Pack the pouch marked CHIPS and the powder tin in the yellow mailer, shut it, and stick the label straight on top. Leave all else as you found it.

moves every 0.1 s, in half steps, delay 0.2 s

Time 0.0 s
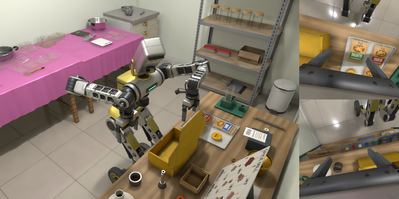C536 R476709462500600500561500579110e410656493 L560716511500600500561500579110e587672578

hold
R500496500 L500498500
R500490500e500490500 L500490500e500490500
R500478500e500476500 L500478500e500478500
R500468500e500466500 L500468500e500466500
R500460500e500462500 L500460500e500460500
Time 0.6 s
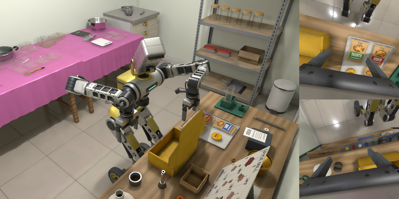C536 R476708462500600500561500579110e410655493 L560714511500600500561500579110e587671578

R500452500e501458502 L500450500e497456499
R500452500e501458502 L498450501e497456499
R500458500e500460500 L500458500e500460500
R500460500e499460498 L500462500e500460500
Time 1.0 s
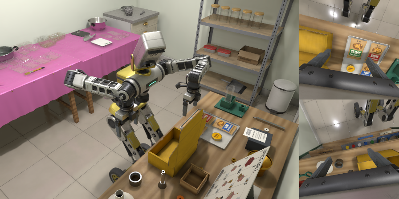C536 R476698462500600500561500579110e410647493 L560704511500600500561500579110e587662578

R500460500e500460500 L500460500e500460500
R500462500e500460500 L500460500e500460500
R500460500e500460500 L500460500e500460500
R500458500e500460500 L500458500e500460500
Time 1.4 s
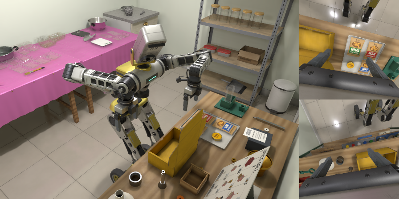C536 R476689462500600500561500579110e410638493 L560696511500600500561500579110e587653578

R500460500e500460500 L500460500e500460500
R500462500e500460500 L500462500e500460500
R500462500e500460500 L500462500e500460500
R500460500e500460500 L500460500e500460500
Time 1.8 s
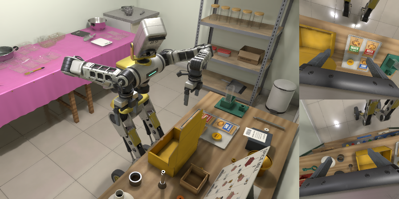C536 R476680462500600500561500579110e410629493 L560687511500600500561500579110e587645578

R500458500e500460500 L500458500e500460500
R500460500e500460500 L500460500e500460500
R500462500e500460500 L500462500e500460500
R500462500e500460500 L500462500e500460500
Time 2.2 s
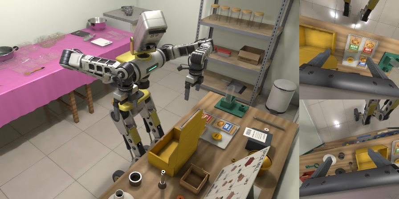C536 R476671462500600500561500579110e410621493 L560678511500600500561500579110e587636578

R500460500e500460500 L500460500e500460500
R500460500e500460500 L500460500e500462500
R500464500e499462498 L500462500e500462500
R500470500e499462498 L500470500e502464499
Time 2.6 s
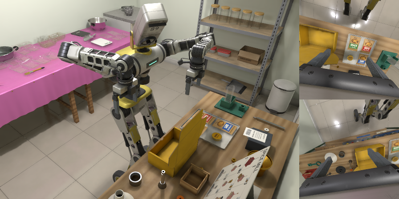C536 R476663462500600500561500579110e410612493 L560669511500600500561500579110e587627578

R500480500e499470498 L500480500e503472501
R500490500
hold
hold
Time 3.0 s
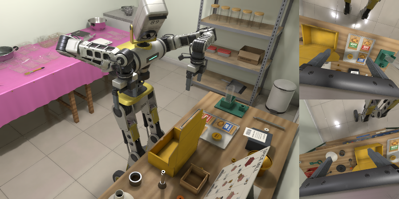C536 R476657462500600500561500579110e410604493 L560663511500600500561500579110e587620578

hold
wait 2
R500500500 B500500498
B500500493
B500500486
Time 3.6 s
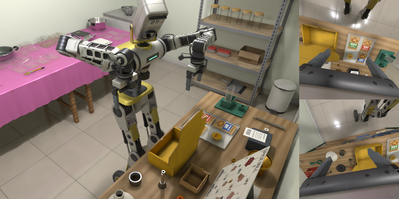C536 R476657462500600500561500579110e410604493 L560664511500600500561500579110e587619578

B500500479
L499498498 B500500473
R498500501 B500500468
B500500462
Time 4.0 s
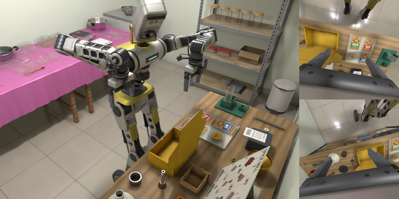C536 R470657463500600500565500576110e407604496 L557664508500600500565500576110e587619574

B500500456
B500500451
B500500446
B500500441
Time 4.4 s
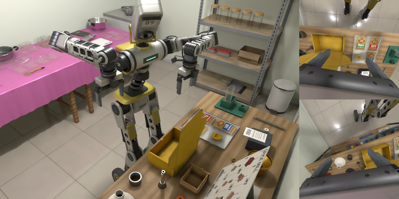C536 R456657465500600500574500568110e398604505 L548663499500600500574500568110e585619562

R497498499 L497500499 B500500437
B500500433
B500500429
B500500425
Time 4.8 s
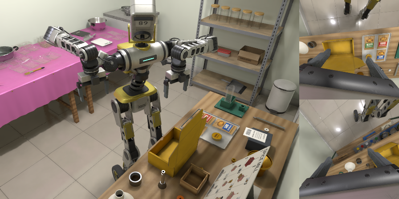C536 R436657472500600500585500553110e387604521 L532663489500600500585500553110e581619545

B500500423
B500500420
B500500418
L500500500 B500500417
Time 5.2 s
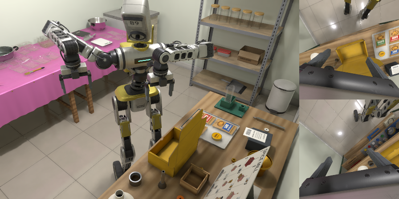C536 R413657486500600500595500532110e376604545 L511663481500600500595500533110e571619524

B500500416
B500500415
B500500415
B500500415
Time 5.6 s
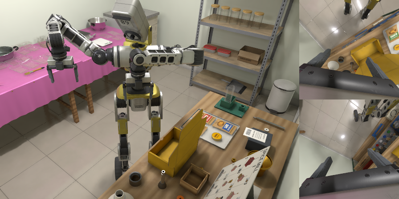C536 R392657507500600500600500508110e371604573 L485663477500600500600500508110e555619504

B500500416
B500500417
B500500419
B500500421
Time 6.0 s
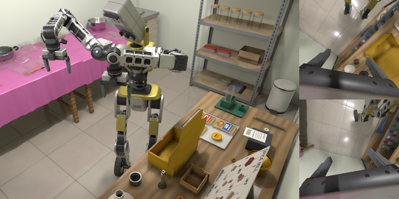C536 R377657533500600500598500482110e374604602 L459664480500600500598500482110e533619489

B500500424
B500500427
B500500430
B500500434
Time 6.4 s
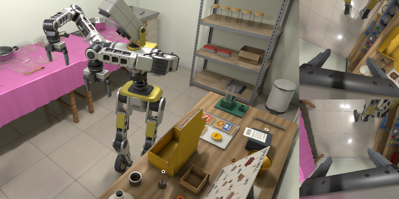C536 R369657560500600500591500459110e383604628 L437663489500600500591500459110e510619479

B500500439
L502500499 B500500443
B500500448
B500500453
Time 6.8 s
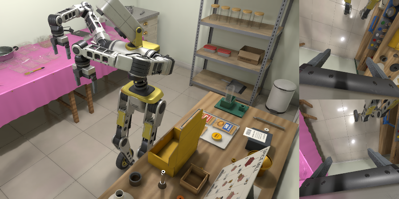C536 R368657583500600500582500442110e395604647 L421663500500600500582500442110e490619476

B500500458
R501500497 B500500464
B500500470
B500500476
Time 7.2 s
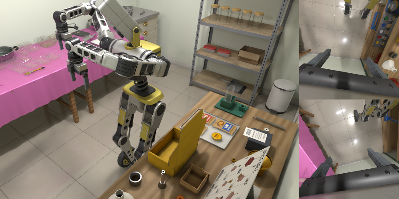C536 R370657599500600500573500432110e406604660 L410663509500600500573500432110e475619476

B500500482
R499500498 L502500499 B500500489
B500500495
B506500499
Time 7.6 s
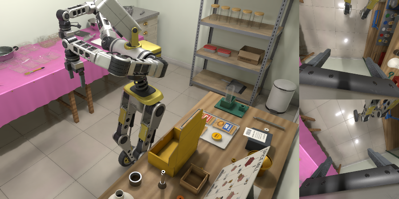C536 R372657606500600500568500427110e412604665 L406663515500600500568500427110e468619477

B518500500
B533500500
B545500500
B554500500
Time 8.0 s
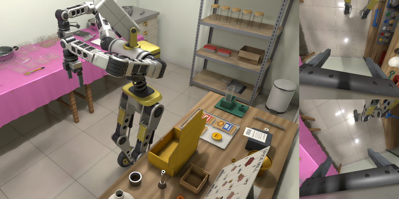C536 R369657604500600500568500426110e410604663 L403663512499600500568500426110e465619475

B559500500
B560500500
B556500500
L500500500 B548500500
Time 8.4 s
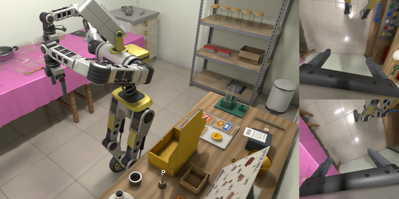C536 R351657587500600500568500427110e394604648 L385663495500600500568500427110e448619460

B537500500
B524500500
B510500500
B501500503
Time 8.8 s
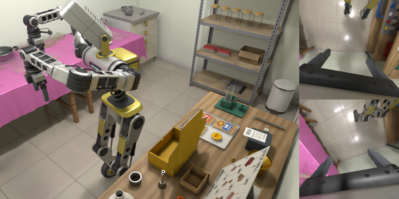C536 R336657573500600500568500427110e378604634 L370664482500600500568500427110e432619446

B498500509
B499500516
R499502498 B500500522
B501500528
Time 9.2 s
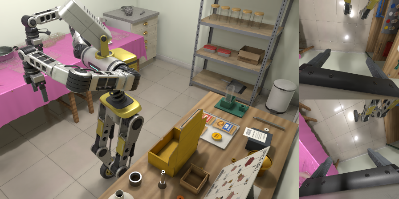C536 R335657571500600500569500428110e375604631 L371663480500600500569500428110e432619444

L502500499 B501500534
B501500540
R501500497 B500500546
B500500551
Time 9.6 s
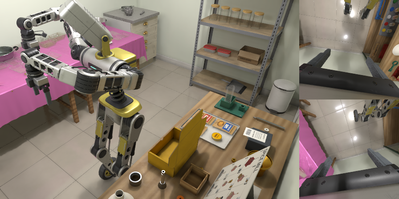C536 R333657561500600500575500434110e369604625 L377664473500600500575500434110e440619443

B500500556
R499500498 B500500561
B500500566
L502500499 B500500570
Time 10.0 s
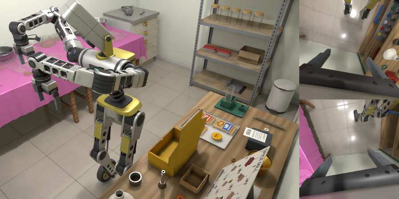C536 R332657542500600500585500447110e357604612 L390664462500600500585500447110e456619443

B500500573
B500500576
B500500578
B500500581
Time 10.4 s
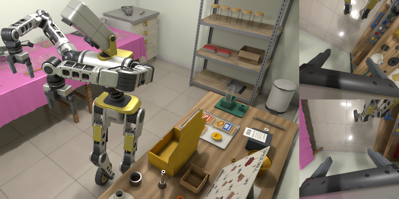C536 R335657517500600500594500467110e345604591 L409664452500600500594500467110e477620446

B500500583
B500500584
B500500584
B500500585
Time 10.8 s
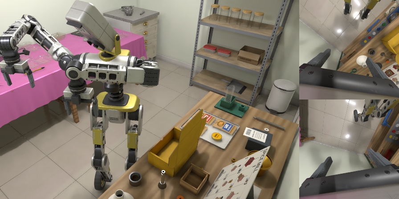C536 R346657490500600500600500491110e337604565 L433664445500600500600500491110e500620456

B500500585
B500500584
B500500582
B500500581
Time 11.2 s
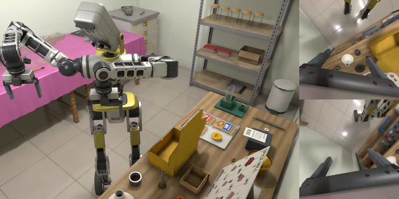C536 R363657465500600500599500517110e335604536 L459664444500600500599500517110e521620473

B500500579
B500500576
B500500573
B500500569
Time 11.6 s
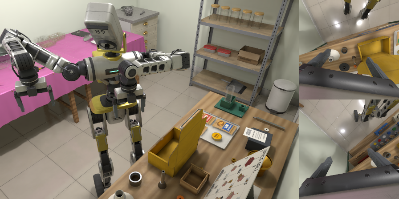C536 R385657447500600500592500540110e341604508 L483664450500600500592500540110e537620493

B500500565
B500500561
B500500557
B500500551
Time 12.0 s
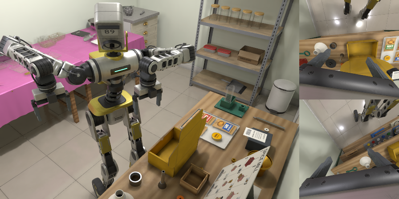C536 R406657436500600500582500558110e351604487 L502664459500600500582500558110e546620512

B500500546
R498500501 B500500540
B500500534
L499500498 B500500528
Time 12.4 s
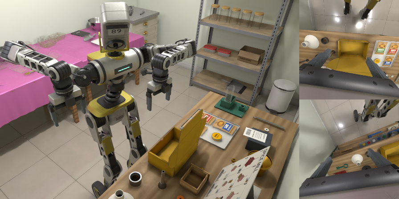C536 R423657431500600500572500570110e362604472 L514664468500600500572500570110e550620528

B500500522
B500500516
R497500499 L497500499 B500500509
hold
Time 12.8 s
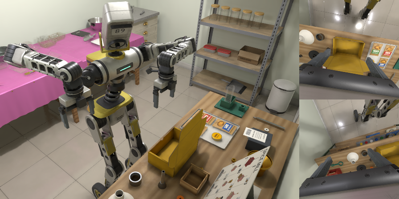C536 R432657430500600500566500575110e368604465 L520664473500600500566500575110e550620537

hold
hold
hold
hold
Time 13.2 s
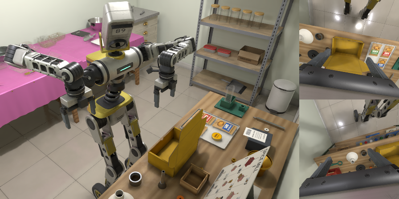C536 R433657429500600500565500576110e369604464 L520664474500600500565500576110e550619539

hold
R500502496501498497500
R501502490503498493500
R502504485503496489500
R504508479505492485500e484536481
R505510474506490483500e484548473
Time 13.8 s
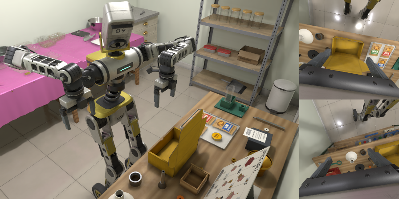C536 R433658428503600501564497576110e369605463 L520664474500600500565500576110e550619539

R508514470507488480500e484554470
R512520465507486477500e489558467
R517524462509484476500e494568459
R525530460508480474500e499574456
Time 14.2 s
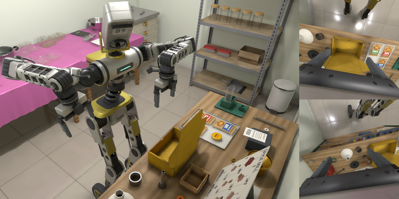C536 R434660422517598507557485581110e365615458 L520663474500600500565500576110e550619539

R534536459508476474500e511572452
R543540463506472475500e522576447
R554542465503470475500e531576447
R568544469503466475500e545570443
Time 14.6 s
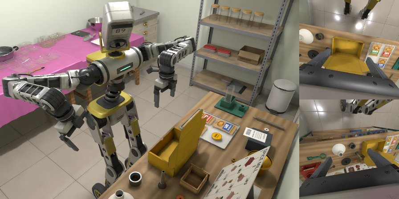C536 R440667413534592518538469587110e366630448 L520664474500600500565500576110e550619539

R578544474501464478500
R588542480499460482500e573556442 Le499500498
R595536487495458484500e584546445
R604528494492456486500e590528451
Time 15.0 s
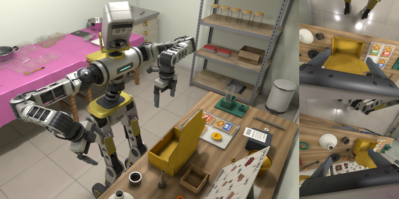C536 R456677407543585530508463593110e375646436 L520664474500600500565500576110e550619539

R603526501488456488500e594516458
R604516506485456490500e599506464
R599510510483456494500e597492472
R596504512479458496500e597480479
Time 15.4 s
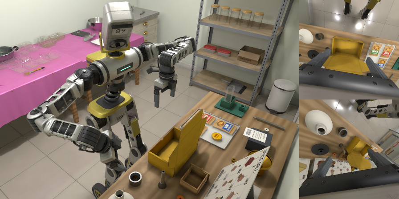C536 R478683406539583539473470591110e395653425 L520664474500600500565500576110e550620539

R589496512477460497500e591476488
R578492514478462499500e586474492
R570488512478466502500e578470502
R562484510478470502500e569464506
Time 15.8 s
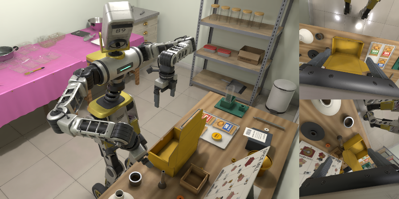C536 R498683409529588537444484581110e417649420 L520664474500600500565500576110e550619539

R552482509478474502500e556464508
R543482505480478502500e548470511
R534484503482482501500e543472509
R525486503487484501500e533478508
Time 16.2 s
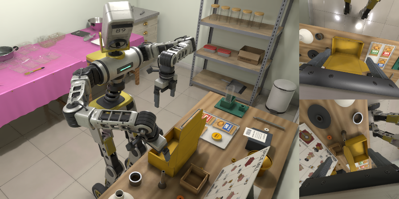C536 R511680411520594528427495569110e432642421 L520664474500600500565500576110e550619539

R518490503491490501500e520486507
R510494501494494501500
hold
hold
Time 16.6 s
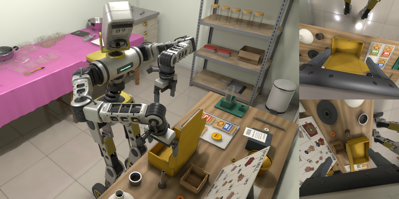C536 R516677411516596521421500561110e440637423 L520663474500600500565500576110e550619539

hold
hold
L498502501499498503500
L496504500499492505500
L494508501498486508500
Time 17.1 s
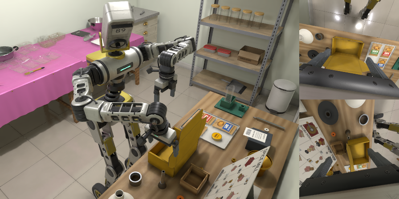C536 R516677411516597520420500560110e440637423 L520664474500600500565500576110e550619539

L491512501498482513500e508504509
L489514502499476517500e510504513
L485514502499470522500e512506516
L481516504501464525500e516510519
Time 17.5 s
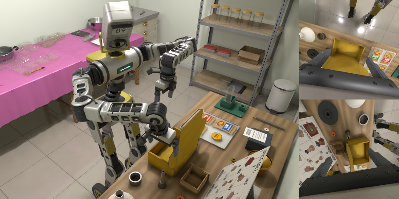C536 R516677411516597520420500560110e440637423 L518666474492600498556506583110e552621540

L479518503501456529500e518510522
L476516503504450535500e520514525
L475514501508446540500e522518529
L475510501512440544500e522518533
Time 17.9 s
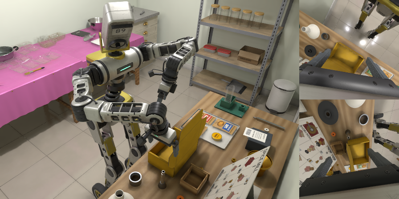C536 R516677411516597520420500560110e440637423 L514669475474596494527514595110e555622544

L473504498515434549500e523516538
L474498492520426556500e524522539
L481488484525420564500e523524542
L490476471531414575500e522526545
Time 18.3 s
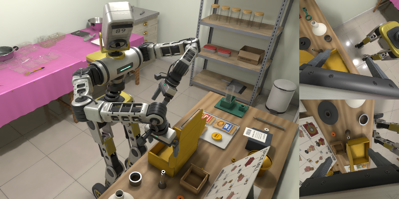C536 R516677411516597520420500560110e440637423 L508671474447583483477505597110e560626551

L505462457532410584500e521528546
L531450442531408591500e518528545
L563442430529408595500e514526538
L597440421523408593500e511522533
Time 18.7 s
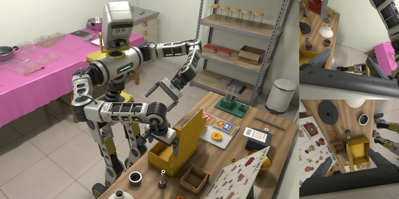C536 R516677411516597520420500560110e440637423 L508665467427551456433457560110e564631560

L630444422518408589500e510526532
L659456430514410585500e507524524
L680474446512412582500e506524517
L692498466513412576500e504518514
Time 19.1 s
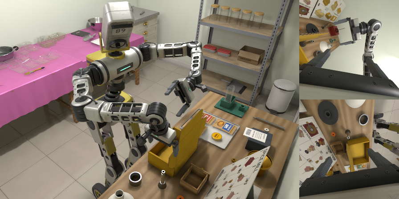C536 R516677411516597520420500560110e440637423 L531652451449516415459409507110e567636568

L695522490515414572500e504520514
L687550516520418572500e503520510
L675568540522420571500e503518512
L655588564526422571500e502514515
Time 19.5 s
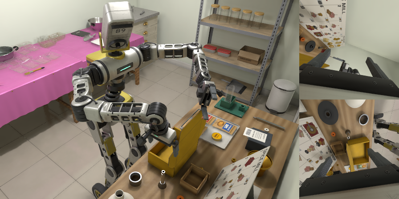C536 R516677411516597520420500560110e440637423 L572654445504513401519402488110e568640571

L631598582528426570500e501506513
L606602600528430567500e500500516
L583596611529434564500
L560588620528434562500
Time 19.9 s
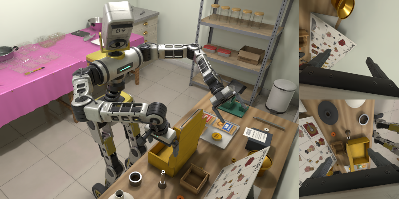C536 R516677411516597520420500560110e440637423 L604674460541544420571429498110e568643575

L542578624526436559500e499490522
L526564625524440556500e497480523
L514548620522442552500e497484523
L502536613519444547500e498484520
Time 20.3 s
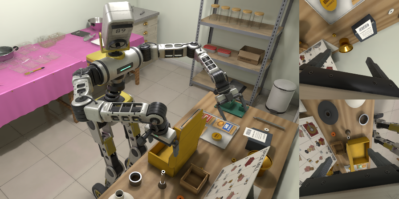C536 R516677411516597520420500560110e440637423 L616693487544577454590466528110e568642579

L496526603517450541500e496482521
L492516591514456536500e497484518
L488508577512460532500e498490515
L485502565511466526500e498490513
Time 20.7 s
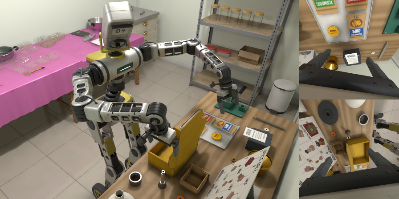C536 R516677411516597520420500560110e440637423 L616700511527594480580490559110e568638584

L487502552511472522500e497494511
L489500537508480516500e496494509
L491500524504486511500e499494503
L497498514501492506500
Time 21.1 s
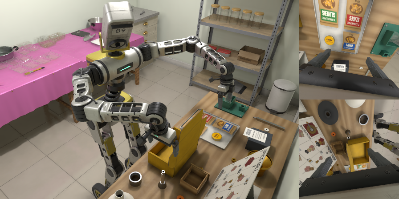C536 R516677411516597520420500560110e440637423 L613701524512599492564499577110e567636588

L499500505
hold
hold
L500502500
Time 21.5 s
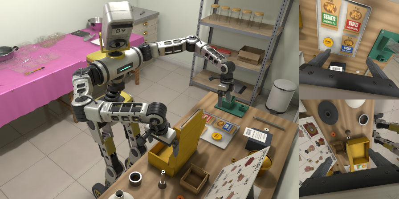C536 R516677411516597520420500560110e440637423 L612701526508599493560500580110e567636589

L502514496
L508530493
L513556487
L516578481500502500495
L520592479
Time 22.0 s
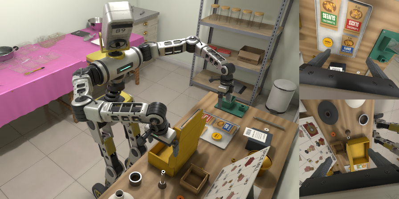C536 R516677411516597520420500560110e440637423 L613704526508599493560500580110e567637587

L522596478500500500496e504546444
L522594478
L520588479
L512572486
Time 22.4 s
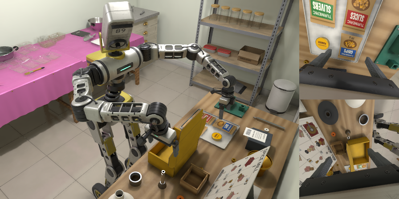C536 R516677411516597520420500560110e440637423 L617723521508600494561500579104e569646578

L508556490
L504540495
L502530499501502497500
L503520501
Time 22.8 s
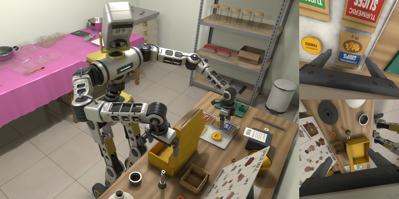C536 R516677411516597520420500560110e440637423 L620739518508600494561500579104e567657568

L500514500500500500500
hold
hold
hold
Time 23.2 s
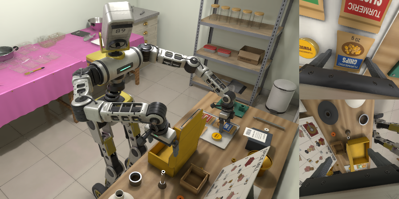C536 R516677411516597520420500560110e440637423 L620743518508599494561500579104e566661566

L500502500
L500500500500500500464
L500498500
hold
hold
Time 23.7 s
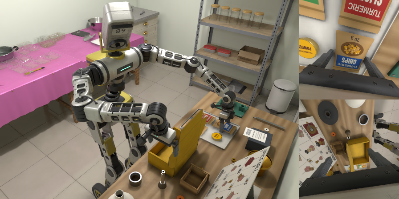C536 R516677411516597520420500560110e440637423 L620743518508599494561500579090e566660566

hold
hold
hold
hold
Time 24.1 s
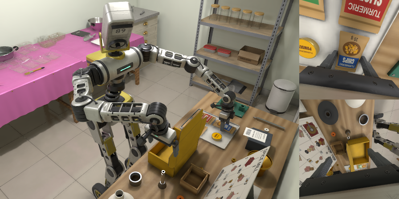C536 R516677411516597520420500560110e440637423 L620743518508599494561500579071e567660566

L500492500500500500496
L500482500
L498462501
L497442502e508456521
L495420503
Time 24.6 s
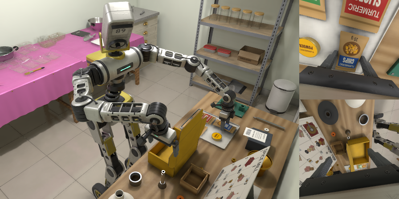C536 R516677411516597520420500560110e440637423 L620741518508599494561500579070e567659567

L490410506
L479416508500500500496
L464428510500500500509
L439452511
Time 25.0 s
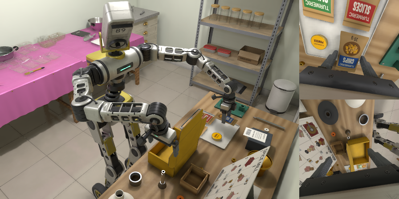C536 R516677411516597520420500560110e440637423 L619725519509599494561500579069e568649573

L419472513e494468557
L407486516501500502500e492474554
L402492515e491480547
L402494507
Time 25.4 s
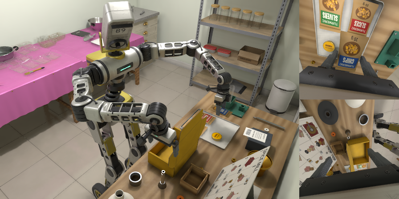C536 R516677411516597520420500560110e440637423 L607714521509599494561499579069e568640586

L406496495
L415498474
L425498452
L432500433e507488438
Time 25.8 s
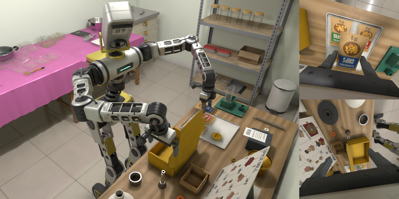C536 R516677411516597520420500560110e440637423 L586712523509599494561499579070e566637594

L436500424e505488422
R500500500 L437500419e501490416
L437500419e496496412
L439500418e491496415
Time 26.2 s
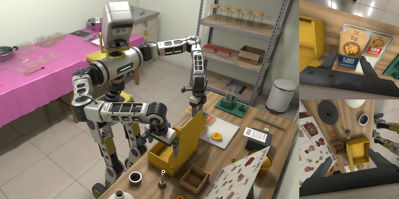C536 R516677411516597520420500560110e440637423 L571712509509599494561499579069e567635581

L437500419
L439500418
L442502418
L443504417e466504413
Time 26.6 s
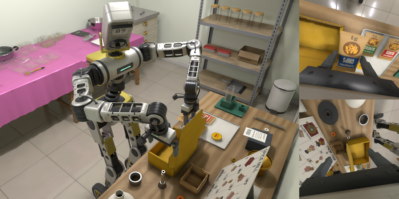C536 R516677411516597520420500560110e440637423 L557712492508599494561499579069e565634562

L444504415
L444502415
L445506416
L450514425
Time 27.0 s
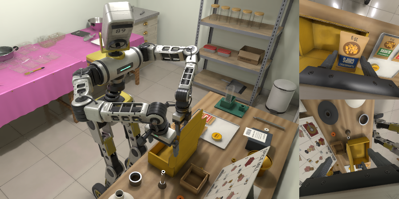C536 R516677411516597520420500560110e440637423 L544713473508599494561499579069e558636543

L456522435
L471522452e461516458
L484520470
L492512486
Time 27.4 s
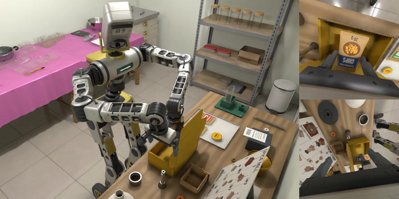C536 R516677411516597520420500560110e440637423 L533716457508600495561499579069e548642527

L498504497
hold
hold
L500512500
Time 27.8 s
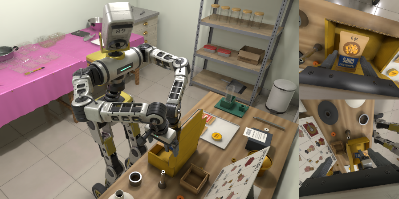C536 R516677411516597520420500560110e440637423 L531718453508599494561500579069e544643523

L498528501
L499552503500502500500
L501568502
L500574500500502500500
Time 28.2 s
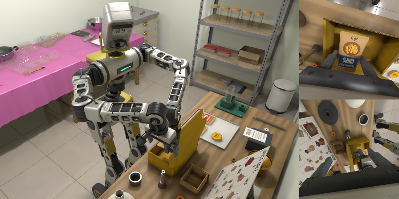C536 R516677411516597520420500560110e440637423 L531722453508599494561500579069e544645523

L500570500
L500556500
L500540500e489522493
L500526500e491512493
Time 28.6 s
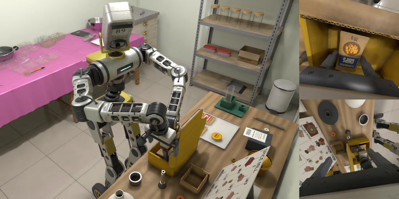C536 R516677411516597520420500560110e440637423 L531738453508600494562500578069e542655522

L500514500500500500529
L500506500
hold
hold
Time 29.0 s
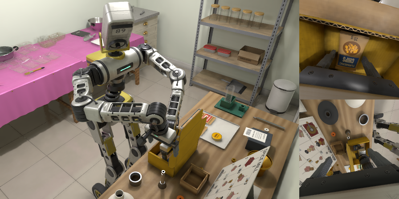C536 R516677411516597520420500560110e440637423 L531743453508599494562500578096e540658521

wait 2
L500484500
L500464500
L500436500
L502416503
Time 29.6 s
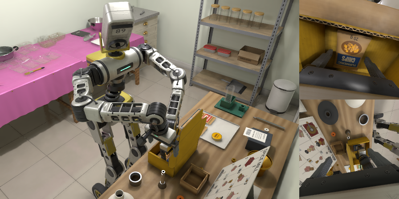C536 R516677411516597520420500560110e440637423 L531741453508599494562500578098e540658521

Re500498500 L509406511e523436519
L517412525e529434529
L532432546
L548454565500500500495
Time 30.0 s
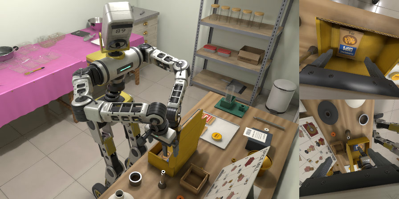C536 R516677411516597520420500560110e440637423 L532723455508599494562500578098e545647524

L560474576
L564488580
L566498584e544484581
L568500585
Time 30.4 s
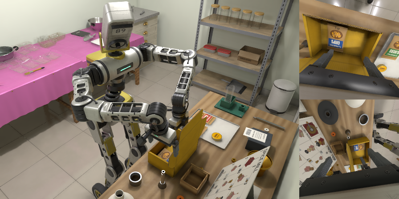C536 R516677411516597520420500560110e440637423 L543714469508599493563500578093e555638537

L568500585
L569502584503500501495
L570502582e520500584
L571500579500500500500e514498585
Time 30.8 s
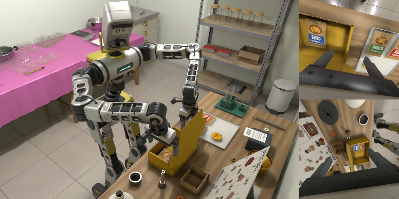C536 R516677411516597520420500560110e440637423 L558713488508599493563500578093e564636556

L571500576e508498579
L573502571
L575504544
L579506511502500499494
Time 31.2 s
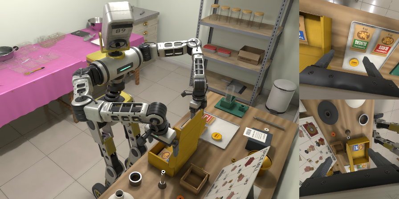C536 R516677411516597520420500560110e440637423 L573714505508599493563500578088e568636575

L581510475
L581516449
L575522439e495528417
L564528443e490532417
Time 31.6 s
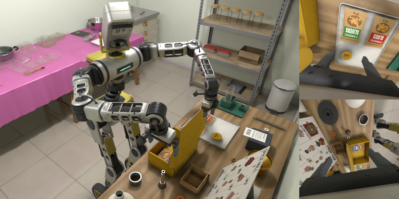C536 R516677411516597520420500560110e440637423 L590715505508599494563500578082e568639577

L545528459e490532436
L528526474e490526460
L513516487e495514480
Le499504494
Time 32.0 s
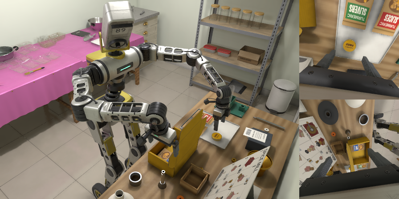C536 R516677411516597520420500560110e440637423 L603721495508600494563499578082e566646560

hold
hold
L500514500
L497530502500498500497
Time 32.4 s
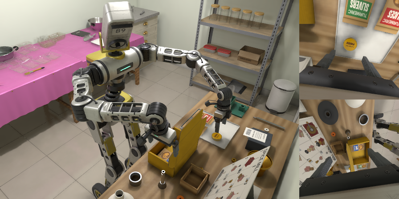C536 R516677411516597520420500560110e440637423 L604722494508599494563499578082e566648558

L494550506
L494564506
L496562505
L497550502
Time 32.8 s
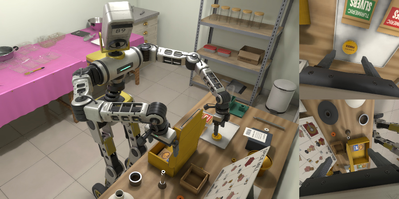C536 R516677411516597520420500560110e440637423 L603730494508599494562499578079e566651557

L498538501e496518489
L498530501500498500500e495512491
L500518500e497510495
L500512500e497504495
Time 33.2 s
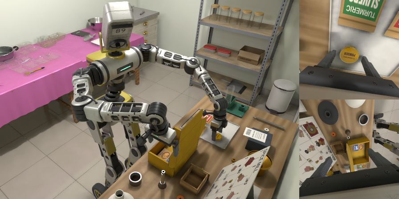C536 R516677411516597520420500560110e440637423 L602741495508599494562499579079e564657556

Le499504498
hold
L500502500
L500500500500500500497
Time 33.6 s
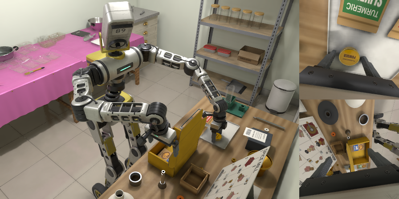C536 R516677411516597520420500560110e440637423 L602743495508599494561499579079e564659555

hold
L500500500500500500497
hold
L500500500500500500497
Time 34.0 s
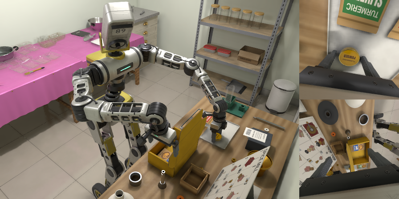C536 R516677411516597520420500560110e440637423 L602743495508599494561499579073e564659555

hold
L500500500500500500497
hold
L500500500500500500497
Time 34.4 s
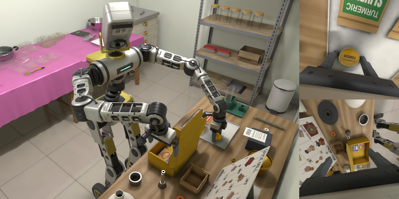C536 R516677411516597520420500560110e440637423 L602743495508599494561499579067e564659555

hold
L500500500500500500497
hold
L500498500500500500497
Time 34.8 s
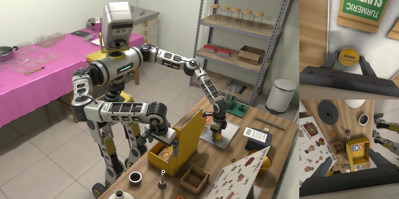C536 R516677411516597520420500560110e440637423 L602743495508599494561499579061e564659555

hold
L500500500500500500497
hold
L499500498500500500497
hold
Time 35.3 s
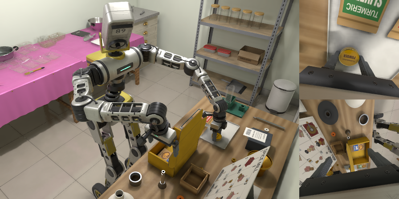C536 R516677411516597520420500560110e440637423 L602743495508600494561499579058e564659555

hold
hold
L500492500
L501480502
L499458503
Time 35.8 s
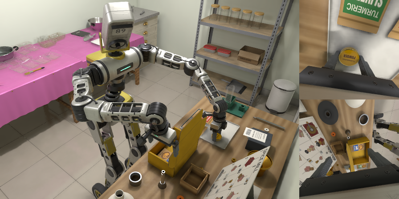C536 R516677411516597520420500560110e440637423 L602743495508600494561499579058e564659555

L498436504
L496416505e510444529
L490408511e509438534
L477416521e510446543
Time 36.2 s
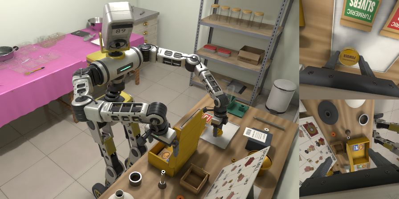C536 R516677411516597520420500560110e440637423 L602732495508599494561499579058e565654558

L464432529e507452554
L444458543e505460567
L428476555e503468575
L421488559e500478577
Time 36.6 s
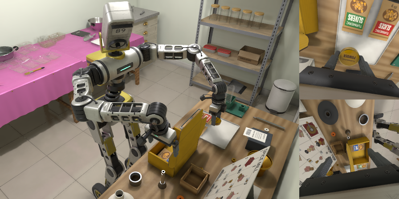C536 R516677411516597520420500560110e440637423 L596715500509599494561499579058e568642567

L419492551e497484558
L421496520
L425498484
L431500451
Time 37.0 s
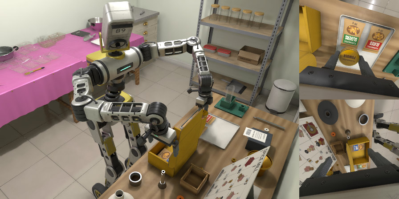C536 R516677411516597520420500560110e440637423 L579712512509599494561500579058e568636582

L433500428
L434500416e492494414
L435502415e486494410
L439502413e479500407
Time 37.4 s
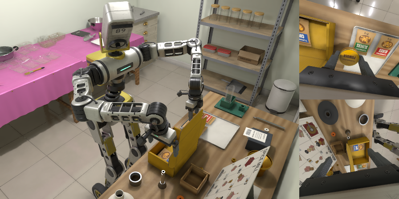C536 R516677411516597520420500560110e440637423 L564712500508599494561499579058e567635574

L443506413e474506410
L451516418e471514417
L459524427e470520427
L471526448
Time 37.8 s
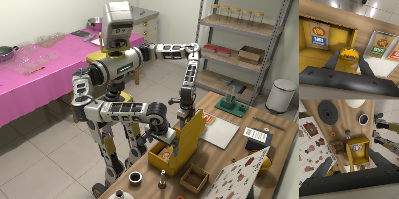C536 R516677411516597520420500560110e440637423 L551713481508600495561499579058e563635553

L483522468
L492512486
hold
hold
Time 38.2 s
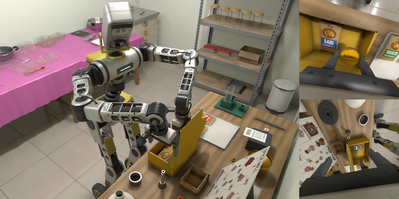C536 R516677411516597520420500560110e440637423 L545719471508600495561499579058e558639540

hold
L502512499
L500528500500502500500
L501552502
L500568500
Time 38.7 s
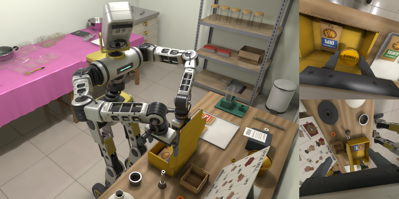C536 R516677411516597520420500560110e440637423 L545719471508599494561500579058e557640540

L500574500
L500568500e492538486
L500556500e491526489
L498540501
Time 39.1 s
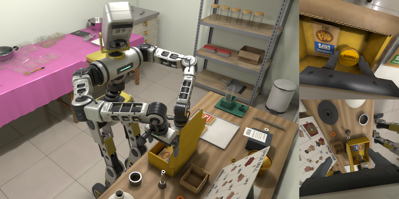C536 R516677411516597520420500560110e440637423 L545733471508600494562500579058e557648538

L500524500
L500516500500500500511
L502506499
hold
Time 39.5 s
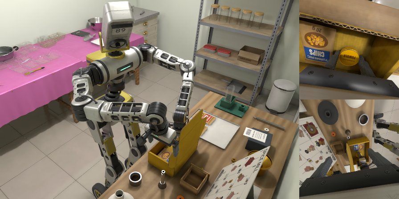C536 R516677411516597520420500560110e440637423 L545742471508600494562499579058e555653536

hold
hold
hold
R501500502500500500495 L500484500
R503502501500500500490 L500466500
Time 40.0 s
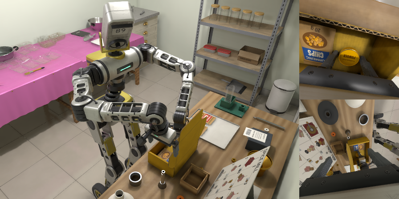C536 R516677411516597520420500560110e440637423 L545743471508600494562500579069e555654536

R504504502 L500440500
R504504502500500500495 L500422500
R504504502 L502414503497504499500e511444519
R505506501500502500496 L503416510495510499497
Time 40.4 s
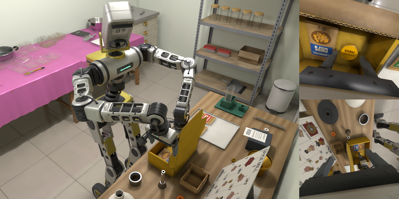C536 R517677412516597520420500560095e441637423 L545734471508599494562500579069e556650537

R507506503 L509430518493516500500
R507506503500500500495 L512444523490524499500
R507506503 L515454528486528499500
R504506502500500500495 L516458530485530498497
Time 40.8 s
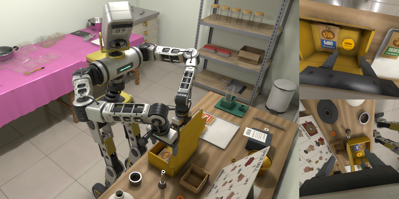C536 R518678412516597520421500561086e441638423 L546717474508599488569503572066e560639544

R504504502 L514460531485532498500
R507504503500502500495 L512460532485534498497
R507506503 L515460533485532498500e513484576
R505506504500500500495 L514460531484532500497
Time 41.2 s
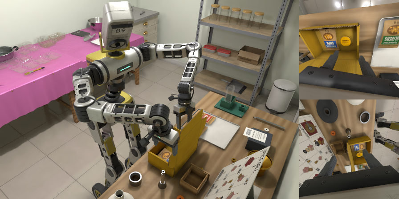C536 R519680413516597520421500561076e442638424 L549708480506597475584509553060e565635559

R504506502 L516462530486532499500
R507506503499500498495 L520464533485532498500
R507506503 L526472531485532498500
R505504501500500500495 L533478532485532498497
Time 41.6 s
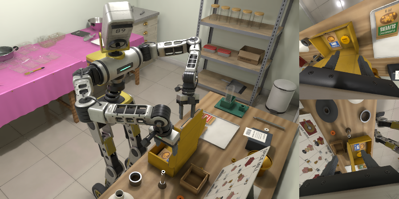C536 R520681413516597520421500561066e443639424 L553699487499593463595513530057e567633575

R505504501 L539484530483532499500
R505506504500500500496 L541486529484532500497
R505506504 L540488532486532499500
R505506501500502500495 L539488530485532498497
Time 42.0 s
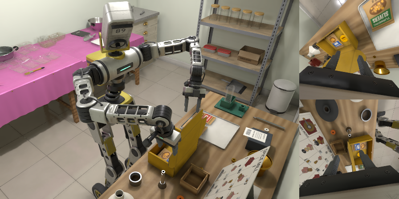C536 R521682414516597520421501561057e444639424 L560694494490588453599514505051e567637590

R505506501 L539488526484532496500
R505506501500500500495 L539492519485534498500
R505506501 L539496502485534498500
R507506503500500500495 L537500485485532498497e508510474
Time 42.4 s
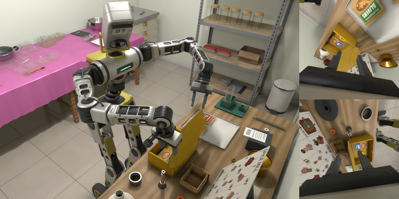C536 R522683415516597520422501562047e445640424 L569692500480582447597511480048e565642600

R507506503 L534502471485532498500e513510455
R504506502 L533506462485532498497e512518446
R504506502 L532508460485530498500e511520440
R504504502 L530506464485528498500
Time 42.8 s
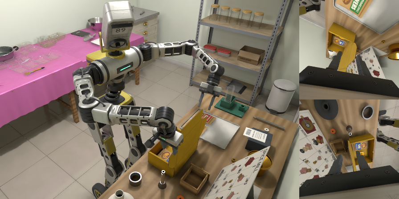C536 R524684415517597520421501562042e446640424 L577692497467576444589506455042e567645595

R504502502 L521502473487522498500
R503502501500502500497 L511504484492514498500
R503500501500502500497 L507502491
R500500500
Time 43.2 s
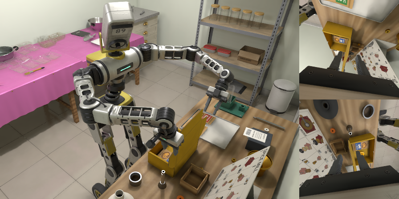C536 R524685416517597520422501562042e446641425 L582693490457571444579500439042e569649583

hold
hold
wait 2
R501508502500498500500 L495506496
R503518505499498498500 L490514492499500498500
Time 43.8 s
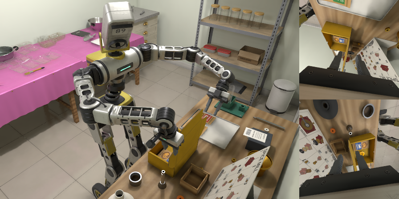C536 R525685416517597520422501563039e447641425 L583693489457571444579499438042e569650581

R505534509 L481526484
R506546510499500498500 L475534478499498498500
R507552512 L475538473499498498500
R509550511499500498500e500516500 L476536472
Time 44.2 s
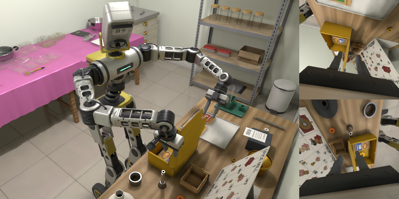C536 R525691417517597519421502562039e446643424 L580697486457571444579498438042e569651581

R508538509 L482530478
R505524504 L489518486
R501512502 L496508493
hold
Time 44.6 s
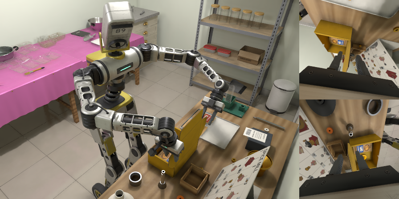C536 R527700419518597519421503562039e446647424 L575704481458571443579497439042e568654578

L500500500
R500500500500500500496 L500500500500500500496
hold
R500500500500500500496 L500500500500500500496
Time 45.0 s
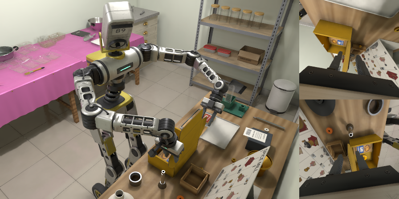C536 R527701419518597519421503562039e447648424 L575704481458571443579497439042e568655577

hold
R500500500500500500496 L500500500500500500496
hold
R500500500500500500496 L500500500500500500496
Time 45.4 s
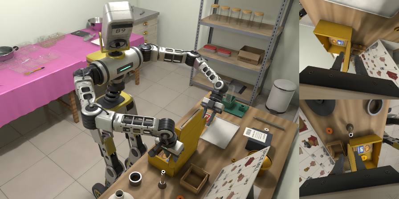C536 R527701419518597519421503562027e447648424 L575705481458571443579497439030e568655577

hold
R500500500500500500496 L500500500500500500496
hold
R500500500500500500496 L500500500500500500496
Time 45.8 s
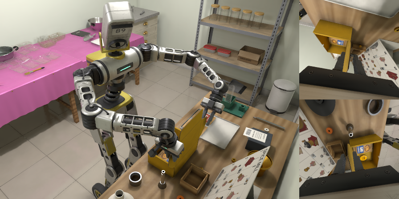C536 R527701419518597519421503562019e447648424 L575705481458571443579497439022e568655577

hold
R500500500500500500496 L500500500500500500496
hold
R500500500500500500497 L500500500500500500496
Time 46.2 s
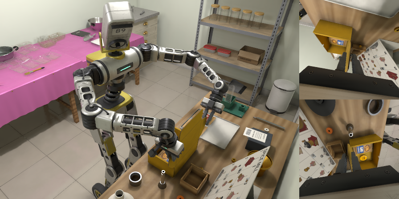C536 R527701419518597519421503562011e447648424 L575705481458571443579497439014e568655577

hold
R500500500500500500497 L500500500500500500497
hold
L500500500500500500497
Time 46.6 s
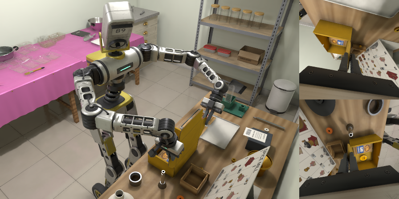C536 R527701419518597519421503562003e447648424 L575705481458571443579497439003e568655577

hold
hold
R498500501500504500506 L498500501500494500506
R498500504500512500500 L495500503500488500500
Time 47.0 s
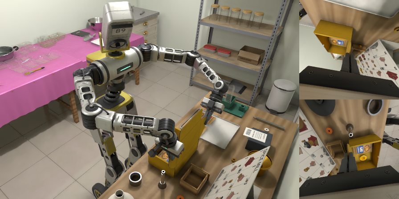C536 R527701419518597519421503562003e447648424 L575705481458571443579497439002e568655577

R494500506500520500500 L491500505500480500500e501484529
R493500509502528499500 L490500506500472500500
R492500510502534499500 L487500505500466500500
R491500512502536499500 L485502507500464500500
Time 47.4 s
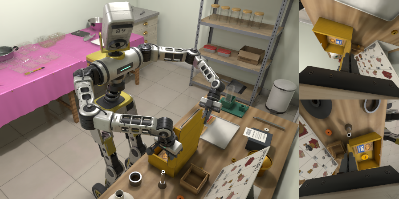C536 R526701420520596517429503570003e445648424 L574705481465571438586497449002e568654581

R492500514501536497500e475490494 L484502505500464500500e498490520
R492500514501536497500 L484502505500464500500e499470522
R494500513501536497500e488492496 L484502505500464500500e497456511
R495502515501536497500 L481502504500464500500
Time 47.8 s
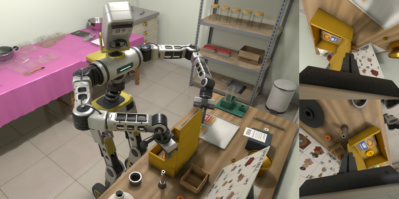C536 R524701422525596511450503586003e439647422 L571705483483570431596497474002e568650589

R495502515501536497500 L480504502497466499500e499478498
R495502515501534497500 L482504501497470499500e500502504
R495502515500532496500 L481506500497468499500e502528503
R496502516500534496500 L483506499497466499500
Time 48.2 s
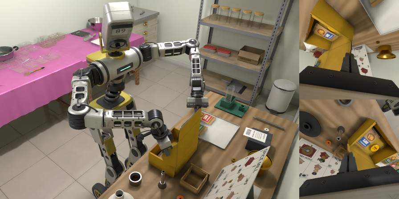C536 R523701425529596504475504597003e435645421 L567705484503568427600495499002e567642592

R496502516500536496500 L483506499496464500500
R497504518499536494500 L484506496495464499500
R497504518499536494500 L484506496495464499500
R499504517500534493500 L484506496495464499500
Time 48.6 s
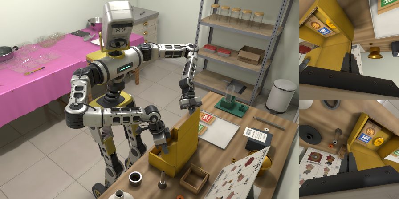C536 R522702429533594495501506600003e433644421 L563705484523566428597494525002e567650592

R499504517500534493500 L485506495493464497500e502530452
R499506517499534491500 L484508493493466497500e500530446
R499506517499534491500 L484508493492466498500e497534444
R501506518501534490500 L484508493492466498500e493536441
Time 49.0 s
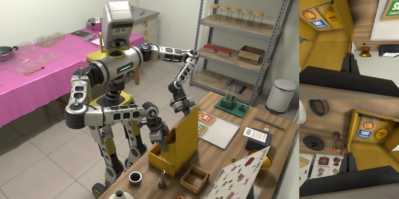C536 R521703433536592485528505596003e432644421 L560706483543561433586495551002e568657584

R501506518500534488500 L485510495489466497500e487538440
R501508518499534487500 L485510495488466496500e485538439
R500510519498532485500 L485512495487468494500
R497512518497528483500 L485514495485470490500
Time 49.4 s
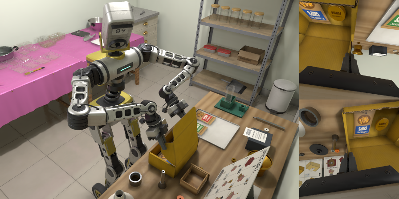C536 R521704436538589474552503585003e434646421 L556707482561554442570498571002e566664572

R494516517492522479500 L484518500481476488500
R490520518488516477500 L484522505480482482500
R488524514485510474500 L485526507479490477500
R487528513482504474500 L486528508478494476500e478534483
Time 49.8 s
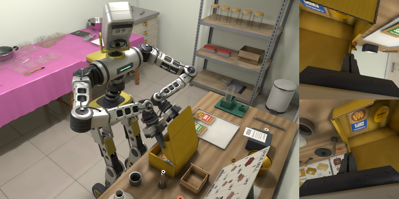C536 R520706440545581462568497574003e436649421 L553710481576541449555503584002e562673561

R487528513480500475500 L489530509480498475500
R486528511481500476500e499536505 L491528508481498476500
R489524509484500481500 L492524507486498480500e478540502
R494516506490500487500 L494518506491500485500e482536509
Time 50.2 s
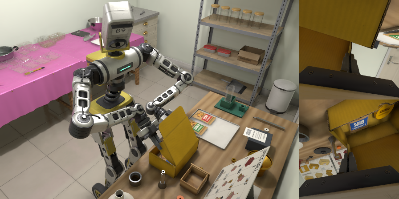C536 R517712442559563450569493572003e434657422 L550715483583517447553507584002e557681557

R498510504494500494500 L496512505496500493500e490520506
Le494508501
hold
hold
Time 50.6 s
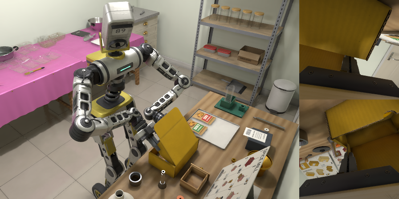C536 R516715444564554446568491573003e434663423 L549717483584505446554508584002e553687557

R500502500501500502518
hold
hold
hold
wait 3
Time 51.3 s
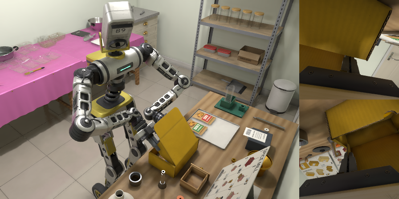C536 R516715444564554446568491573004e434663423 L549717483584505446554508584002e553688557

hold
hold
R496492505
R487484513
R472476515499496503500
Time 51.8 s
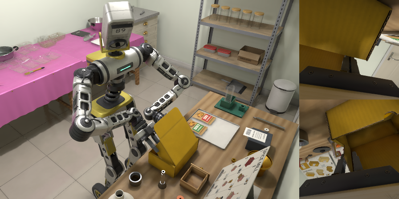C536 R516715444564555446568492572021e434662423 L549717483584505446554508584002e553688557

R461472512499490505500 L503504501502498499500
R460474496497484511500
R463480478496478516507
R469482467498474520500
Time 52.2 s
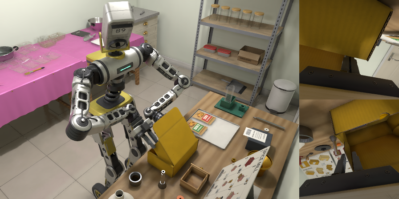C536 R510710446565556448566493575021e430660422 L549717483583505445554509584002e553688557

R469484465499472522504
R475478470496470521500e426452505
R481468481496470521505
R489458490496472521500
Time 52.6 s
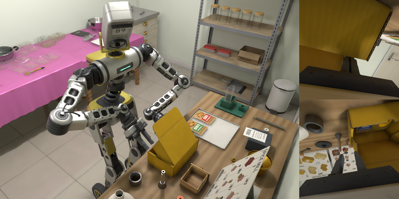C536 R503706440565564459551503586032e412651421 L549717483584505445554509584002e553688557

R493450497496472521505
R497448502496470521500
R496448505497470523504
R500450504497470523500
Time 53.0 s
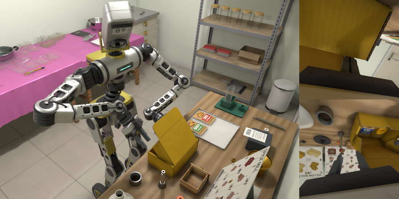C536 R500697438562573471530512595042e402642423 L549717483584505445554508584002e553688557

R510454508497470523505
R520460514496470521500
R530466519496470521505e553458499
R536470521497472523500e563456500
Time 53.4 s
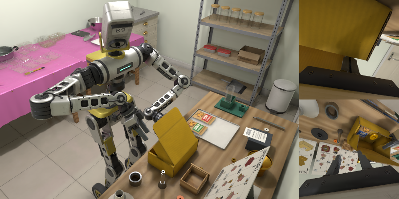C536 R500686439555582483505517598051e403635423 L549717483584505445554508584002e553688557

R540470520496472521504e569462503
R541478522496470521500e569464506
R541486522498470520505
R544494523498472520500
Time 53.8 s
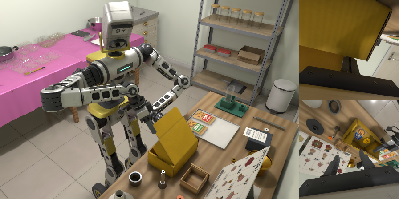C536 R508679443544589491481519596060e415626423 L549718483584505445554508584002e553688557

R546502526496472521505
R547508528496470521500
R546508526496470521504
R545506524496472521500
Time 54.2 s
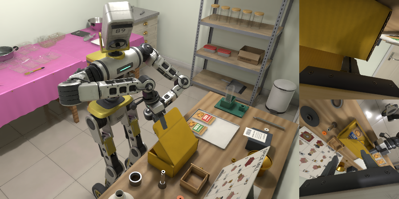C536 R517677449531595498457516589070e432621426 L549718483584505445554508584002e553688557

R546506526496472521505
R546508526496470521500
R545508524497470518505e576502541
R538518521498476515500
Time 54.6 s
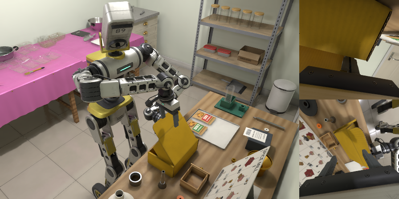C536 R527679454515599500437509577079e450621431 L549718483584505445554508584002e553688557

R526530520498482513500
R508542516498488508500
R491546517
R481546516
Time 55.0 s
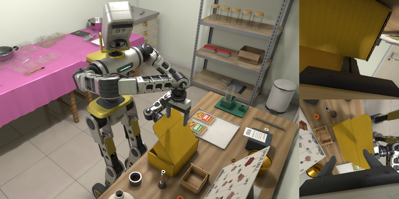C536 R535683459502600501423501563084e465623439 L549718483584505445554508584002e553688557

R478542518500500500500
R482548513e496510493
R486552508500500500497 L503498501
R492550502
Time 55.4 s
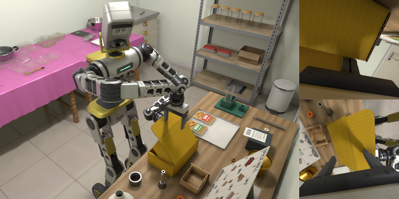C536 R532691463501600500421500562084e465627438 L549718483584505445554508584003e553688557

R497548499499500498496
R502544496495500496500
R506538494492500491496
R506530494488500484500
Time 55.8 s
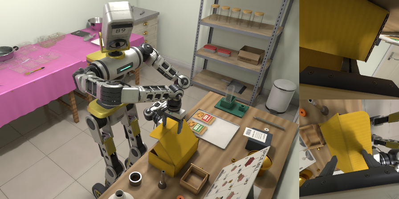C536 R530701464500600500421500561076e465630437 L549718483584505446554508584002e553688557

R509522492483500480496
R509514492484500481500
R506506494489500486496e496488500
R504504495494500490500e496490500
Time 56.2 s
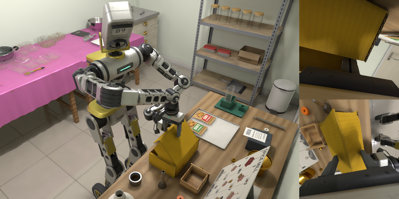C536 R531707463510599492422513561069e465631436 L549718483584506446553507584002e553688557

R502502496497500495496
hold
R503500498499502498496
hold
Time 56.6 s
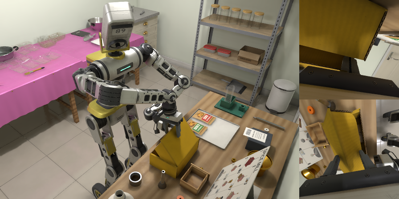C536 R532707463517598488422521560061e464630436 L549718483584506447553507585003e553688557

R502500499500500500496
L498500501498502501516
R500502500500500500496
hold
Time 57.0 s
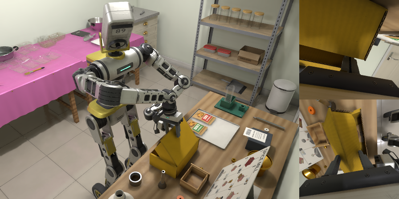C536 R532707463517598488423521560056e464630436 L549718483584506447553507585002e553688557

R500502500500502500496 L499500498499500498500
hold
L490500506
L477498516e489522516
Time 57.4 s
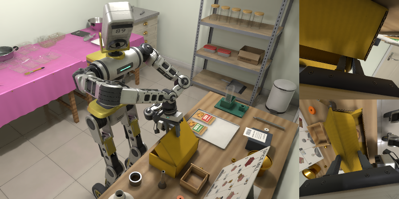C536 R532707462517598487423521560051e464629436 L549718483584506446553508584019e553688557

R498506501500500500500 L463496532e483536534
R497508502498500497500 L457494549e481540546
R495514503493500492500 L475488567e490534569
R491520505489502486500 L503482580e499522599
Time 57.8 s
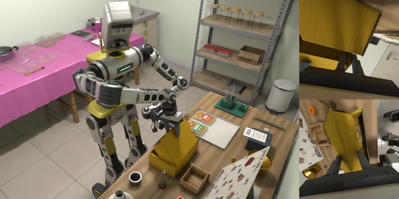C536 R532707462517598487423522560050e464629436 L544717487584506446553508584019e551692561

R489530509482502478500 L527478584e503506617
R487536510479500473500 L538478582e500492624
R489536509479500473500 L533482567e496488603
R490534506480500475500 L521488543e498486567
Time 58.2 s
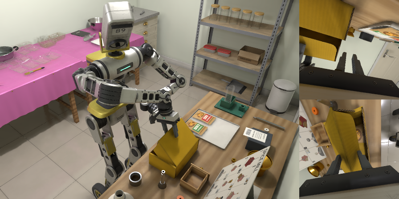C536 R531711464528593478426535558050e464628436 L543714503584506446553508584019e550697580

R491528505485500479500 L512494521
R493520504491500485500
R498512504495500491500
hold
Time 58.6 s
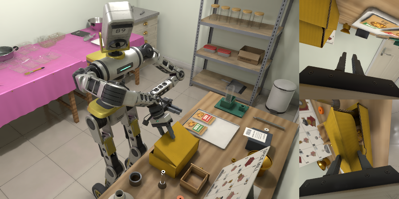C536 R529717465545582465435557550050e467632438 L549711514584506446553508584019e550694596

hold
R498502504503500505500 L509500499504500500500
R496502505507500508505 L519498496510502497504
R490502506511498514500 L533494492518504491500
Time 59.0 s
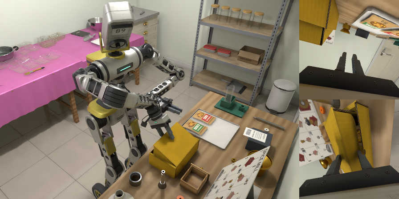C536 R528719466548579463437561549050e468634438 L549711514584505446553508584019e550694596

R486502508515498521517 L547494488525506487500
R485502509519500524500 L556494488530506487500
R486500511520500525511 L559494486531506486504
R484506512521500527500 L559492486531508486500
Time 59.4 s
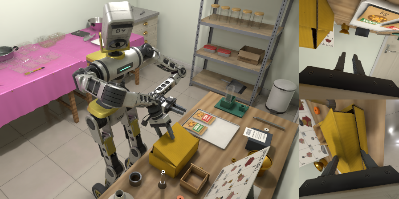C536 R526719467540587469431550552070e466632437 L555710512583507445556494583023e553689598

R486508511521500527504 L560492487531508486500e521456511
R487516513521500527500 L560494487532506488500e519458505
R487522510520500525500 L561496485532506488505e516464504
R489526509517500520500 L561498485531506486500e514468503
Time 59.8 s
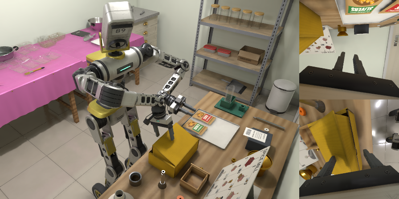C536 R523719469522596483424528558085e465632436 L568708509581512443558469576027e557680601

R491526505511500514500 L560502487531508486500
R495520503506500510500 L560502487531508486500
R497516502504500507500 L560500487531506486504
L560500487531506486500
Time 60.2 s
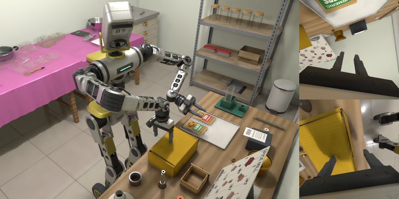C536 R521724471508600495421509561085e465636436 L582708506580517442557446563032e560673601

L560502487531506486500
L561502489533506485500
L560500487531508486505e511476484
L560500487532508488500
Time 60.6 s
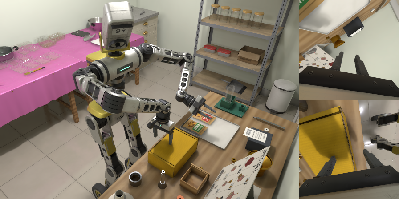C536 R521726471505600496421506561085e466638436 L595708503579522443552427545036e562669600

L560502487532506488500
L560502487531506486500
L560502487531506486504
L560500487531508486500
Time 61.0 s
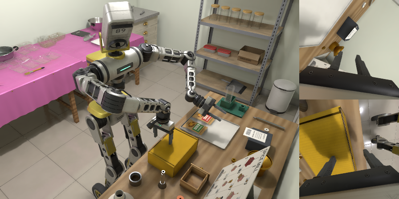C536 R521726471505600496421506561085e466638436 L608708500579527445546414523041e565664596

L560500487531508486500
L558502488531506486500e509482464
L552502490528504488500e507482465
L539498491520504490500e505486474
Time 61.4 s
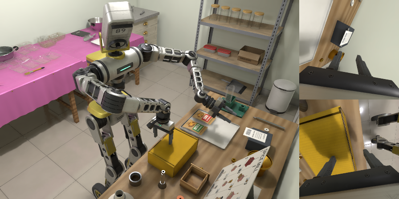C536 R521726471505600496421506561085e466638436 L622709497579531448536407499045e566661591

L525500495513504495500
L511500498
hold
L500500500
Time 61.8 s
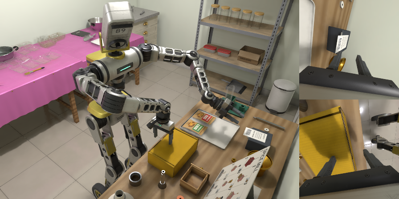C536 R521726471505600496421506561085e466638436 L631709495580534451529406483045e568658585

hold
L500502500
R497494499 L503512498
R499486498501500502496 L509524495
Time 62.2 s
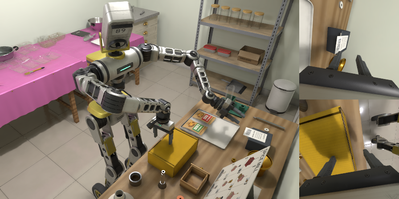C536 R521726471505600496421506561085e466638436 L631709495580534451529406482045e568658584

R505472492e496480500 L515540493
R509460483 L520548490
R517456466501500502496 L523546488
R524458451502502503500 L524536486
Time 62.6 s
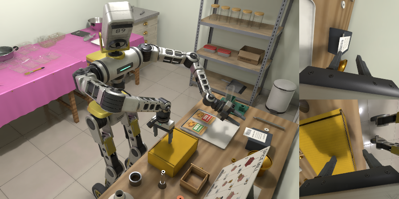C536 R521723471504600497421505561081e465636435 L633714494580534451529406482045e567661582

R529460436502502503496 L524524486
R531462428504502502500 L522514487
R531468430502500503496 L517508490
R529472439502500503500e505498504 L512506493
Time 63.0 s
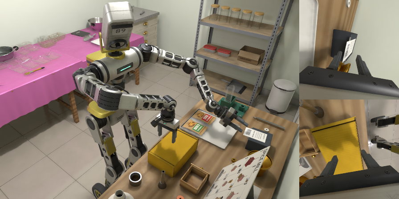C536 R526713461503600498421503561073e462633434 L638722491580534451529406482045e566667575

R522478454501500502496 L507502496
R515486470 L503500498
R506494487500502500496 L502500499
R502498496
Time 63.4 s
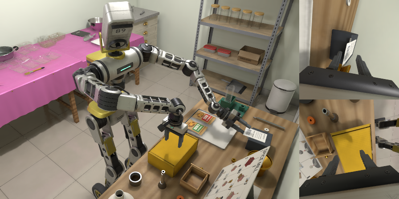C536 R532707447501600500421500562065e463634434 L641723490580534451529406482045e565669571

R500500500500500500496
R500500500 L500500500500500500496
R500500500500500500496
L500500500500500500496
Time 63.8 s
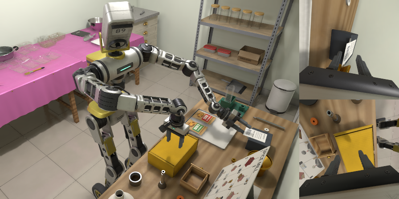C536 R532706446500600500422500562057e463634434 L641723490580534451529406482045e565669571

R500500500500500500496
L500500500500500500496
R500500500500500500496
L500500500500500500496
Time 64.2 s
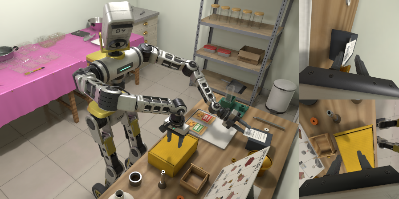C536 R532706446500600500422500562049e463634434 L641723490580534451529406482036e565669571

R500500500500500500496
L500500500500500500496
R500500500500500500496
L500500500500500500496
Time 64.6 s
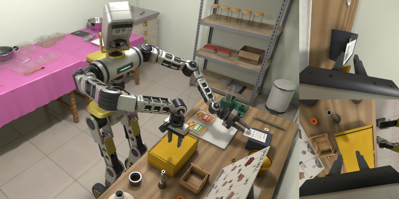C536 R532706446500600500422500562041e463634434 L641723490580534451529406482028e565669571

R500500500500500500496
L500500500500500500496
R500500500500500500496
L500500500500500500496
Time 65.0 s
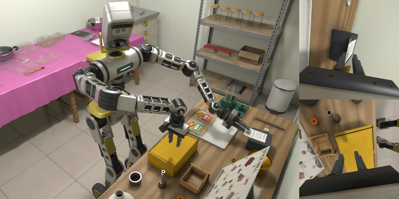C536 R532706446500600500422500562033e463634434 L641723490580534451529406482021e565669571

R500500500500500500496
L500500500500500500497
R500500500500500500496
L500500500500500500497
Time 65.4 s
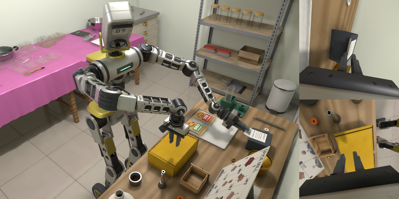C536 R532706446500600500422500562025e463634434 L641723490580534451529406482013e565669571

hold
L500500500500500500497
hold
L500498500
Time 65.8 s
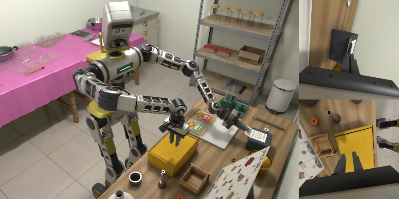C536 R532706446500600500422500562021e463634434 L641723490580534451529406482002e565669571

R500500500500500500497
R500500500500500500497
hold
hold
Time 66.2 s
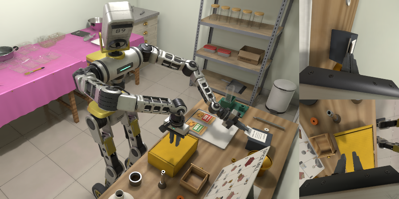C536 R532706446500600500422500562018e463634434 L641723490580534451529406482000e565669571

hold
L498498501
L495492503
L488480507
L483464510
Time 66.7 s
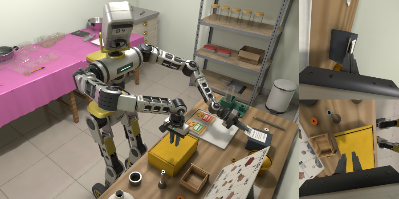C536 R533706446500600500422500562018e463634434 L641723490580534451529406482000e565669571

L480442510e512454532
L476426507
L460426499499502498500
L440440489
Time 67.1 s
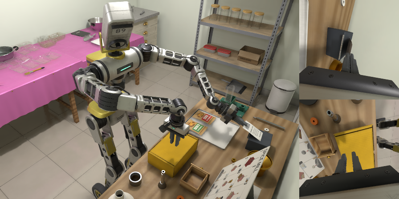C536 R533706446500600500422500562018e463634434 L637713492580534451529406483000e567663577

L422456479498502497500
L407470474497502495500
L398482470497504495500e501496490
L397488468497504495500
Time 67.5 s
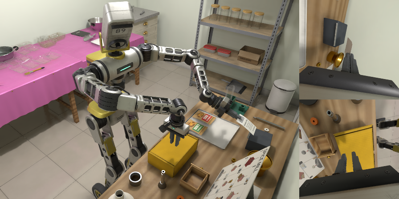C536 R532706446500600500422500562018e463634434 L623701489580532449527405483000e568656583

L397492468497504495500
L395498469497502495500
L395500469497502495500
L397498468497504495500e493518446
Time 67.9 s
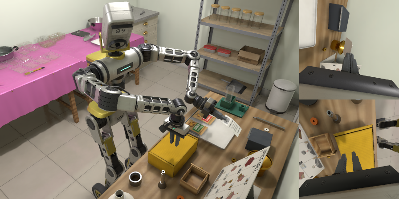C536 R532706446500600500422500562018e463634434 L600699483580528446523404484000e568656579

L398498470495504496500e491516442
L396500471495502496500
L396502471497502495500
L395504469497504495500
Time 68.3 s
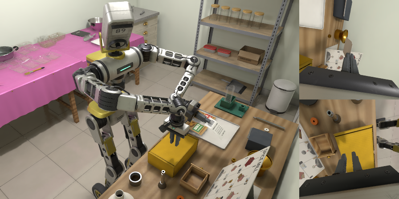C536 R532706446500600500422500562018e463634434 L578699476579523444519403487000e567661569

L398512470497504495500e466532425
L399520472497502495500e461534423
L401526471497502495500e450542425
L402532473498504497500e444544431
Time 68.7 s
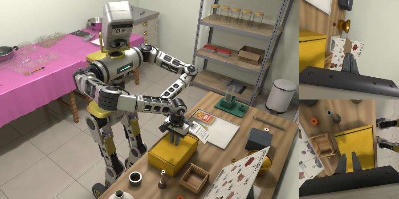C536 R532706446500600500422500562018e463634434 L555700470579519441515402489000e561668553

L406532475497504495500e441540437
L413530475
L433522482498502497500
L456514489
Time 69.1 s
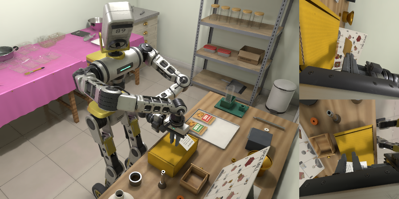C536 R532706446500600500422500562018e463634434 L534707464578515439512401491000e550677538

L480506493
hold
hold
hold
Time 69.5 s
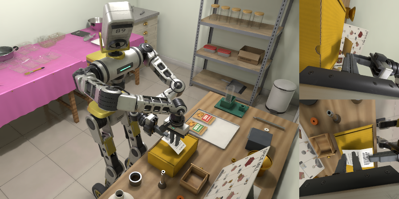C536 R532706446500600500422500562018e463634434 L526709462578514439510401491000e542681532

R501504502 L500504500
R505508504 L500510500
R508514509 L500518500501500502500
R510520513 L500522500
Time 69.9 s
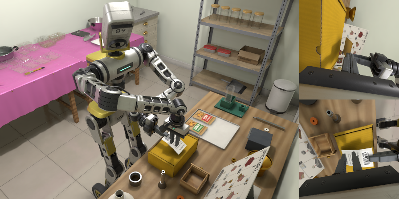C536 R533707446500600500422500562018e463634434 L526710462578514439511401491000e542681532

R513524513 L500526500502500503500
R513526513 L498526501502500503500
R513524513 L498524504503500505500
R512526516 L495522503503502505500
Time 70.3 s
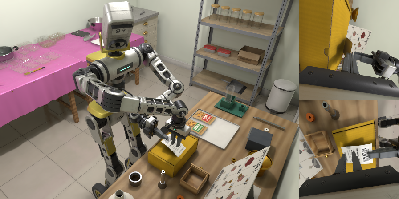C536 R535711449500600500422500562018e466637436 L526715462578516439512401490000e541684533

R511528514 L497518502
R511530510e513512511 L499516503504500502500
R507534508e513510511 L498510501
R503534505e509514507 L498506501
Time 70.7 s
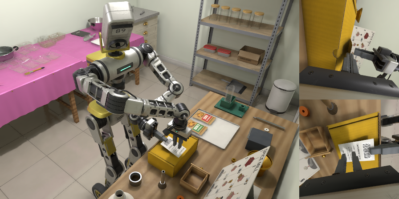C536 R538717452500600500422500562018e469640438 L525719462577519439515402488000e540686534

R501530502e507518503
R500524500
R500514500
R500512500
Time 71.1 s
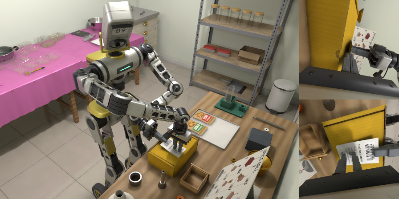C536 R538724452500600500422500562018e471643440 L525721463577520439516402487000e540686534

hold
hold
hold
L500498500500500500510
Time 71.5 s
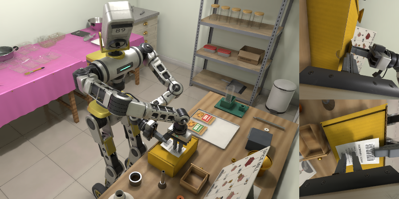C536 R538724452500600501422500562018e472644440 L525721463577521439516402487000e540686534

L500496500500500500508
hold
hold
L498500501500500500503
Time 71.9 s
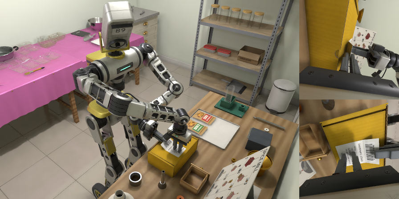C536 R538725453500600500422500562018e472644440 L525720463577521439516402487006e540686534

L498500501
L492496507
R502506499500500500500 L485494514
L479490524500500500511e497498495
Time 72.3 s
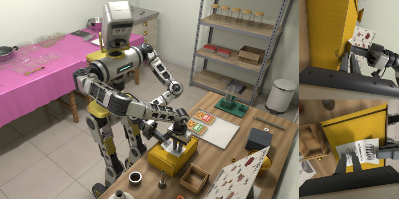C536 R538725453501600500422500562018e472644440 L524720463577521439516402487008e540686534

L479486536
R499500498 L494480548500500500513
R498494501 L518476561e530522554
R491486505 L539470570499498498513e543528584
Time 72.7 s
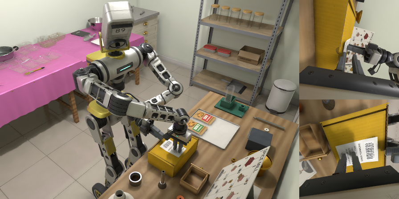C536 R538725453501600500422501562018e472644440 L520717469576521439516402487031e540686534

R483478515 L551468577e549514594
R475478520 L554466579500500500513e548506604
R466488525 L557466580e540508618
R465498528 L555468577e528506621
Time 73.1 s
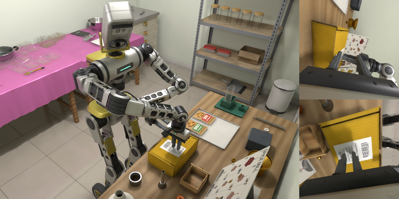C536 R536721455501600500422501562018e470642438 L529711485577521439516402487057e548689549

R467506527 L547470567e518500613
R475512520 L535478551e509496588
R484516512 L524486532e502496557
R491518505 L512492516499500498503e500498531
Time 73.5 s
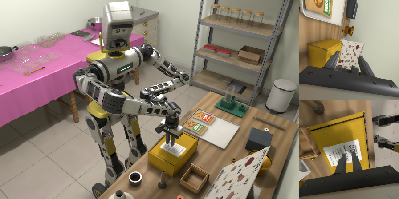C536 R529721460501600500422501562018e466639436 L539704501576521439517402487058e555690574

R497518502
R500514500
R500510500
hold
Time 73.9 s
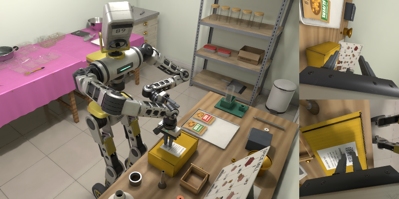C536 R527725461501600500422500562018e466640435 L542702504576521439516402487061e556689583

L502502499
hold
hold
hold
R500498500
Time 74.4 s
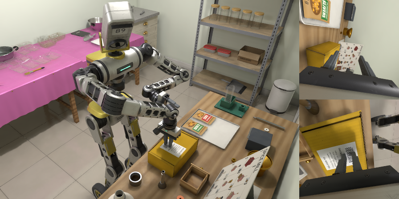C536 R527725461501600500422501562018e466640435 L542703504577520439516402487061e556689583

R499484498500500500534
R498458497
R494434494500500500540
R491418489500500500533e474452492
R485408483501500502531e470446492
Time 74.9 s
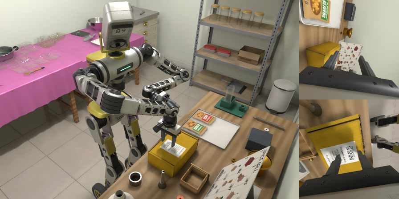C536 R527719461501600500422501562066e465638435 L542703504577520439516402487061e556690583

R484406481e467454492
R484412481e468460493
R487434487500500500500e475468497
R492458491
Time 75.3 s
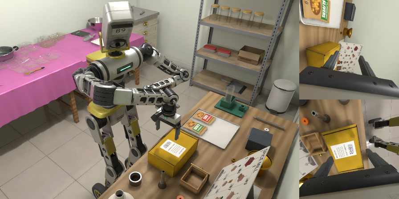C536 R524699457501600500422500562101e459628433 L542703504577520439516402487061e556689583

R497480495
hold
hold
hold
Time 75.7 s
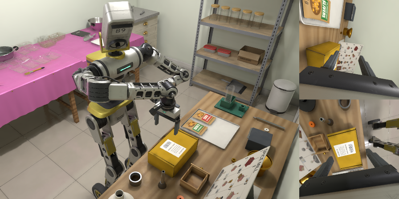C536 R522691455501600500422501562101e455623432 L542703504577520439516402487061e556689583

hold
hold
hold
hold
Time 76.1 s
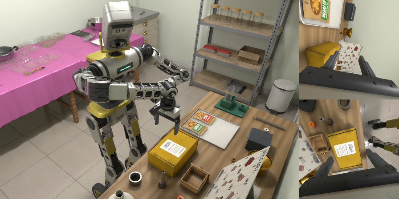C536 R522691455501600500422501562101e455623432 L542703504577520439516402487061e556689583

hold
hold
hold
hold
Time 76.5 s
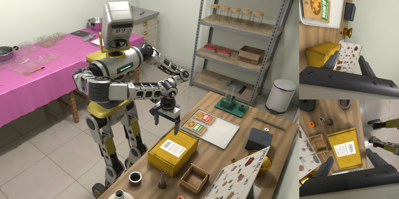C536 R522691455501600500422501562101e455623432 L542703504577520439516402487061e556689583

done
